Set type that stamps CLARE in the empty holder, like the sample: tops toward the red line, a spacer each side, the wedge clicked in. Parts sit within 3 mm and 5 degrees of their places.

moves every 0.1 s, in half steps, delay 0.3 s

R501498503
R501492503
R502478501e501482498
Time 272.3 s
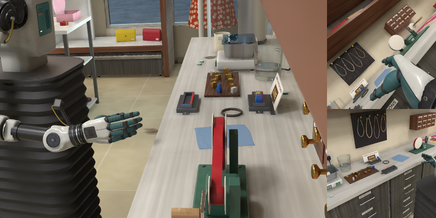C520 R467623573587492549545473415096t515488623i521606624m504606625r487607622l472604602e344628606

R502462501e501464498
R501446503e501452498
R501446503e498454496
R501450503e499456497
R502456501e501456498
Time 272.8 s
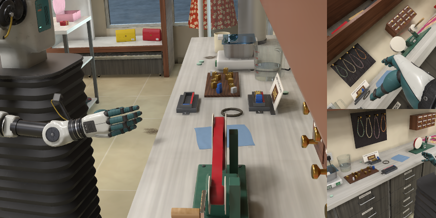C520 R467616573587492549545473415096t515488623i521606624m504606625r487607622l472604602e344623606

R502460501e500456500
R501460503e500458500
R501460503e500458500
R501466503e502458501
R502480501e503466502
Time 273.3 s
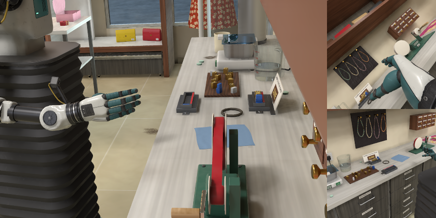C520 R467604573587492549545473415096t515488623i521606624m504606625r487607622l472604602e344611606

hold
hold
hold
R501494503
hold
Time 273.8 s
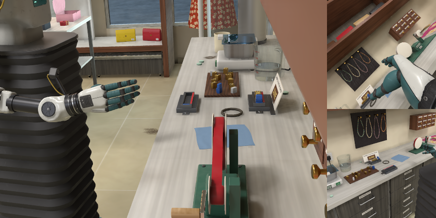C520 R467600573587492549545473415096t515488623i521606624m504606625r487607622l472604602e345605607

B500500502
B501499508
B501499516
B502498525
B503498533
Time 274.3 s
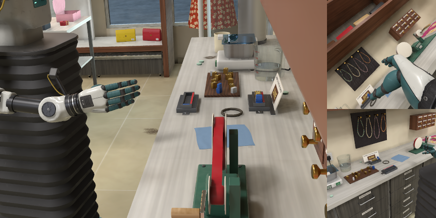C520 R468599575586492550547473416096t515488623i521606624m504606625r487607622l472604602e346605606

B503497541
B504496549
B505496556
B505496561
B505495567
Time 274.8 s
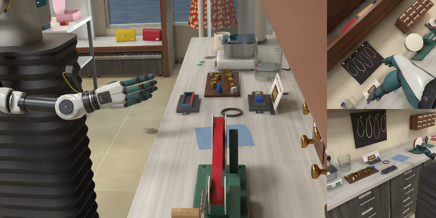C520 R481599586579492561557473422096t515488623i521606624m504606625r487607622l472604602e356605601

B506495572
B506495575
B506494578
B507494582
B507494581
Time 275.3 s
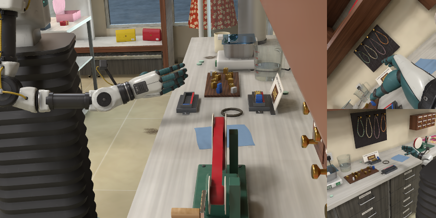C520 R502599613561492579575473439096t515488623i521606624m504606625r487607622l472604602e377605596

B507494581
B507494582
B506495580
B506495577
B506495575
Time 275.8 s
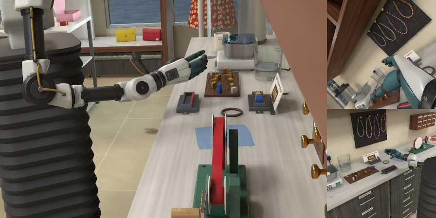C520 R516599651534492594590473465096t515488623i521606624m504606625r487607622l472604602e403605597

B506495569
B505495564
B505496558
B504496552
B504497544
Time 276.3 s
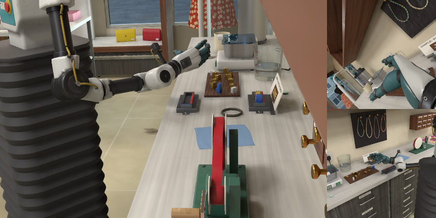C520 R519600690505492600596473493096t515488623i521606624m504606625r487607622l472604602e424605604

B503497537
B502498529
B501499521
B501499512
hold
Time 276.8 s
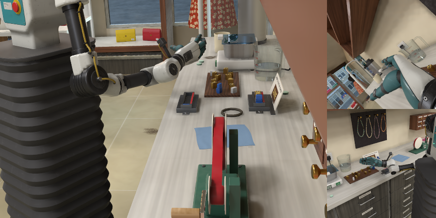C520 R516600709491492599596473507096t515488623i521606624m504606625r487607622l472604602e435605611

hold
hold
R499498502
hold
hold
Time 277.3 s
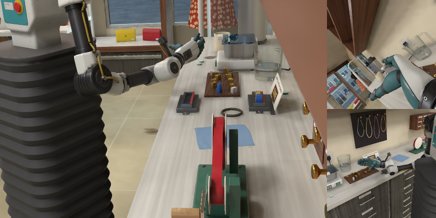C520 R515600711489492599596473508096t515488623i521606624m504606625r487607622l472604602e437605612

hold
Ri499500500m500496500
Ri497500500m500476497r500484501l500495502
Ri496500500m501449480r500456492l502471507
Ri495500500m502445456r502438465l506442491
Rm502465456r503452448l507441463
Rm501487473r503478457l505466455
Rl501493468
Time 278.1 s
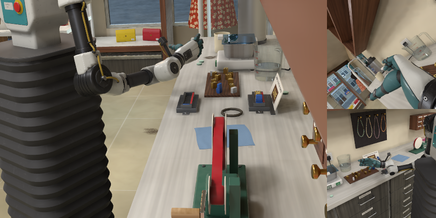C520 R515599711489492599596473508074t515488623i516605624m505549594r488550601l475558604e437605611

Rm500499495r500500495l500501489
Rr500500496l501500495
Rl500500497
Rl500500498
Rl500500499
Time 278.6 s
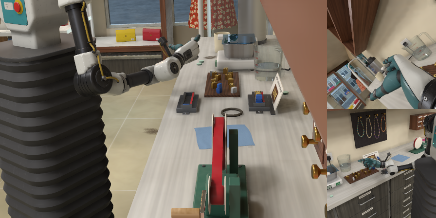C520 R515599710489492599596473508072t515488623i515605624m506544575r490540568l479539562e437605611

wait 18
R500498504497502498500
R502498508491504495500
R506498513487506490500
R509498517480508486500
R511496518475512483500
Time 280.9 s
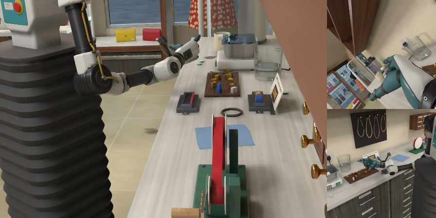C520 R516600711491496600595471507072t515488623i515605624m506544574r490540566l479539560e437605612

R512496519471514481500
R514498520468514479500
R516498516462514478500
R518496513458516476500
R520494509455516474500
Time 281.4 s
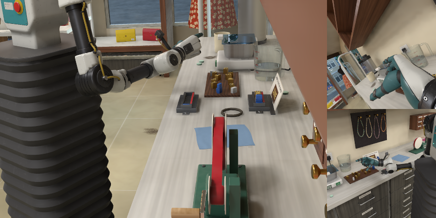C520 R520601715502518598591459506072t515488623i515605624m506544574r490540566l479539560e438606614

R520492505451516472500
R517490498447516472500
R518490489444516473500
R518488480443516474500
R516486472441514478500
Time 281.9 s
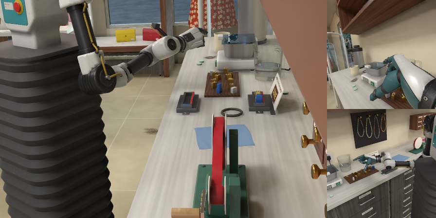C520 R527601715527558577579441517072t515488623i515605624m506544574r490540566l479539560e440606618

R511486465440514480500
R505482459441512482500
R502482453443510486500
R498480451444508489500
R493480448445508492500
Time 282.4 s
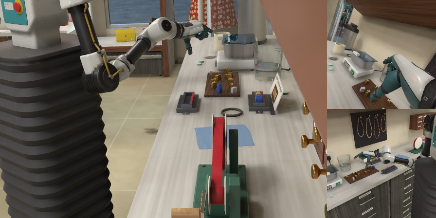C520 R531599705546580539571441538072t515488623i515605624m506544574r490540566l479539560e441607624

R489480447449508496500
R486480448453506498500
R482482451456504500500
R480482454461502503500
R480484459468502504500
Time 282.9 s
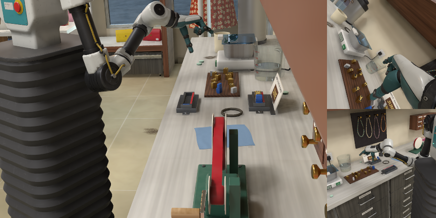C520 R529595689552585496571459558072t515488623i515605624m506544574r490540566l479539560e443607629

R481486464472502505500
R480488470475502504500
R483490477481500505500
R487492486486500504500
R493494492492500502500
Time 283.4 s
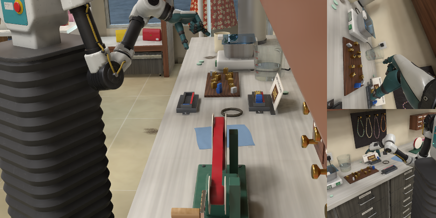C520 R524591677549582471573480566072t515488623i515605624m506544574r490540566l479539560e444607632

R495496497
hold
hold
hold
hold
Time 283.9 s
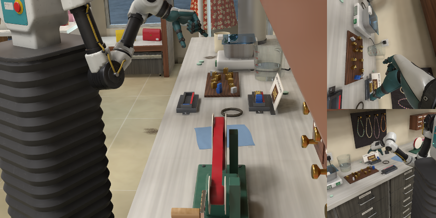C520 R523590674548581466573485567072t515488623i515605624m506544574r490540566l479539560e445607632

R498496503
R497494505
hold
hold
hold
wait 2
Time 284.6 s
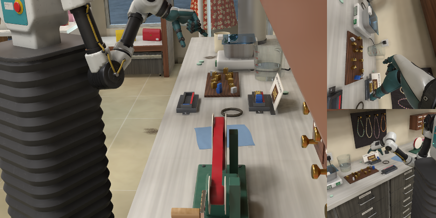C520 R523590675548581466573485567072t515488623i515605624m506544574r490540566l479539560e445607633

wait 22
R505506499499500502500t500511502i500483502
R515518495
R533536487500502504500t500513501i500485501
R548554481501502507500t500510500i500490500
R561568477501502510500t500509500i500489500
R569578475503502511500t500510500i500489500
R572582474503502511500t500510500i500489500
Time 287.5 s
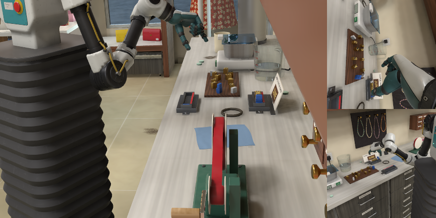C520 R528596673545582465574488566050t515501625i515588626m506544574r490540566l479539560e452604620

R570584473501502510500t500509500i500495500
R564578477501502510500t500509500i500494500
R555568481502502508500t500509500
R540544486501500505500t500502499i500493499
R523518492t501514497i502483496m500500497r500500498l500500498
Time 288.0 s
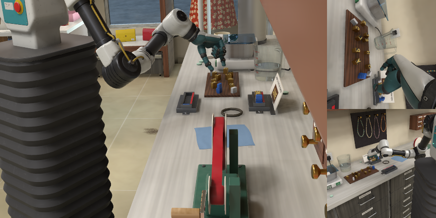C520 R546618665536586465576495564029t515515625i515574626m506544574r490540566l479539560e462595606

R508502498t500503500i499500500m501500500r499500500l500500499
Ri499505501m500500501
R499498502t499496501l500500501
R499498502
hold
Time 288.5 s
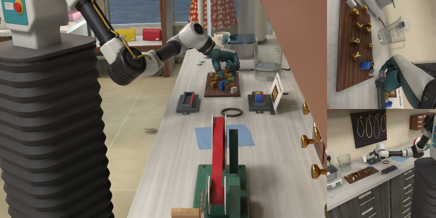C520 R554626662532588465577497564012t516526624i516564625m507543573r490540566l479539559e465593606

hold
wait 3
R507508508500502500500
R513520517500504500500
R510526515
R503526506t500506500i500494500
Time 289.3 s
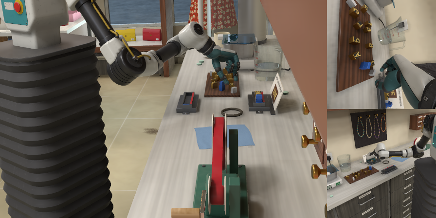C520 R554627662533588465577497564019t515523624i515570626m506544575r490540566l478539560e464594608

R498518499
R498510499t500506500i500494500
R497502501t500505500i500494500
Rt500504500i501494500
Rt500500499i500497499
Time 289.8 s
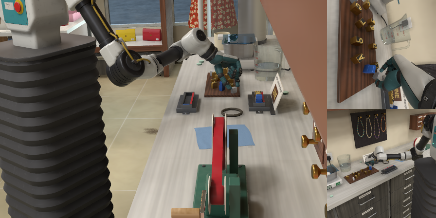C520 R556633664532588465578497563011t515528624i515565626m506544575r490540566l478539560e463597613

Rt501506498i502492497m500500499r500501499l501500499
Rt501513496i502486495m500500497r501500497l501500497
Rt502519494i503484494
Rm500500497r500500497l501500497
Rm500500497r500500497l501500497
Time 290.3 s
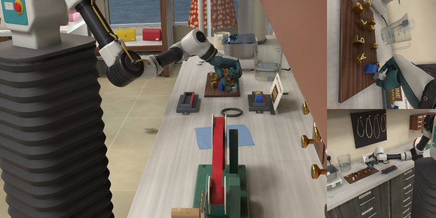C520 R556634664532588465578497563008t515529624i516561625m506544574r490540566l479539559e463597613

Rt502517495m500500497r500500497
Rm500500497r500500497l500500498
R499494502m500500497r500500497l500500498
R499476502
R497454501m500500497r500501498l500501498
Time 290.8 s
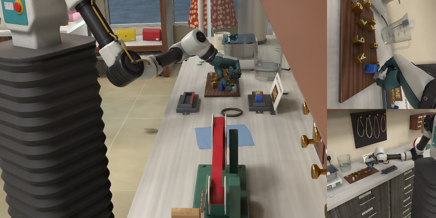C520 R556634664532588465578497563007t515530624i517561625m506544569r491540561l479539554e463597613

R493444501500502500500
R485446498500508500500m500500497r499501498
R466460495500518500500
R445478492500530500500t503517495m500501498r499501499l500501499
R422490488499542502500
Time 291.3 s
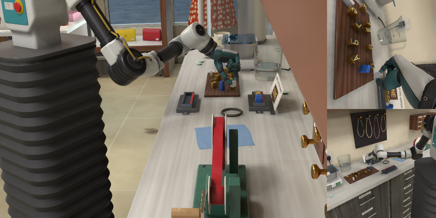C520 R555625664532588465578497562007t515531624i517561625m506544565r491540558l479540552e465594610

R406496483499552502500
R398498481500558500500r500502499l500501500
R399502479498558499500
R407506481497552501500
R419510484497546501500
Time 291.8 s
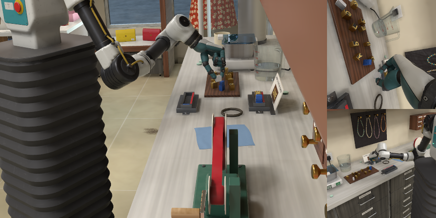C520 R534621660515589456596496527007t516531624i517561625m506545563r490542557l478541551e452603618

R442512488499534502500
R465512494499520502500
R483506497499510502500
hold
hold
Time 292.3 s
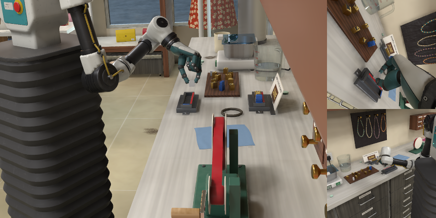C520 R516623655500588453600496493007t516531624i517561625m506545563r490543556l478542551e439608627

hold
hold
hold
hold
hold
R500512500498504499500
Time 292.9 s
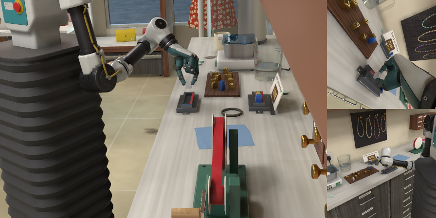C520 R515624655498588453599497490007t516531624i517561625m506545563r490543556l478542551e439608628

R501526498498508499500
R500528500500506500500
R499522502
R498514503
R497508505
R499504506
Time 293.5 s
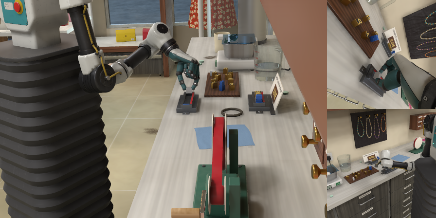C520 R515630655496588453599497486007t516531624i517561625m506545563r490543556l478542551e438608628

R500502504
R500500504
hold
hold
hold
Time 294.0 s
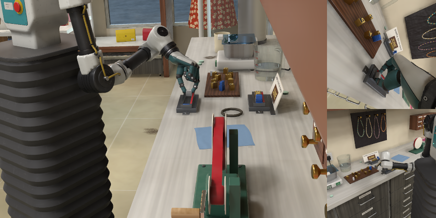C520 R515631656496588453599497486007t515531624i517561625m506545563r490543556l478542551e437608628

R499500502t502508498i500492498
Rt500499500i500499500
Rt500498500i500502500
Rt501496500i501504500
Rt500494500i500507500m500500502r500499502l500499501
Rt500494500i499508500m500500504r500497503l500500503
Rt500497500i499505500m500500506r500498506l500499504
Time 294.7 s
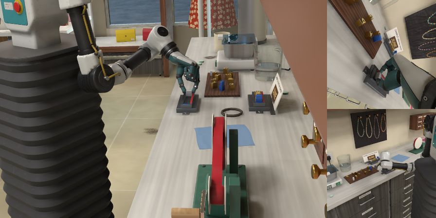C520 R515632656496588453599497486010t514528624i516563625m506545563r490543556l478542551e437608629

R499494502t501500500i499501500m500500506r500499504l501497504
R499482502m500500506r500500503l501498505
R501470503t500501500m500500502r500500502
R506464510501498498500m500500502r500500502
R515466522503494499500m500500502r500500502l500500502
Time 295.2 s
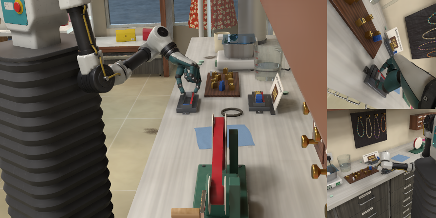C520 R515631656496588453599497486019t515524624i515570626m506545570r490540562l478539556e437608629

R531476543504488500500m500500502r500500502
R546486561509484500500r500500502
R559492578512480500500m500499501
R567496589513476498500r500500501
R569496592513474498500
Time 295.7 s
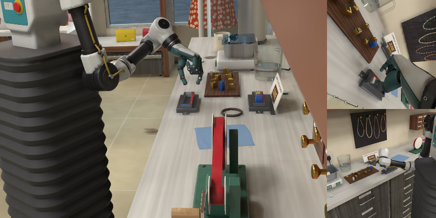C520 R520625662499589455600497492018t515524624i515570626m506544573r490540565l478539560e443608635

R571496593514474499500
R570496591515474502500
R569498590515474502500
R562500581513476501500
R554502570512480500500
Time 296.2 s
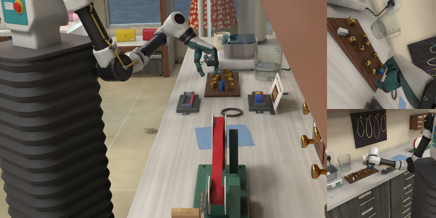C520 R539624686507594466599497514017t515524624i515570626m507543574r490540566l478539560e455603651

R538502550509486500500
R521502528504492500500
R507500511503496499500
hold
hold
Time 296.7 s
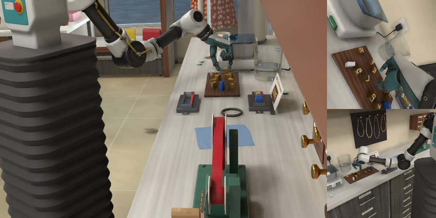C520 R554626705510597477595498531017t515524624i515570626m507543574r490540566l478539560e464596660

hold
hold
hold
R497496498
hold
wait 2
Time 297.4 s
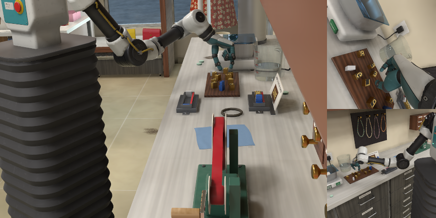C520 R554626705511597478595497531017t515524624i515570626m507543574r490540566l478539560e464596660

R509508505
R517520507500502500500
R513526505
R503524502t500504500i500495500
R497518501
R496510500t500504500i500494500
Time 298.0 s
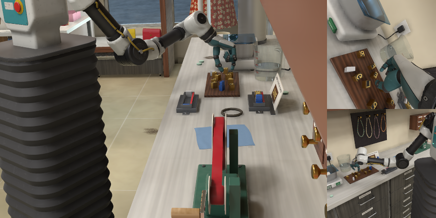C520 R557629706510597477595497530017t515524624i515570626m507543574r490540566l478539560e466594662

R496502500t500503500i500494500
Rt500503500i500494500
Rt500503500i500499499
Rt500502500i501496499
Rt501508498i502489497m500500498r500500498l501500498
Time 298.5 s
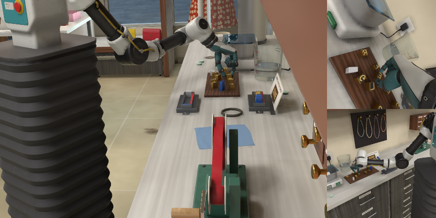C520 R557633706510597477595497530010t515529624i515563626m507543574r490540566l478539560e465595662

Rt502514496i503483495m500500497r500500497
Rt502517495i503482494m500500497l501500497
Rt502518495i503482494m500500497r500500497
Rm500500497r500500497l501500497
Rm500500497
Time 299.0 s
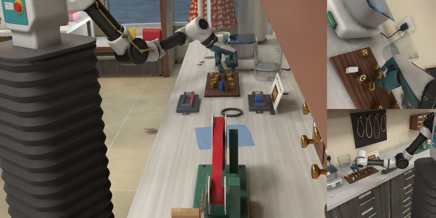C520 R557633706510597477595497530007t515530624i516561626m507544572r490540564l479539558e465595662

R498494499t502517494m500500497r500500497l500501498
R498476499m500500497l500500498
R497456501
R493444496500502500500m500500497r500501498l500501498
R488448489500504500500
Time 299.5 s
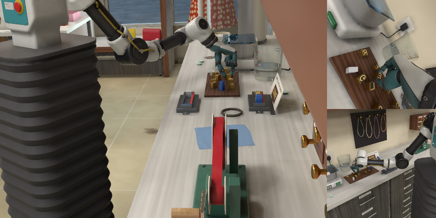C520 R557633706510597477595497530007t515530624i517560626m507544567r490540560l479540554e465595661

R476460470500506500500
R461476452500510500500t503517495m500501498r500501499l500501499
R445490432500516500500
R435494417500518500500
R430496409498520499500r499501499l500501499
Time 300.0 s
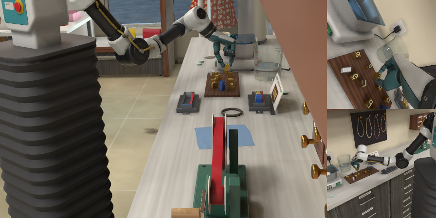C520 R554622702510597477596497527007t515530624i517560626m507544564r490541558l479541552e464597657

R429496411498520499500
R427498410499520502500
R428498408499520502500
R428498408499522502500
R429500411499522502500
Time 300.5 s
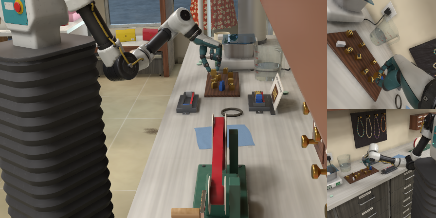C520 R535621677506597476600496509008t516530624i517560626m507545562r490542556l478542551e453605635

R435504419499518502500
R446508430499516502500
R462510450499512502500
R476510473500508500500
R488506489
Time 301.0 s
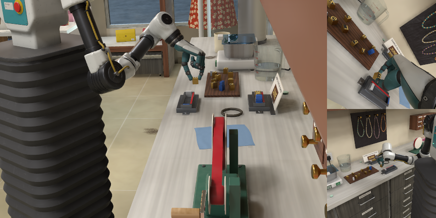C520 R519622656502597476600496493008t516530624i517560626m507545562r490542556l478542551e445603609

R496500500497500501500
hold
hold
hold
Rt503518495r500501500
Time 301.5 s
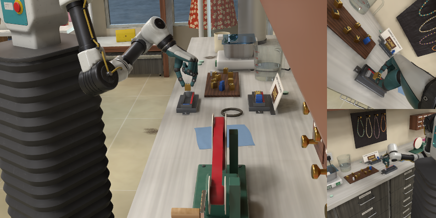C520 R514624650500597475599497489008t516530624i517560626m507545562r490542556l478542551e443601605

hold
R500498504
hold
hold
hold
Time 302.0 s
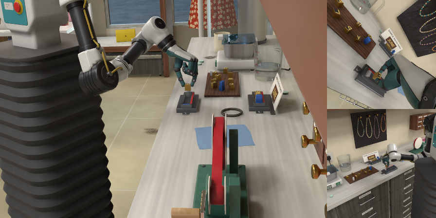C520 R514624650500597475599497489007t517530624i517560626m507545562r490543556l478542551e443602605

R499512502
R502524501
R500528500
R499522502
R498516503
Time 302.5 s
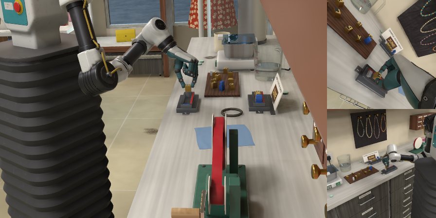C520 R515627651500597475599497489007t517530624i517560626m507545562r490543556l478542551e441602605

R499508506
R500502509
R501500510
R501500510
R501500510
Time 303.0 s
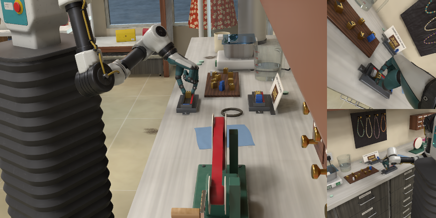C520 R515631651500597475599497489007t517530624i517560626m507545562r490543556l478542551e439603607

Rt504517494
hold
hold
R499500502t502509498i500491497
R499502502t499500500i500501500
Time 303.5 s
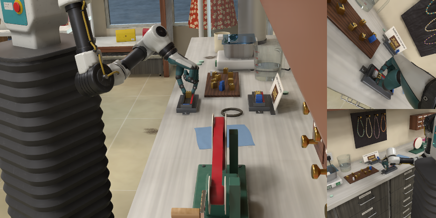C520 R515631652500597475599497489008t516530624i517560626m507545562r490543556l478542551e439604609

Rt499498500i500502500
Rt500496500i501504500
R500500500t500491500i500509499m500499503r500499502l500499501
R500496500t500497500i499503499m500499505r500500503l500500502
R499482502t500497500i499505499m500499507r500500504l501498504
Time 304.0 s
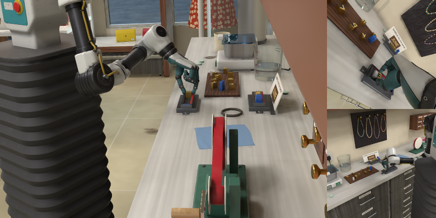C520 R515631652500597475599497489011t515528624i517563626m507545562r490543556l478542551e439604608

R500470504i499502500m500500506r500499503l501498506
R505466515498494499500m500500506r500499503l500499503
R513468530497486501500i499501500l500500503
R526476556495472501500m500500503r500500502l500500502
R539486580491460500500r500500502
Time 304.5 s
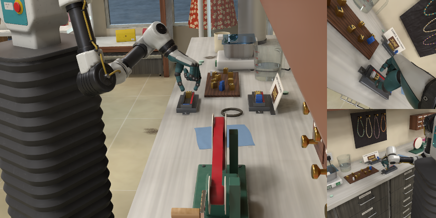C520 R516627653501597475599496490019t515523624i516570625m507543571r490542561l478540557e441604609

R552494603488450498500r500500502
R556498615488444498500r500500502l501500501
R559498619489440496500
R560498617488438493500r500499501l501499501
R558500616489440491500r500499501
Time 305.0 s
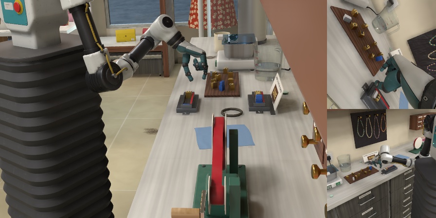C520 R527624674512594469596497528019t515523624i515571625m507543574r490542564l478540559e445607631

R558500616491440492500
R559500614492438491500r500499501
R557500613493438489500
R550502602495446488500
R543504587499454490500
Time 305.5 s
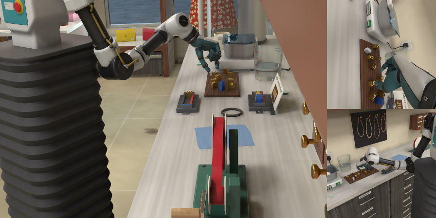C520 R544624705534589471567498574019t515523624i515571625m507543574r490540565l479539560e454603652

R530506561499466493500
R519504536500478496500
hold
R501498503
hold
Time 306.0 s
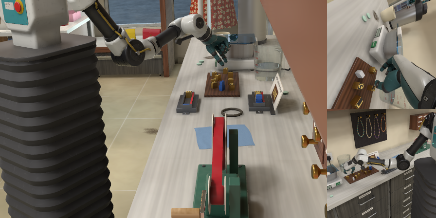C520 R555626726549586484535498594019t515523624i515571625m507543574r490540566l479539560e462595664

hold
hold
hold
R497496498
R495496497
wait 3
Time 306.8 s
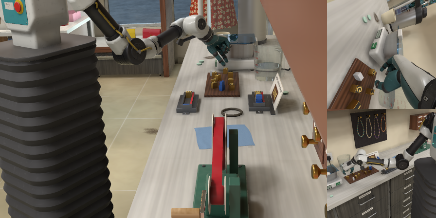C520 R556626726549586485534497594019t515523624i515571625m507543574r490540566l479539560e463595664

R501506510500498500500
R505516519
R503524515
R499524506t500504500i500496500
R496516500
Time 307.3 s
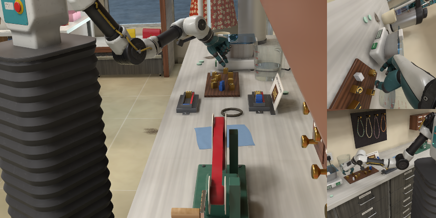C520 R556628728549586485534497594019t515523624i515571625m507543574r490540566l479539560e463594665

R497508498t500504500i500496500
Rt499504500i500496500
R497500501i500496500
Rt500503500i500496500
Rt500504500i500496500
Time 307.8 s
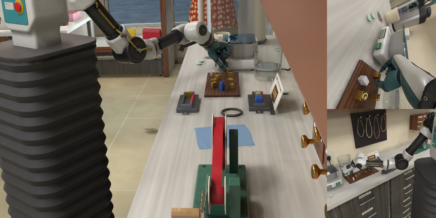C520 R556633729549586485534497594012t515527624i515566625m507543574r490540566l479539560e463594666

Ri500495500
Rt500503499i500496499
Rt501509497i502490497m500500498r500501498l500500498
Rt502516495i503485494m500500497r500500497
Rr500500497l501500497
Rt501517495i502484495m500500497r500500497
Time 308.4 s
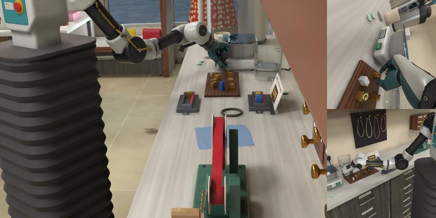C520 R556633729549586485534497594008t515530624i515562625m507544574r490540566l479539559e463594666

R498492499m500500497r500500497l501501497
R498474499m500500497r500500497
R497456498t502517495m500500497r500500497l500500498
R493446496500502500500i503484494m500500497r500501497l500500498
R489450487500506500500
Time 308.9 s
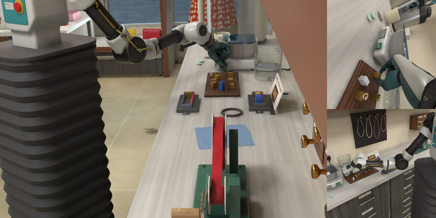C520 R557630729549586485534497594007t515531624i515561625m507544568r490540560l479540555e463594666

R479462465498516499500m500500497r500501498l500501498
R466478442498528499500
R453490418500540500500
R444494401500548500500m500501498r499501499l500501499
R441496390500554500500
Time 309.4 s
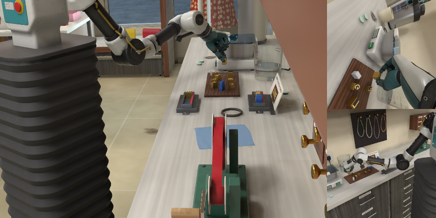C520 R553622721547586479544498590007t515531624i516561625m507544564r490541558l479540552e460597662

R440496387500556500500
R442498388498556499500r500501499l500501499
R442498388497554501500
R443498387497556501500
R441496386498556499500
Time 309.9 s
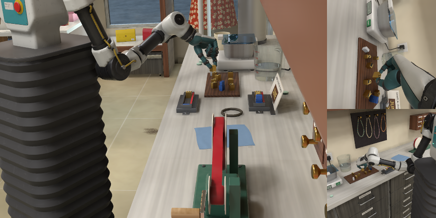C520 R537621693533586461580497560007t515531624i516561625m507545563r490542556l478541551e447606647

R441498386498556499500
R443500389497554501500
R448504397497550501500
R456508412499542502500
R468510438499530502500
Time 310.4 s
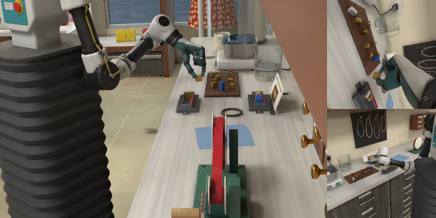C520 R522621662511586450599497515007t515531624i516561625m507545563r490543556l478542551e440608630

R481510461497520501500
R491504483497510501500
hold
R499498502
hold
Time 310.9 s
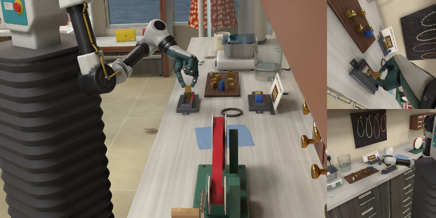C520 R514624647498586448600497491007t515531624i516561625m507545563r490543556l478542551e439607619

R499500502t503517495i502485495r500501500
R499512502
R501524503
R499528502
R499522502
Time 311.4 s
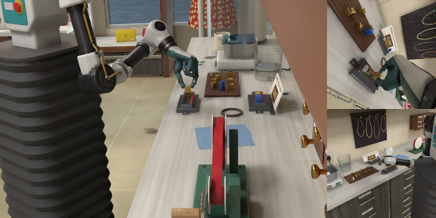C520 R514625647498585448600497491007t515531624i516561625m507545563r490543556l478542551e439607619

R498516503
R499510506
R501504510
R501500510
R501498510
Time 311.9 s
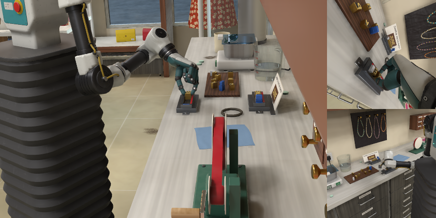C520 R514631647497585448600497491007t516531624i516561625m507545563r490543556l478542551e436607619

R501500507
hold
R500500504
hold
hold
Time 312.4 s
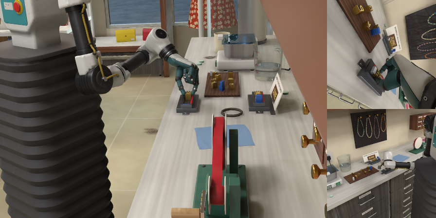C520 R514632649498585448600497491007t515531624i516561625m507545562r490543556l478542551e436607621

R499500502t503513496i502488496
R499502502t501504499i501496499
Rt500499500i500501500
Rt500497500i500503500
R499500502t501495500i500505500
R499494502t501499500i500502500m500500502r500499502l500499501
R499482502t500495500i499506500m500499505r500500503
R499470502m500498507r500498506l501498505
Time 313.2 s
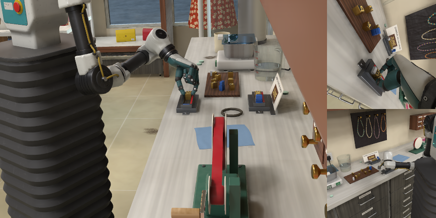C520 R514632649498585448600497491011t514528624i516564625m507545562r490543556l478542551e436608621

R502464508503496499500t500497500m499499507r500499504l501499503
R511466518508492498500i500501500m499500506r500498506l501498504
R523474532517482498500m500500502r500498504l501498503
R533484547525474500500m500500502
R542490556531466502500m500500502r500500502l500500502
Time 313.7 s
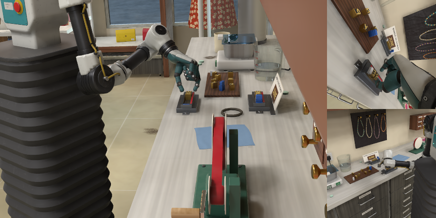C520 R516626650500587450600497493019t515523624i515571626m506543571r490541562l479540555e439607621

R548494564535462504500
R552496566535460506500
R554496567537458507500l500500501
R548498562533462510500l500500501
R541502553529468510500
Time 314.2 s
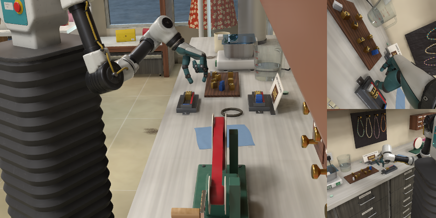C520 R526624664508596474598497519019t515523624i515571626m506543574r490540566l479539558e451602613

R530504540521478507500
R518504524513486505500
R506502513
hold
hold
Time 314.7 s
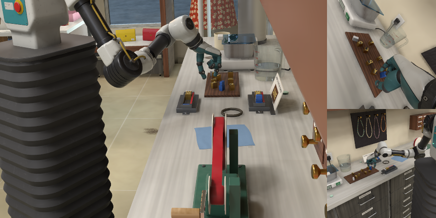C520 R537625678503600499589497545019t515523624i515571626m506543574r490540566l478539559e463594607

hold
R509510508
R518522513
R515528511
R504526505t500505500i500494500
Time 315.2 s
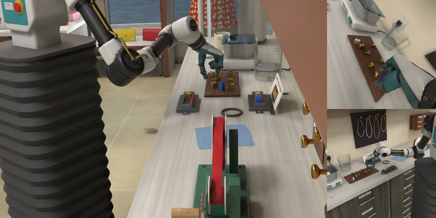C520 R538626679503600501588497547019t515523624i515571626m506543574r490540566l478539559e463595608

R499520502
R497512501i500494500
Rt500504500i500494500
Rt500504500i500494500
Rt500504500i501494500
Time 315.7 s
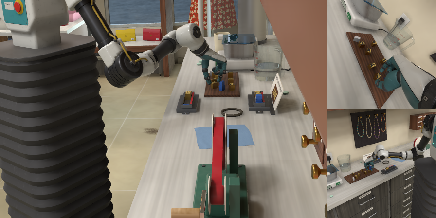C520 R540633681503600501588497547012t515527624i515566626m506543574r490540566l478539559e461597612

Rt500502499i501495498
Rt501509497i502489496m500500498r500500498l501501499
R497498501t502516495i503484494m500500497r500500497l501501497
Rt502518494i502484494
Rm500500497r500500497
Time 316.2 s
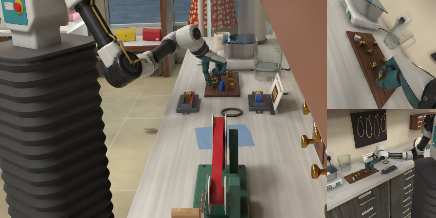C520 R540633681503600501588497547009t515529625i516561626m506543574r490540566l478539559e461597612

Rt502517495m500500497r500500497l500500498
Rm500500497l500500498
Rm500500497r500500497l500501498
hold
R499496502m500500497r500501497l500501498
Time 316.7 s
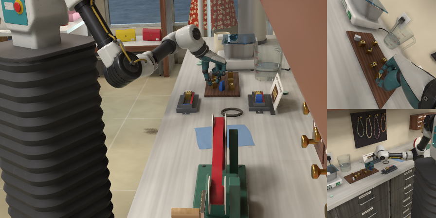C520 R540633681503600501588497547007t515530624i515560625m506543568r490540561l479540555e461598612

hold
R499496502m500500497r500501498l500501498
hold
Rm500501498r499501498
hold
R499486502
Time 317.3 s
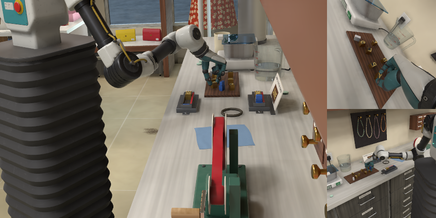C520 R540633681503600501588497547007t515530624i515560625m507544564r490541557l478542552e461598612

R499466502
R497448501498498499500
R497444498496496500500
R493454492491490504500
R489470482484478507500
R485484473476466509500
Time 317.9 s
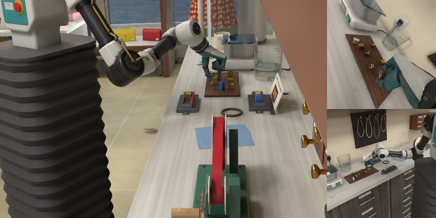C520 R540626681503600500588497547008t515530624i515560625m507545563r490542556l478542551e465595610

R482494462471454514500
R478498458470446515500
R477498455472442516500
R475498456475440516500
R475496456477438517500
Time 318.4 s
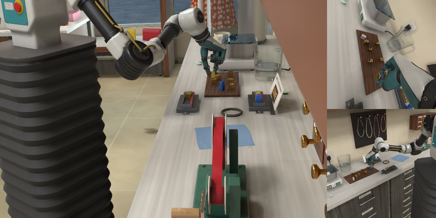C520 R537621673498598481570515570007t515530624i515560625m507545563r490542556l478542551e474584601

R475498458481438517500
R477498459485436519500
R476498461489436519500
R475496463494436519500
R475496463497436521500
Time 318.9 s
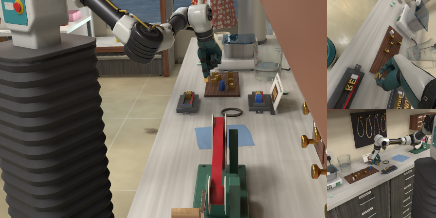C520 R531621660501592461520538590007t515530624i515561625m507545563r490542556l478542551e482569592

R476496466500434521500
R476496470504434521500
R476496473509436521500
R475496474512436523500
R474496476515436522500
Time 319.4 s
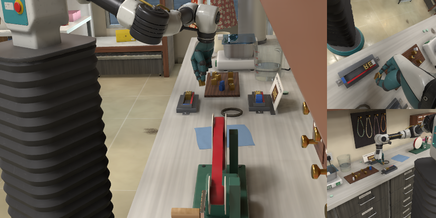C520 R525621650510591460458540582007t515530624i515561625m507545563r490542556l478542551e486556588

R472496480519438523500
R471496481523438525500
R472500484526442524500
R475506488525450521500
R479508493521462516500
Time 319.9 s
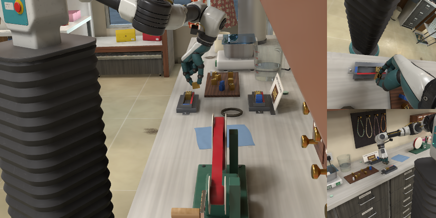C520 R519621644509598480414517547007t515530624i515561625m507545563r490542556l478542551e487552587

R485510498514474512500
R491506500508486507500
hold
hold
hold
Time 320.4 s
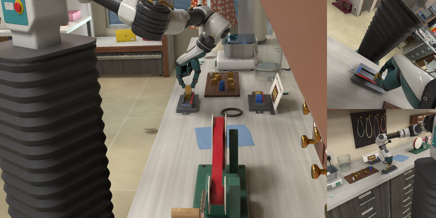C520 R513624643496600500401496514007t515530624i515560625m507545563r490542556l478542551e486558589

R499498502
hold
hold
hold
hold
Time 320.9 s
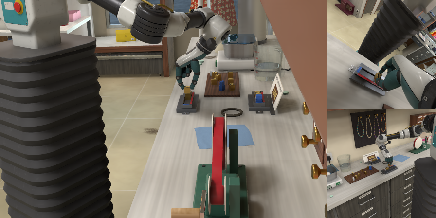C520 R513624643496600500401496513007t515530624i515560625m507545563r490542556l478542551e486558589

R499510502
R499524502
R496526502
R496522502
R498516503
R500508504
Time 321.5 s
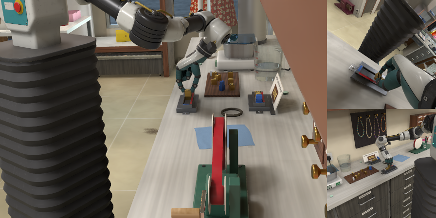C520 R513629643496600500401496513007t515530624i515560625m507545563r490542556l478542551e484563590

R501502507
R500498509
R500498509
R499500506
hold
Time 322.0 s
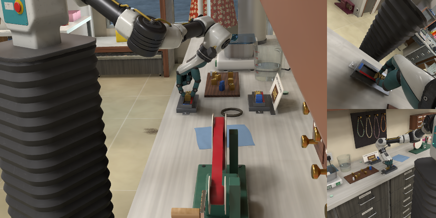C520 R513631644496600500401496513007t515530624i515561625m507545563r490542556l478542551e482568593

R498498503
hold
R499498502500498500500
hold
hold
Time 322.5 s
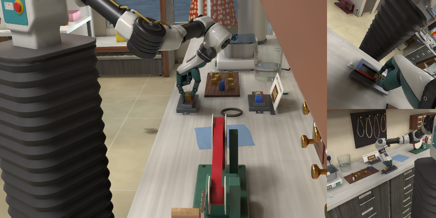C520 R513631645497600500401497513007t516530624i515560625m507545563r490542556l478542551e482570594

Rt501513496i502488496r500501500
R497500501t501504499i501496499
Rt500499500i500501500r500499500
Rt500497500i500503500r500499500
R498498499t500495500i500504500
R498494499t500497500i500502499m500500502r500500502l500499501
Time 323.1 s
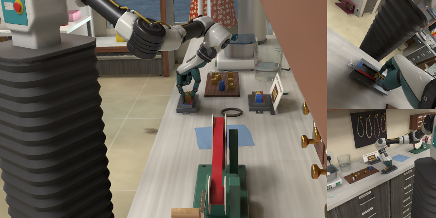C520 R513631645497600500401497512009t516530624i516562626m507545563r490542556l478542551e482570594

R499482502t500496500i500506500m500498503l500499503
R498470503498502499500m500499507r500499506l500499503
R502466508499506497500m500499507r500500504
R506468513499514495500m500500506r500500503l501498503
R516476525498528492500m500501504r500500502l501498503
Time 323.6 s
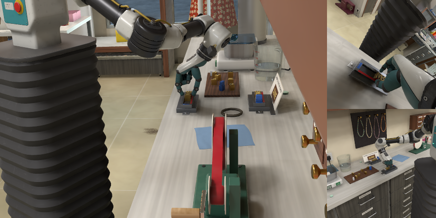C520 R513628645497600500401497514017t515524624i516569625m507543568r490541561l478541554e483567593

R524484534497540489500m500500502r500500502l501499503
R532492546497552485500m499500502r500500502
R534496554498560480500r500500502l500500502
R534498558500562479500
R533498560500564479500r500500502
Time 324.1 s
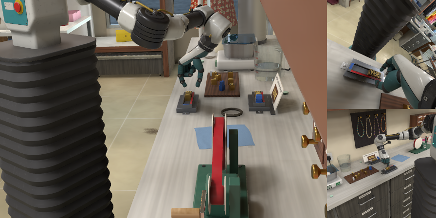C520 R519624652505600497409506541018t515524624i516570625m506543573r490541564l479539558e486562591

R533498560503566479500i499500500
R532498564506566478500
R531498566506564478500r500499500
R530498568507564479500
R529498570508564477500
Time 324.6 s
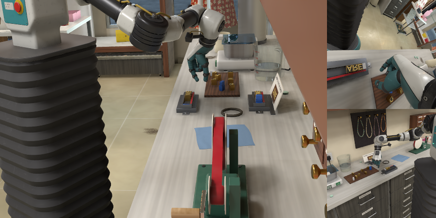C520 R530624668520597489455519587018t515524624i515570625m506543574r490541566l478539559e483567592

R528498569508562477500
R527500570510562478500
R527500570510562478500
R524500571510560478500
R521500572510558478500
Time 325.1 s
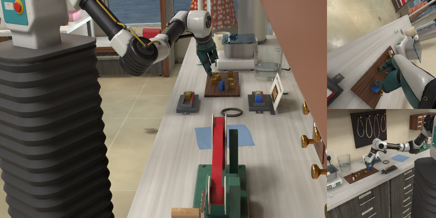C520 R537624684529594483508515599018t515524624i515570625m506543574r490540566l478539559e471591612

R518502565511552481500
R514502556509544484500
R508504539505532487500
R504504525503520490500
R500502512
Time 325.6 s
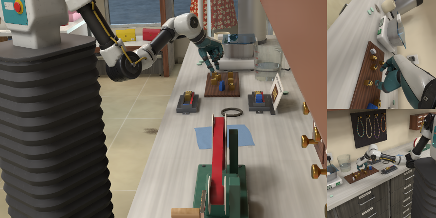C520 R544625701533591477555501584018t515524624i515570625m506543574r490540566l478539559e458603643

hold
hold
hold
hold
R496496500
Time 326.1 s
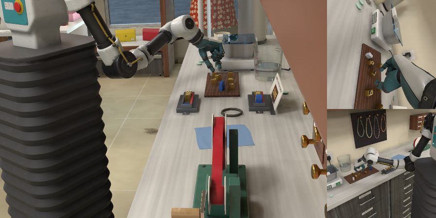C520 R544626704535590476562497578018t515524624i515570625m506543574r490540566l478539559e455603648

hold
R496498500
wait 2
R507508508
R512518516
R508524514
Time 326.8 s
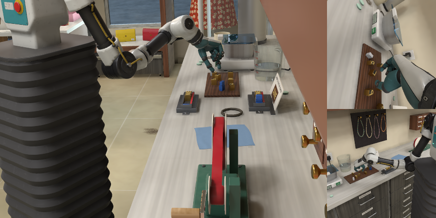C520 R544626704535590475562497578018t515524624i515570625m506543574r490540566l478539559e455603648

R501524505t500504501i500495500
R498520499
R497512498i500494500
Rt499505500i500494500
Rt499506500i500494500
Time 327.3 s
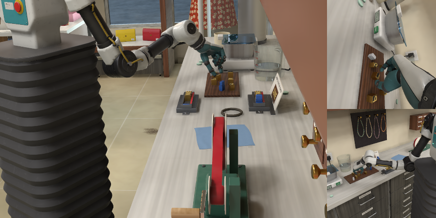C520 R546632707535590475562497578014t516526625i515567626m506543574r490540566l478539559e455603650

Ri501494500
Rt500502499i500497499
Rt501508497i501491497m500501499r500501499
Rt502515495i502485495m501500497r500500497l501501498
Rt502519494i503483494l501501497
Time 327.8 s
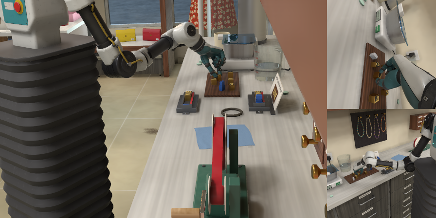C520 R546633706535590476562497578008t515530625i515563626m506543574r490540566l478539559e455603650

Ri503483494m500500497r500500497
Rm500500497r500500497l501500498
Rm500500497r500500497l500500498
R497492501m500500497r500500497l500500498
R497476501
R497456501m500500497r500501497l500501498
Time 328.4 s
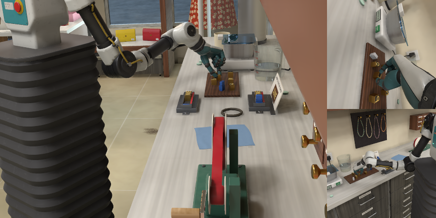C520 R546633706535590475562497578007t515531624i516561626m506544570r490540562l479539556e455603650

R496446495500502500500
R492448486500506500500m500500497r500501498l500501498
R480462466500516500500
R468478443500526500500m500501498r500501498l500501498
R457490418500534500500
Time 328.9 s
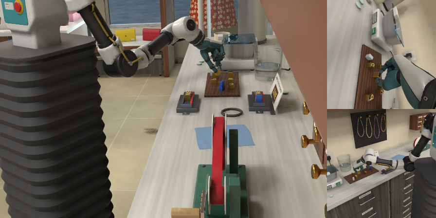C520 R546624705535590475564497577007t515531624i516561626m507544565r490541558l478541553e456602650

R448494401500542500500
R446496393500546500500m500501499r499502499
R445496390498550499500
R445496390497550501500
R445498390499550502500
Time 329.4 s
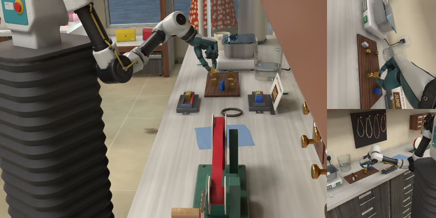C520 R536621686526591467582497557007t515531624i516561626m507545563r490542556l478542551e449606636

R445498390499548502500
R447500391497548501500
R452504399497544501500
R459508414498538499500
R469510441497528501500
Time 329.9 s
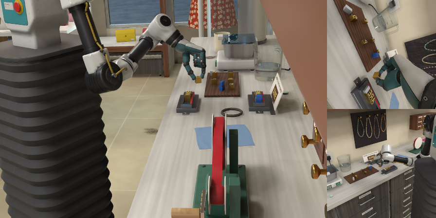C520 R521621656510591459599497516008t515531624i516561626m507545563r490543555l478542551e443604613

R481510464499518502500
R492506486
hold
hold
hold
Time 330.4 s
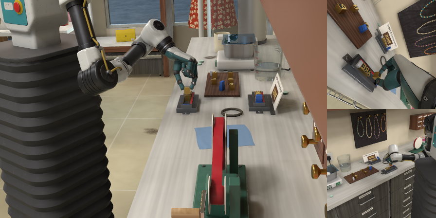C520 R513624639499591458599497490008t515531624i516561626m507545563r490543555l478542551e443598598

hold
R500498504
R501498505
hold
hold
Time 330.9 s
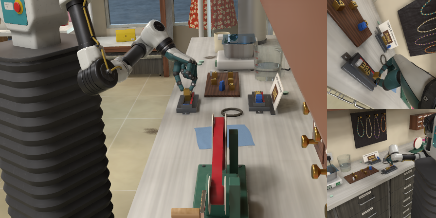C520 R513624639498591458599497490008t515531624i516561626m507545563r490543555l478542551e443599599

hold
R501510503498502499500
R501524503498506499500
R500528504t503518495
R500522504
R500514504
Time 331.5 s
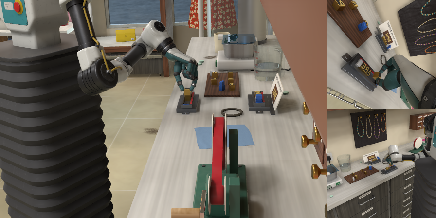C520 R513626639498590457599497489008t515531624i516561626m507545563r490543555l478542551e442600601

R500510504
R501504507
R501500510
R501500510
R501500510
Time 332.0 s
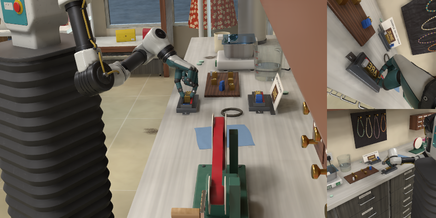C520 R513631640497590457599497487008t515531625i516561625m507545563r490543555l478542551e439602603

R501500507
hold
hold
Rt502509498i501491498
R499502502t499500500i500499500
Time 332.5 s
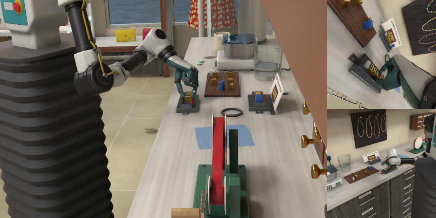C520 R513631641498590457599497487008t514531625i516561625m507545563r490543555l478542551e439602605

Rt500498500i500502500
Rt501496500i500504500
R499498502t501493499i500508499m500500502r500499502l500499501
R499492502t501500500i500502500m500501503
R499482502t501495500i500505500m500499506r500498506l501498505
R500472504t501498500m500498508r500499504l501499504
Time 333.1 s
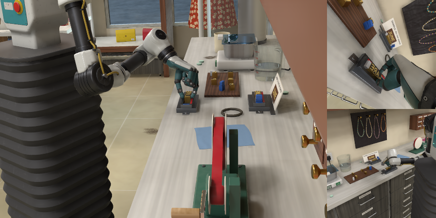C520 R513632641498590457599497487012t514528625i516564626m507545563r490543555l478542551e439602605

R503466506498494503500m500498505r501497504
R508468509495486509500m500500502r500498504l500500502
R517476514496472516500m499500502
R523486520496462523500r500500502l500500502
R527494525496452528500r500501502
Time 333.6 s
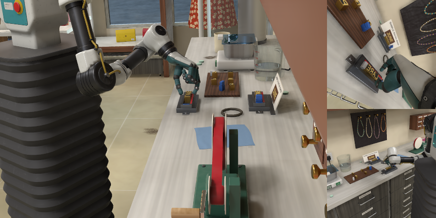C520 R514626642497590456600499492019t515523624i515571626m507544571r490539562l478540556e443601604

R530496529497444530500m500500502l501500502
R529498530498442529500
R528498528500442525500
R526498527503444523500l500500501
R526496527505446519500
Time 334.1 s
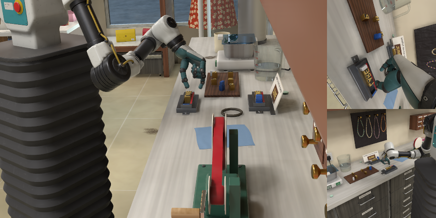C520 R522624647496587451590524535019t515523624i516571626m506543574r490540566l479540558e458592597

R526496527507446516500
R525498526510448515500
R526498527512448511500
R529496526514450508500
R529496526515454506500
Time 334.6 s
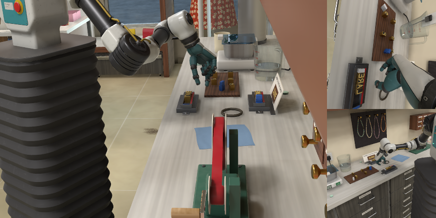C520 R529624653505588453561535571019t515523624i516571626m506543574r490540566l478540559e473575588

R530498524517456503500
R532498525517458498500
R534498524519460495500
R536496525520464493500
R538496522522466490500
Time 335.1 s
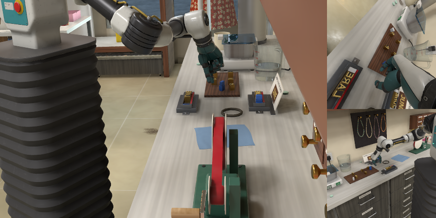C520 R538624660518594471518526595019t515523624i516571626m506543574r490540566l478540559e481562586

R538498522523470488500
R541500521522474485500
R540502518522478482500
R535504515517482482500
R525504509512488486500
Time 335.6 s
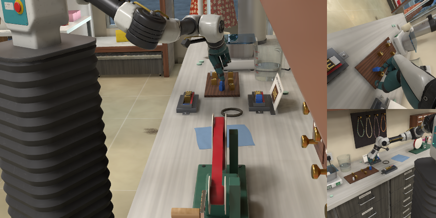C520 R548624666530595495493508599019t515523624i516571626m506543574r490540566l478540559e483563589

R514504508507494492500
R504502505505496496500
R499500502501498498500
hold
hold
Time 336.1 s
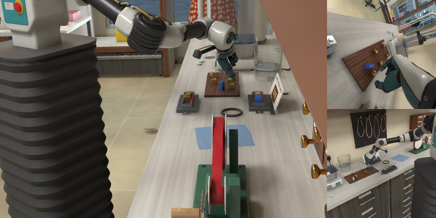C520 R556626670541591510481497598019t515523624i516571626m506543574r490540566l478540559e482567591

hold
hold
R497496501
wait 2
R497496501
hold
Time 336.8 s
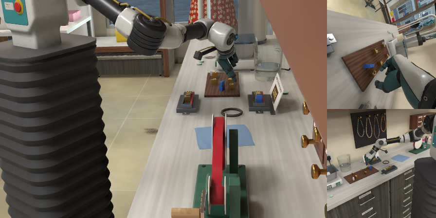C520 R556626670541591511481497598019t515523624i516571626m506543574r490540566l478540559e482566591

hold
R497508514500502500500
R496520523
R496526519500502500500
R498526508t500505500i500494500
R497518501
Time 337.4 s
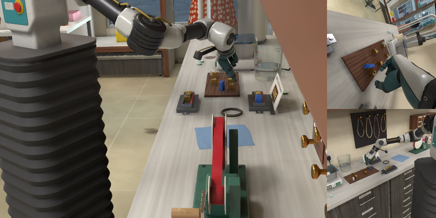C520 R555627671541591510481497598019t515523624i516571626m506543574r490540566l478540559e481571594

R497512501i500494500
Rt500504500i500494500
Rt500504500i500494500
Ri500493500
Ri500496499
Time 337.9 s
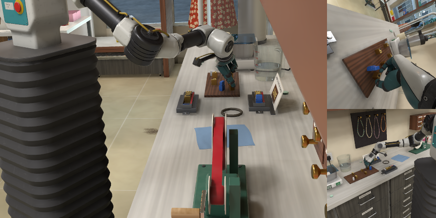C520 R555633673541591510482497598012t515528624i516565626m506543574r490540566l478540559e479576597

Rt500508497i501490496m500500498r500500499l501500499
Rt501515495i503485494m500500497r500500497l501500497
Rt501518494i503483494
Rm500500497r500500497
Rm500500497r500500497l500500498
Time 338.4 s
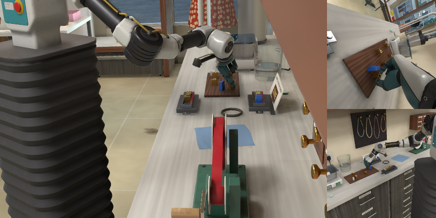C520 R555633673541591510482497598008t515529624i516560625m506544573r490540565l479540559e479576597

Rm500500497l500500498
R497492501m500500497r500500497l500500498
R497476501t502517495m500500497r500501497l500501498
R497458501
R497448501500502500500m500500497r500501498l500501498
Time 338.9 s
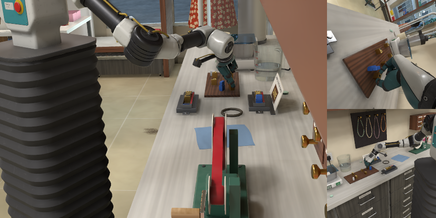C520 R555633673541591510482497598007t515530624i516560626m506544569r490540561l479540555e479576597

R493448501500506500500
R488460500500514500500m500500497r500501498l500501498
R480478498500520500500
R474490497500528500500
R469496498500536500500m500501499r499501499
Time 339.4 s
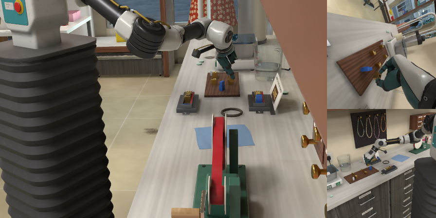C520 R555622672542591509485497599008t515530624i516560626m506544565r490541558l478541552e482566590

R468498500500540500500
R468498500500540500500
R469496498500540500500
R470496497501540498500
R470496497501540498500
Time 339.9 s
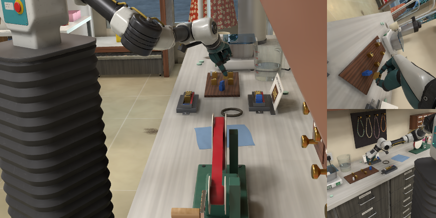C520 R548621671542591496515497599008t515530624i516560626m506545563r490542556l478542551e477568586

R470498497498540499500
R469496498498540499500
R469496498500540500500
R470498497500540500500
R471498498498540499500
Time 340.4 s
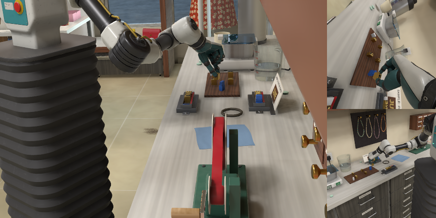C520 R539621669538591480553497585008t515530624i516560626m506545563r490542556l478542551e466584591

R471498498497540501500
R471498498497540501500
R471498498498540499500
R471498498498538499500
R471498498500538500500
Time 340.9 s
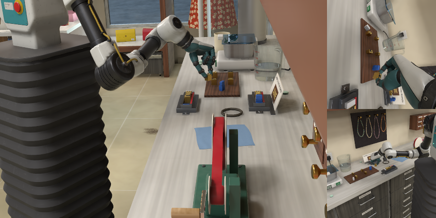C520 R532621667529591469578497563008t515530624i516560626m506545563r490542556l478542551e452600607

R471498495500540500500
R472498496497540501500
R472498496497538501500
R474496497500536500500
R477496496500530500500
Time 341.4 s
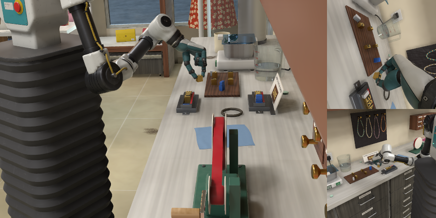C520 R523621665515591460596497528008t515530624i516560626m506545563r490542556l478542551e442607624

R483496497498522499500t503517495r500501500
R489498499497514501500
R496498500
hold
hold
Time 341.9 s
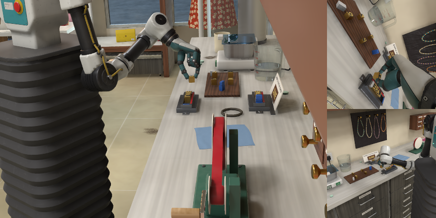C520 R518621664505590458600497505008t516530624i516560626m506545563r490543556l478542551e439608633

hold
B499500499
B493497489
B483493472
B475491459
B473490457
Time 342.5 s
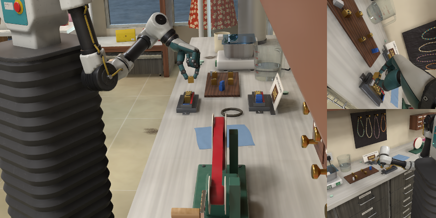C520 R518621663504590457600497503008t516530624i516560626m506545563r490543556l478542551e438608631

B479492466
B490496483
hold
hold
hold
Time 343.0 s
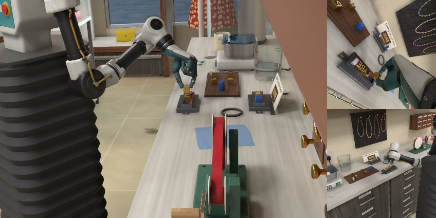C520 R511621633499591458599497490008t516530624i516560626m506545563r490543556l478542551e430608614

hold
hold
hold
hold
hold
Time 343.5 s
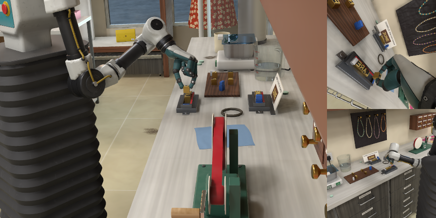C520 R513621636498590457599497490008t516530624i516560626m506545563r490543556l478542551e430608615

hold
hold
R501522503
R502546504500502500500
R500544504
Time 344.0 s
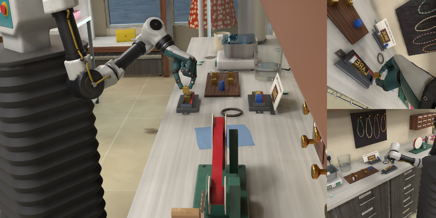C520 R512621635498590457599497490008t516530624i516560626m506545563r490543556l478542551e430608615

R498528503
R498516503
R500510504
R501502507
R500498509
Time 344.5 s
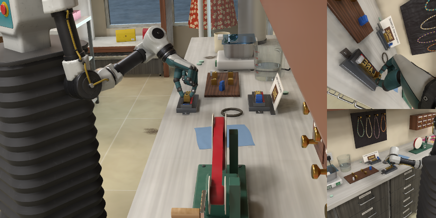C520 R513630636498590457599497489008t516530624i516560626m506545563r490543556l478542551e427609615

R500498509
R500500509t501517495
hold
hold
hold
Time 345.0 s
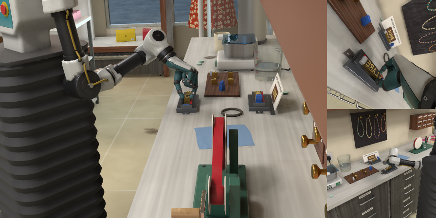C520 R513631637498590457599497489008t515530624i516560626m506545563r490543556l478542551e427609616

R499500502t501509498i501492498
Rt501500500i500499500
Rt500498500i500502500
Rt501495500i500504499
Rt500493500i500509499m500500502r500499502l500499501
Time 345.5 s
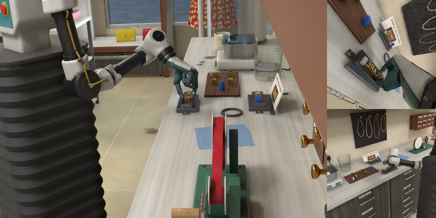C520 R513632637498590457599497489009t515530624i515561626m506545563r490543556l478542551e427609617

R499492502t500499500i499503500r500500503l500500503
R497482501i500503500m500499507r500499504l500499503
R499472502500498500500t500502500m500498508
R501466507500492500500m500499504r500497504l501497504
R504466516500484500500m500500502r500498504
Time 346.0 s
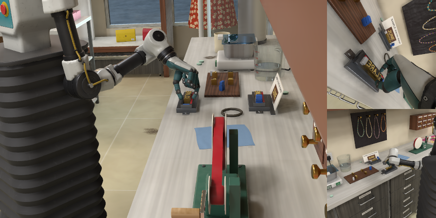C520 R513631637498590457599497489016t515525624i515568626m506545565r490542559l478541553e427609617

R507476532500470500500m500500502l501499503
R510486543503454499500m500499503r500500502l501500502
R513494554503440499500m500500502r500500502
R517496558503432499500m500500502r500500502l500500502
R518498561502430501500m500501502
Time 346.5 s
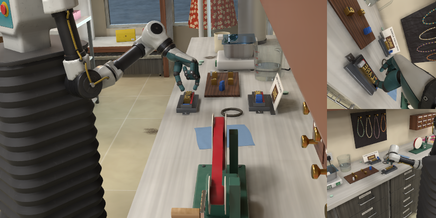C520 R515624645509591459599497517015t515526624i516569625m506543572r490540564l479539558e427609618

R518496561503430502500
R518498561503428502500
R521498560504428500500
R521496560503428502500
R521496560503428502500
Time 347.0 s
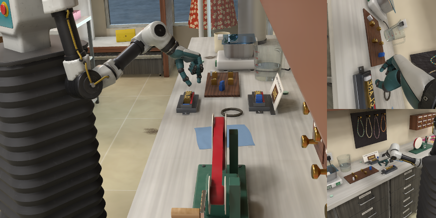C520 R521624659529591472573498568015t515526624i516569625m506543574r490540566l478539560e431608613

R521498560502430504500
R524498560502428504500
R524496560502428504500
R523498557501430503500
R524498560501428503500
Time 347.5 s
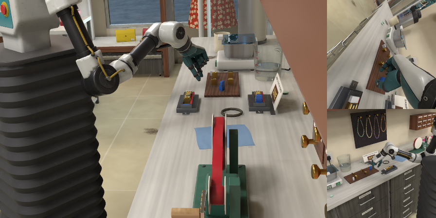C520 R527624676538592496517498599015t515526624i516569625m506543574r490540566l478539560e447603609

R525496561500428504500
R525494558500432504500
R525496558501432503500
R520496550501440503500
R517494542499448502500
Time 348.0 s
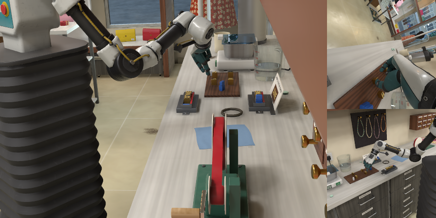C520 R534624692530593518454498589015t515526624i516568625m506543574r490540566l478539560e466593624

R512494532498460499500
R506494522500472500500
R500496512500486500500
R498496503498494499500
hold
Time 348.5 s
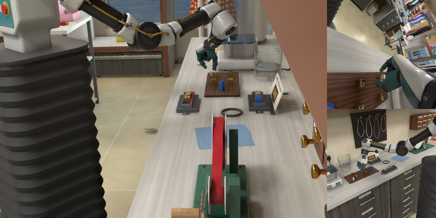C520 R538624703518594529421496562015t515526624i516569625m506543574r490540566l478539560e479576645

R497496501500500500500
hold
hold
hold
hold
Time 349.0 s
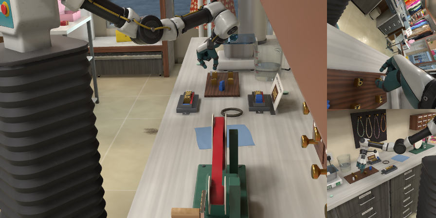C520 R538624704518594529420496559015t515526624i516568625m506543574r490540566l478539560e480573647

R497496498
R495496497
R495496497
R495496497
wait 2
B501500501
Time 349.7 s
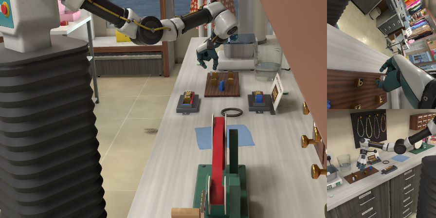C520 R538624703518594529420497559015t515526624i516568625m506543574r490540566l478539560e479574646

B507498506
B517496514
B526495520
B528494521
B523495518
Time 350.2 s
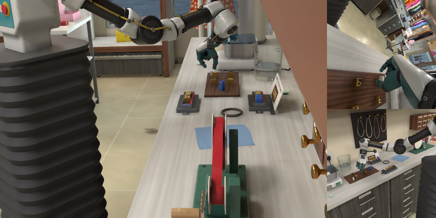C520 R540623709517594530418497557015t515526624i516569625m506543574r490540566l478539560e483574650

B512497510
hold
hold
hold
hold
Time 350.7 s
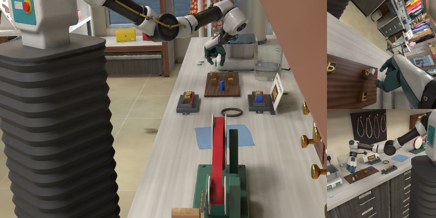C520 R546624721515594530416497554015t515526624i516569625m506543574r490540566l478539560e490575658

hold
hold
hold
hold
hold
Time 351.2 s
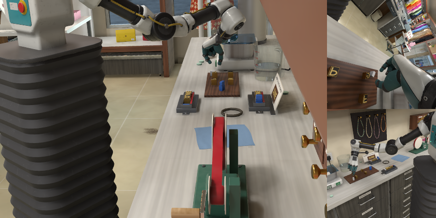C520 R546625721515594530416496554015t515526624i516569625m506543574r490540566l478539560e491574659

hold
R488516509
R481534517
R483538513
R492528502t500504500i499496500
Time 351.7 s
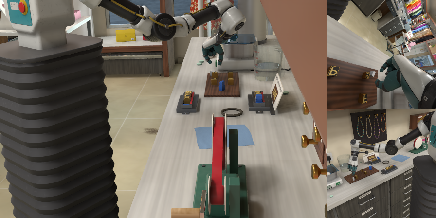C520 R545625721516594531416497554015t515526624i516568625m506543574r490540566l478539560e490575659

R497518498
R497510498t500504500i500495500
Rt500504500i501495500
Ri501495500
Rt500500499i500499500
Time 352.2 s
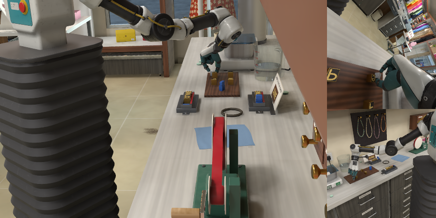C520 R543633723516594531416496554010t515529624i515565625m507543574r490540566l478539560e489575661

Rt501506498i501493498m500500499r500500499l501501499
Rt501513496i501487495m500500497r500500497l501500497
Rt501517495i502484494
Rm500500497r500500497l501500497
Rt502517495m500500497r500500497l501500497
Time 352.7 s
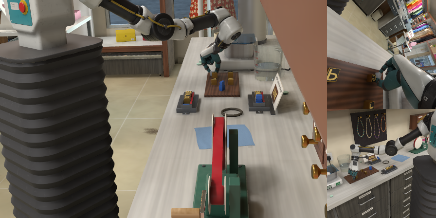C520 R543634723516594531416497554008t515530624i515562625m507544573r490540565l479539559e489575661

Rm500500497
Rm500500497r500500497l500500498
Rm500500497r500501497l500500498
hold
Rm500500497r500501498l500501498
R497496501
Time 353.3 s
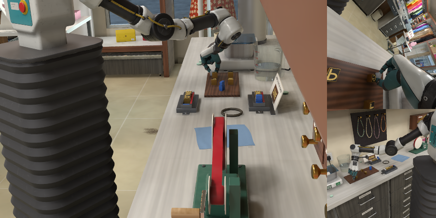C520 R543634723516594531416497554007t515531624i515561625m507544567r490540559l479539553e489575661

Rm500500497r500501498
hold
Rm500501498r500501499l500501499
hold
R496484500
R496462500r499502499l500501500
R498446496500502500500
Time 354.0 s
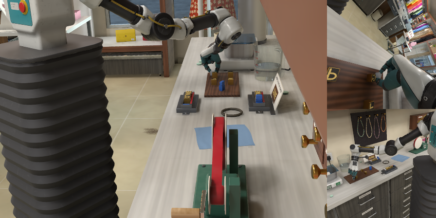C520 R543634723516594531416497554007t515531624i515561625m507545563r490542556l478541551e489574662

R495442493500506500500
R489454482500516500500
R484470468500528500500
R478486450500540500500
R475494439500550500500
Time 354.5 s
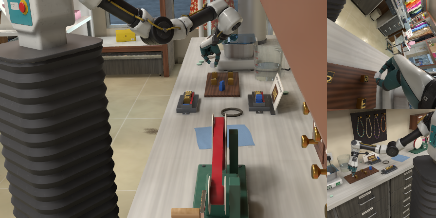C520 R542622720518594529421497561007t515531624i515561625m507545563r490543556l478542551e487580656

R471496433500558500500
R469498429500564500500
R468498427502566501500
R467498424502568501500
R467498424501568498500
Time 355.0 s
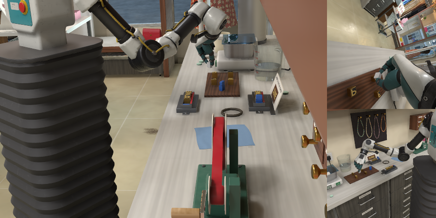C520 R537621705529594518454497589007t515531624i515561625m507545563r490543556l478542551e476595630

R469498425501568498500
R469498425500568500500
R471498426500568500500
R473498427498568499500
R474500425497568501500
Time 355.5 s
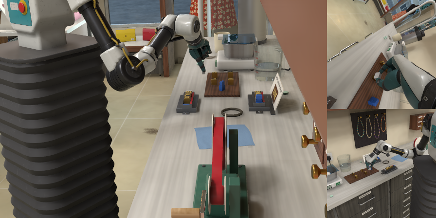C520 R529621683534594499515496599007t515531624i515561625m507545563r490543556l478542551e460600605

R474500425497568501500
R475500423497568501500
R475500423497570501500
R476500424497570501500
R476502424497568501500
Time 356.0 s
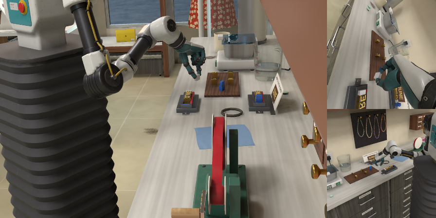C520 R522620662527594479569496572007t515531624i515561625m507545563r490543556l478542551e444603598

R476502422497568501500
R476504424497568501500
R480508431497562501500
R483512442497550501500
R488514461497536501500
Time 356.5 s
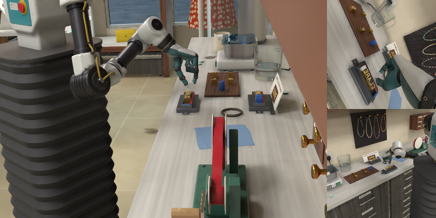C520 R514621639508594468599496512007t515531624i515561625m507545563r490543556l478542551e437602595

R492512477497522501500
R495506493499510502500
hold
hold
R501498503497500501500
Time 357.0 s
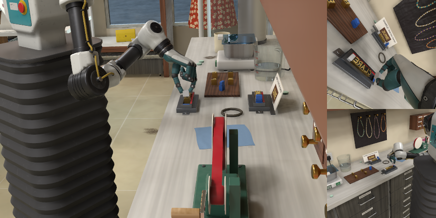C520 R511624631500594466599496489007t515531624i515561625m507545563r490543556l478542551e437601592

hold
R500502504
R503514506
R505526507
R501526505
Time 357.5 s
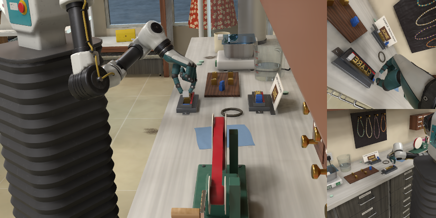C520 R512625631500594466599496489007t515531624i515561625m507545563r490543556l478542551e437601592

R500522504
R500516504
R501508507
R501502510
R501498510
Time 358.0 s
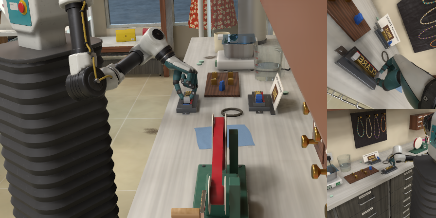C520 R512631632499594465599497489007t515531624i515561625m507545563r490543556l478542551e434602595

R501500510
R501500510
hold
hold
R501500503t503515496i502487496
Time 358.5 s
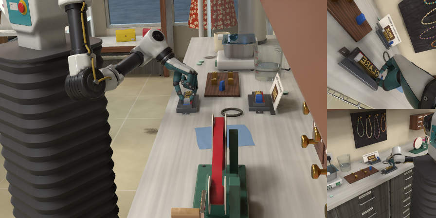C520 R512631634499594465599496489007t515531624i515561625m507545563r490543556l478542551e433604598

Rt501507498i501494498
R499500502t500499500i500501500
Rt500497500i500502500
Rt500495500i500504500
R501498503500500500500t500495500i500506500m500500502r500499502l500499501
Rm500499507r500498506l501498505
R499492502i500504500m500498508r500499504l500499504
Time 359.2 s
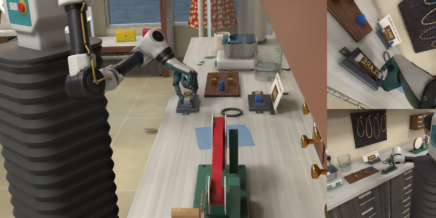C520 R512632634500594466599496489011t515528624i515563625m507545563r490543556l478542551e433603597

R499482502m499499508r500497504l501498504
R500472504t501499500r500498504l501498503
R506466510500494500500l501499504
R512466519500486500500m500500502
R525476533500472500500r500500502
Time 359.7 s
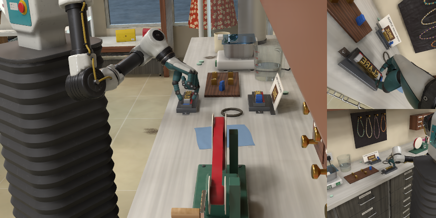C520 R512630634500594466599496489017t514524624i515570625m506543572r490540561l478539556e435603597

R537486549500460500500
R547494559500450500500r500501501
R554496567500442500500r500501501
R555498568500440500500
R557498569501440498500
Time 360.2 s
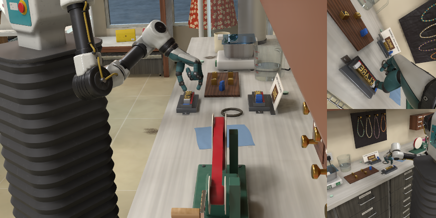C520 R519624641507594467599497513018t515524624i515570625m506543574r490539565l479539559e441603598

R558498568501440498500
R555496566501440498500
R550496561503444499500
R544494553502452501500
R531494538500466500500
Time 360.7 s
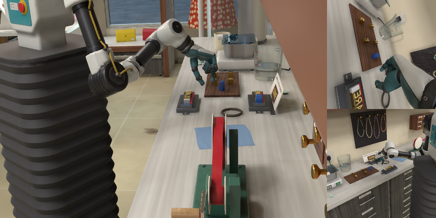C520 R535624659524594475578497563018t515524624i515570625m506543574r490540566l479539559e455600600

R518494524501478498500
R507496511
hold
hold
hold
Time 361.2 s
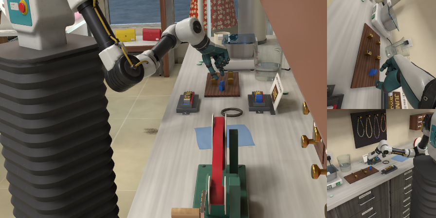C520 R544623670531594484553497585018t515524624i515570625m506543574r490540566l479539559e464597602

hold
R498498503
R500500504
hold
hold
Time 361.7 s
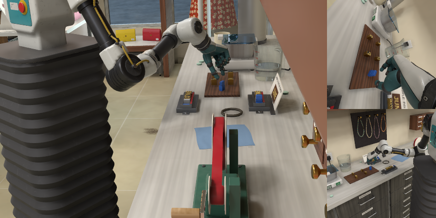C520 R545623670531594485553496585018t515524624i515570625m506543574r490540566l479539559e464597602

hold
R506512510
R511526518
R507530516
R501526507t500504500i500496500
R499520502
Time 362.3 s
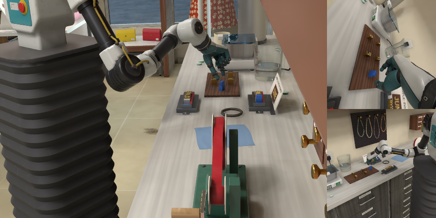C520 R546626672531594485553496585018t515524624i515570625m506543574r490540566l479539559e463599606

R498512499
Rt500503500i500496500
Rt500503500
Ri500496500
Rt500503500i500496500
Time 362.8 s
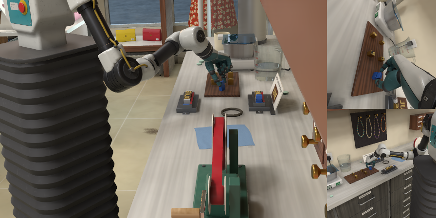C520 R547631672531594484553496585013t515527624i516567625m506543574r490540566l479539559e461601608

Rt500503500i500496500
Rt500501500i500498500
Rt500505499i500494498m500500498r500500499l500500499
Rt500509497i501490496m500500497r500500497l501500497
Rt501510497m500500497
Rt501512497i502490497m500500497r500500497
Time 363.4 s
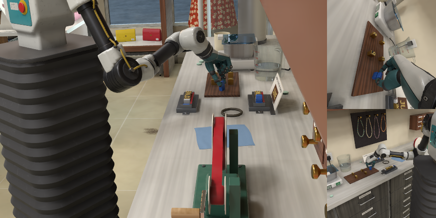C520 R546631672531594485553496585008t515530624i515563626m506543574r490540566l479539559e461601608

R499494502m500500497r500500497l501500497
R499480502m500500497
R497462501500502500500m500500497r500500497
R495454497500504500500m500500497r500501497l500500498
R489456491500508500500
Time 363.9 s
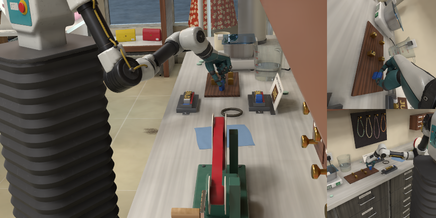C520 R547630672531594485553496585007t515531624i516562625m506543569r490540561l479539555e462600607

R475468474499520502500m500500497r500501497l500501498
R462480458499534502500
R447490440500548500500
R436496427500558500500m500501498r500501499l500501499
R431498419500564500500
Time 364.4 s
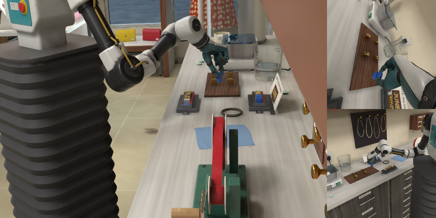C520 R542621667528594480565497576007t515531624i516562625m506544565r490541557l479540552e461599602

R431498419499564502500
R430500416497564501500r499501499l500501500
R434502418497564501500
R439502426497560501500
R447504435497552501500
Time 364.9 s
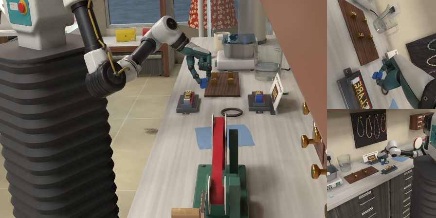C520 R524621645514594469595496530007t515531624i516562625m506545563r490542556l479541551e447600593

R461506455499536502500
R476504473499522502500
R490502490497510501500
R496500500497504501500
hold
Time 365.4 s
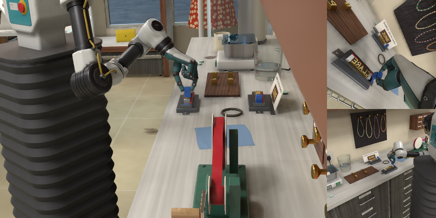C520 R512622630500594466599496490007t515531624i516562625m506545563r490542556l478542551e439598588

hold
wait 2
R501498503
hold
hold
R500498504
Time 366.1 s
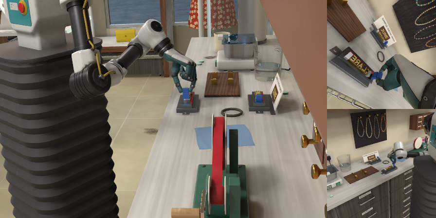C520 R511623630500594466599497489007t515531624i516562625m506545563r490542556l478542551e439599589

hold
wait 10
Rt502511497m500501500r500501500
R501502503500502500500t503515496i502486496
R502512501500508500500t503516495i502484495
R502520501500510500500t502516495
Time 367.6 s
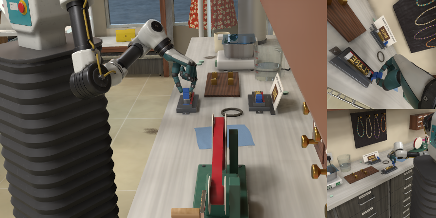C520 R511623630500594466599497489007t515531624i516562625m506545563r490542556l478542551e439599589

R499520502500506500500i502483494
R498516503t501516495
R499512502
R499512502
R500514500
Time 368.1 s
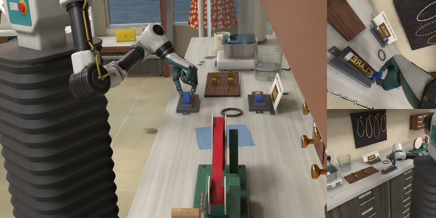C520 R512627629498594466599497484007t517532624i515562625m507545563r490543556l478542551e437600591

R500514500
Ri502486495
R502510501
hold
Rt502519494i502488497
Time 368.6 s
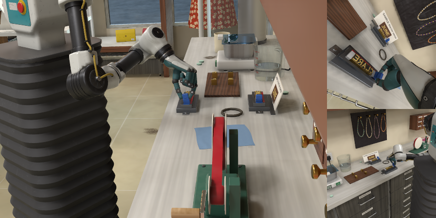C520 R511628629498594466599496484008t516529624i516560624m507545563r490543556l478542551e436600591

R502502501
R502490501
R502480501
R501474503t501518494i502485495
R497474505
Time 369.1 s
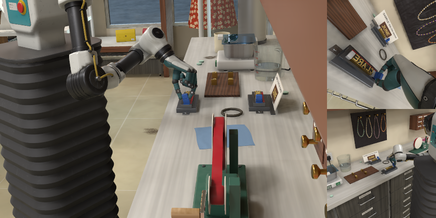C520 R511628629498594466599496484008t516530624i516560625m507545563r490543556l478542551e437600591

R497478505
R498486503
hold
hold
hold
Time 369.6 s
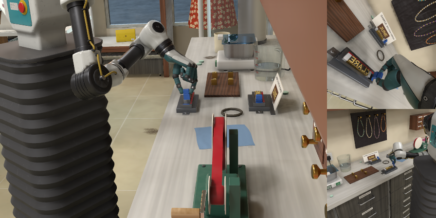C520 R512623629498594466599497484007t516532624i515562626m507545563r490543556l478542551e440599590

hold
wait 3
R499500506502496508500
R500506509506492517500
R501510507505492512500
R500512504
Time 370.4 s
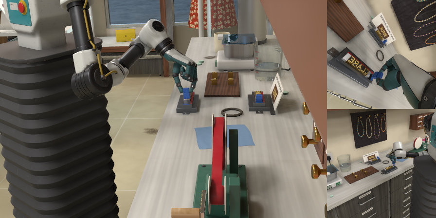C520 R512623629496594466599499485007t515532624i515562626m507545563r490543556l478542551e441599589

R498510503
hold
R498498503500500500500
hold
hold
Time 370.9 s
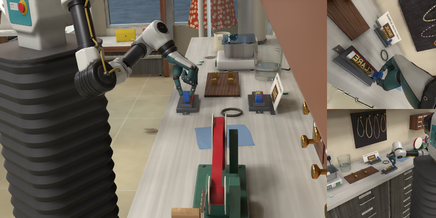C520 R511626630492595468599505489007t515532624i515562626m507545563r490543556l478542551e443597586

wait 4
R501500505
R502504504
R501508503
R501508503i503483494
R499508502
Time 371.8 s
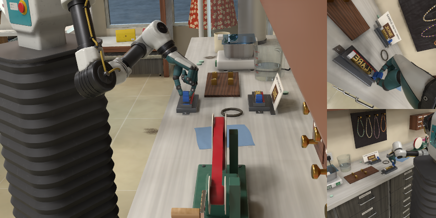C520 R512626630492595468599505489007t515532624i515562626m507545563r490543556l478542551e443597586

R499508502
R498508503
R498506503
hold
hold
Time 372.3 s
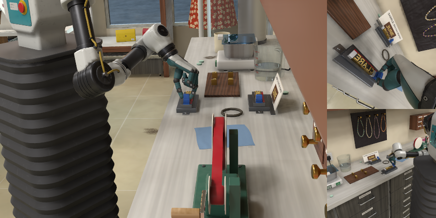C520 R512629630492595468599505489007t515532624i516562626m507545563r490543556l478542551e441597587

hold
R501502503t503523492i504476490
R499506502t504526490i505473488
R499510502t504527489i506472487
R498516503t504528489i505473488
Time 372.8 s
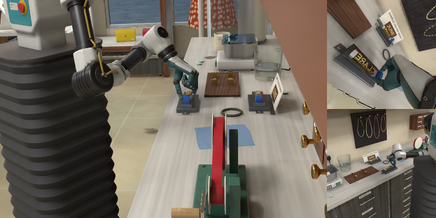C520 R512630630492595468599505489007t515532624i515562626m507545563r490543556l478542551e441598587

R500520504
R499522502
hold
hold
hold
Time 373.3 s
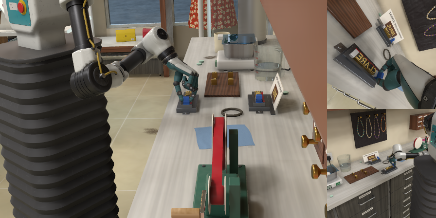C520 R512631630493595468599504489007t513532624i516561625m507545563r490543556l478542551e440598588

R499506502t504523492i504477491
R499496502t504520494i503480493
R499490502t503518495i502482494
R500488504t502516495i500484494
R497488505t501516495i501486495
R497488505500500500500t501515495i501487495
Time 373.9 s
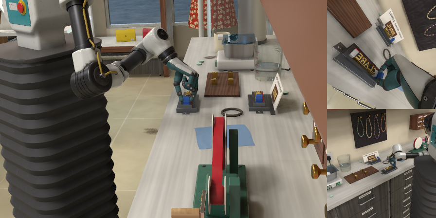C520 R512631629492595468599505489007t515531624i517561626m507545563r490543556l478542551e441598587

hold
R500490504t501513496i502487496
R500492504t500510497i501490497
R500496504t500503499i500497499
R500502504t500499500i500501500
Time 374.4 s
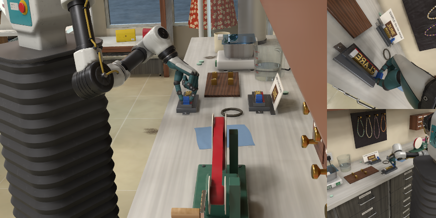C520 R512630630492595468599505489008t515531624i516562626m507545563r490543556l478542551e441597587

Rt500497500i500503500
Rt500495500i500505500
R499498502t501491500i500509500m500498503r500498503l501498502
R499494502t500496500i499506500m500499504r500499503l500499503
R499480502t500494500i499507500m500498508r500498507l501498506
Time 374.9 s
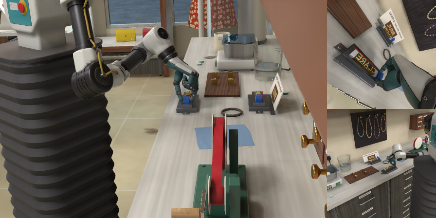C520 R512630630492595469599505489013t515527624i516565626m507545563r490543556l478542551e441598587

R498468503t500497500i500504500m500499507r500500504
R498462503m500500506r500500504l500500503
R501460507498498499500t500496500i500503500m500501504r500500502l500500502
R507452532492484498500t500495500i500505500r500500502l500500502
R514444561487470495500t500495500
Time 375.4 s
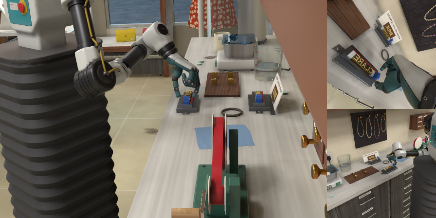C520 R512624630492595468599505489024t515520624i515575626m507543572r490541563l478540557e444596585

R515440575483464493500r500499501
R514442572483464493500r500499501
R509464544489478496500
hold
hold
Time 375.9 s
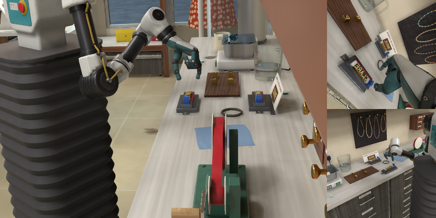C520 R515611643505591458599500513032t515514624i515579626m507544574r490540565l478539559e442607610

R498498499
hold
hold
hold
hold
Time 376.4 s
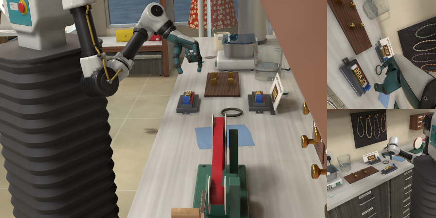C520 R516610644507590457599500516032t515514624i515579626m507544574r490540566l478539559e441608614

hold
hold
hold
hold
hold
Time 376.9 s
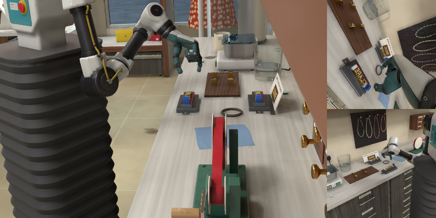C520 R516610644507590457599500516032t515514624i515579626m507544574r490540566l478539559e441608614

hold
hold
hold
hold
hold
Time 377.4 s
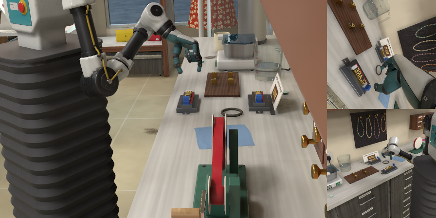C520 R516610644507590457599500516032t515514624i515579626m507544574r490540566l478539559e441608614

done
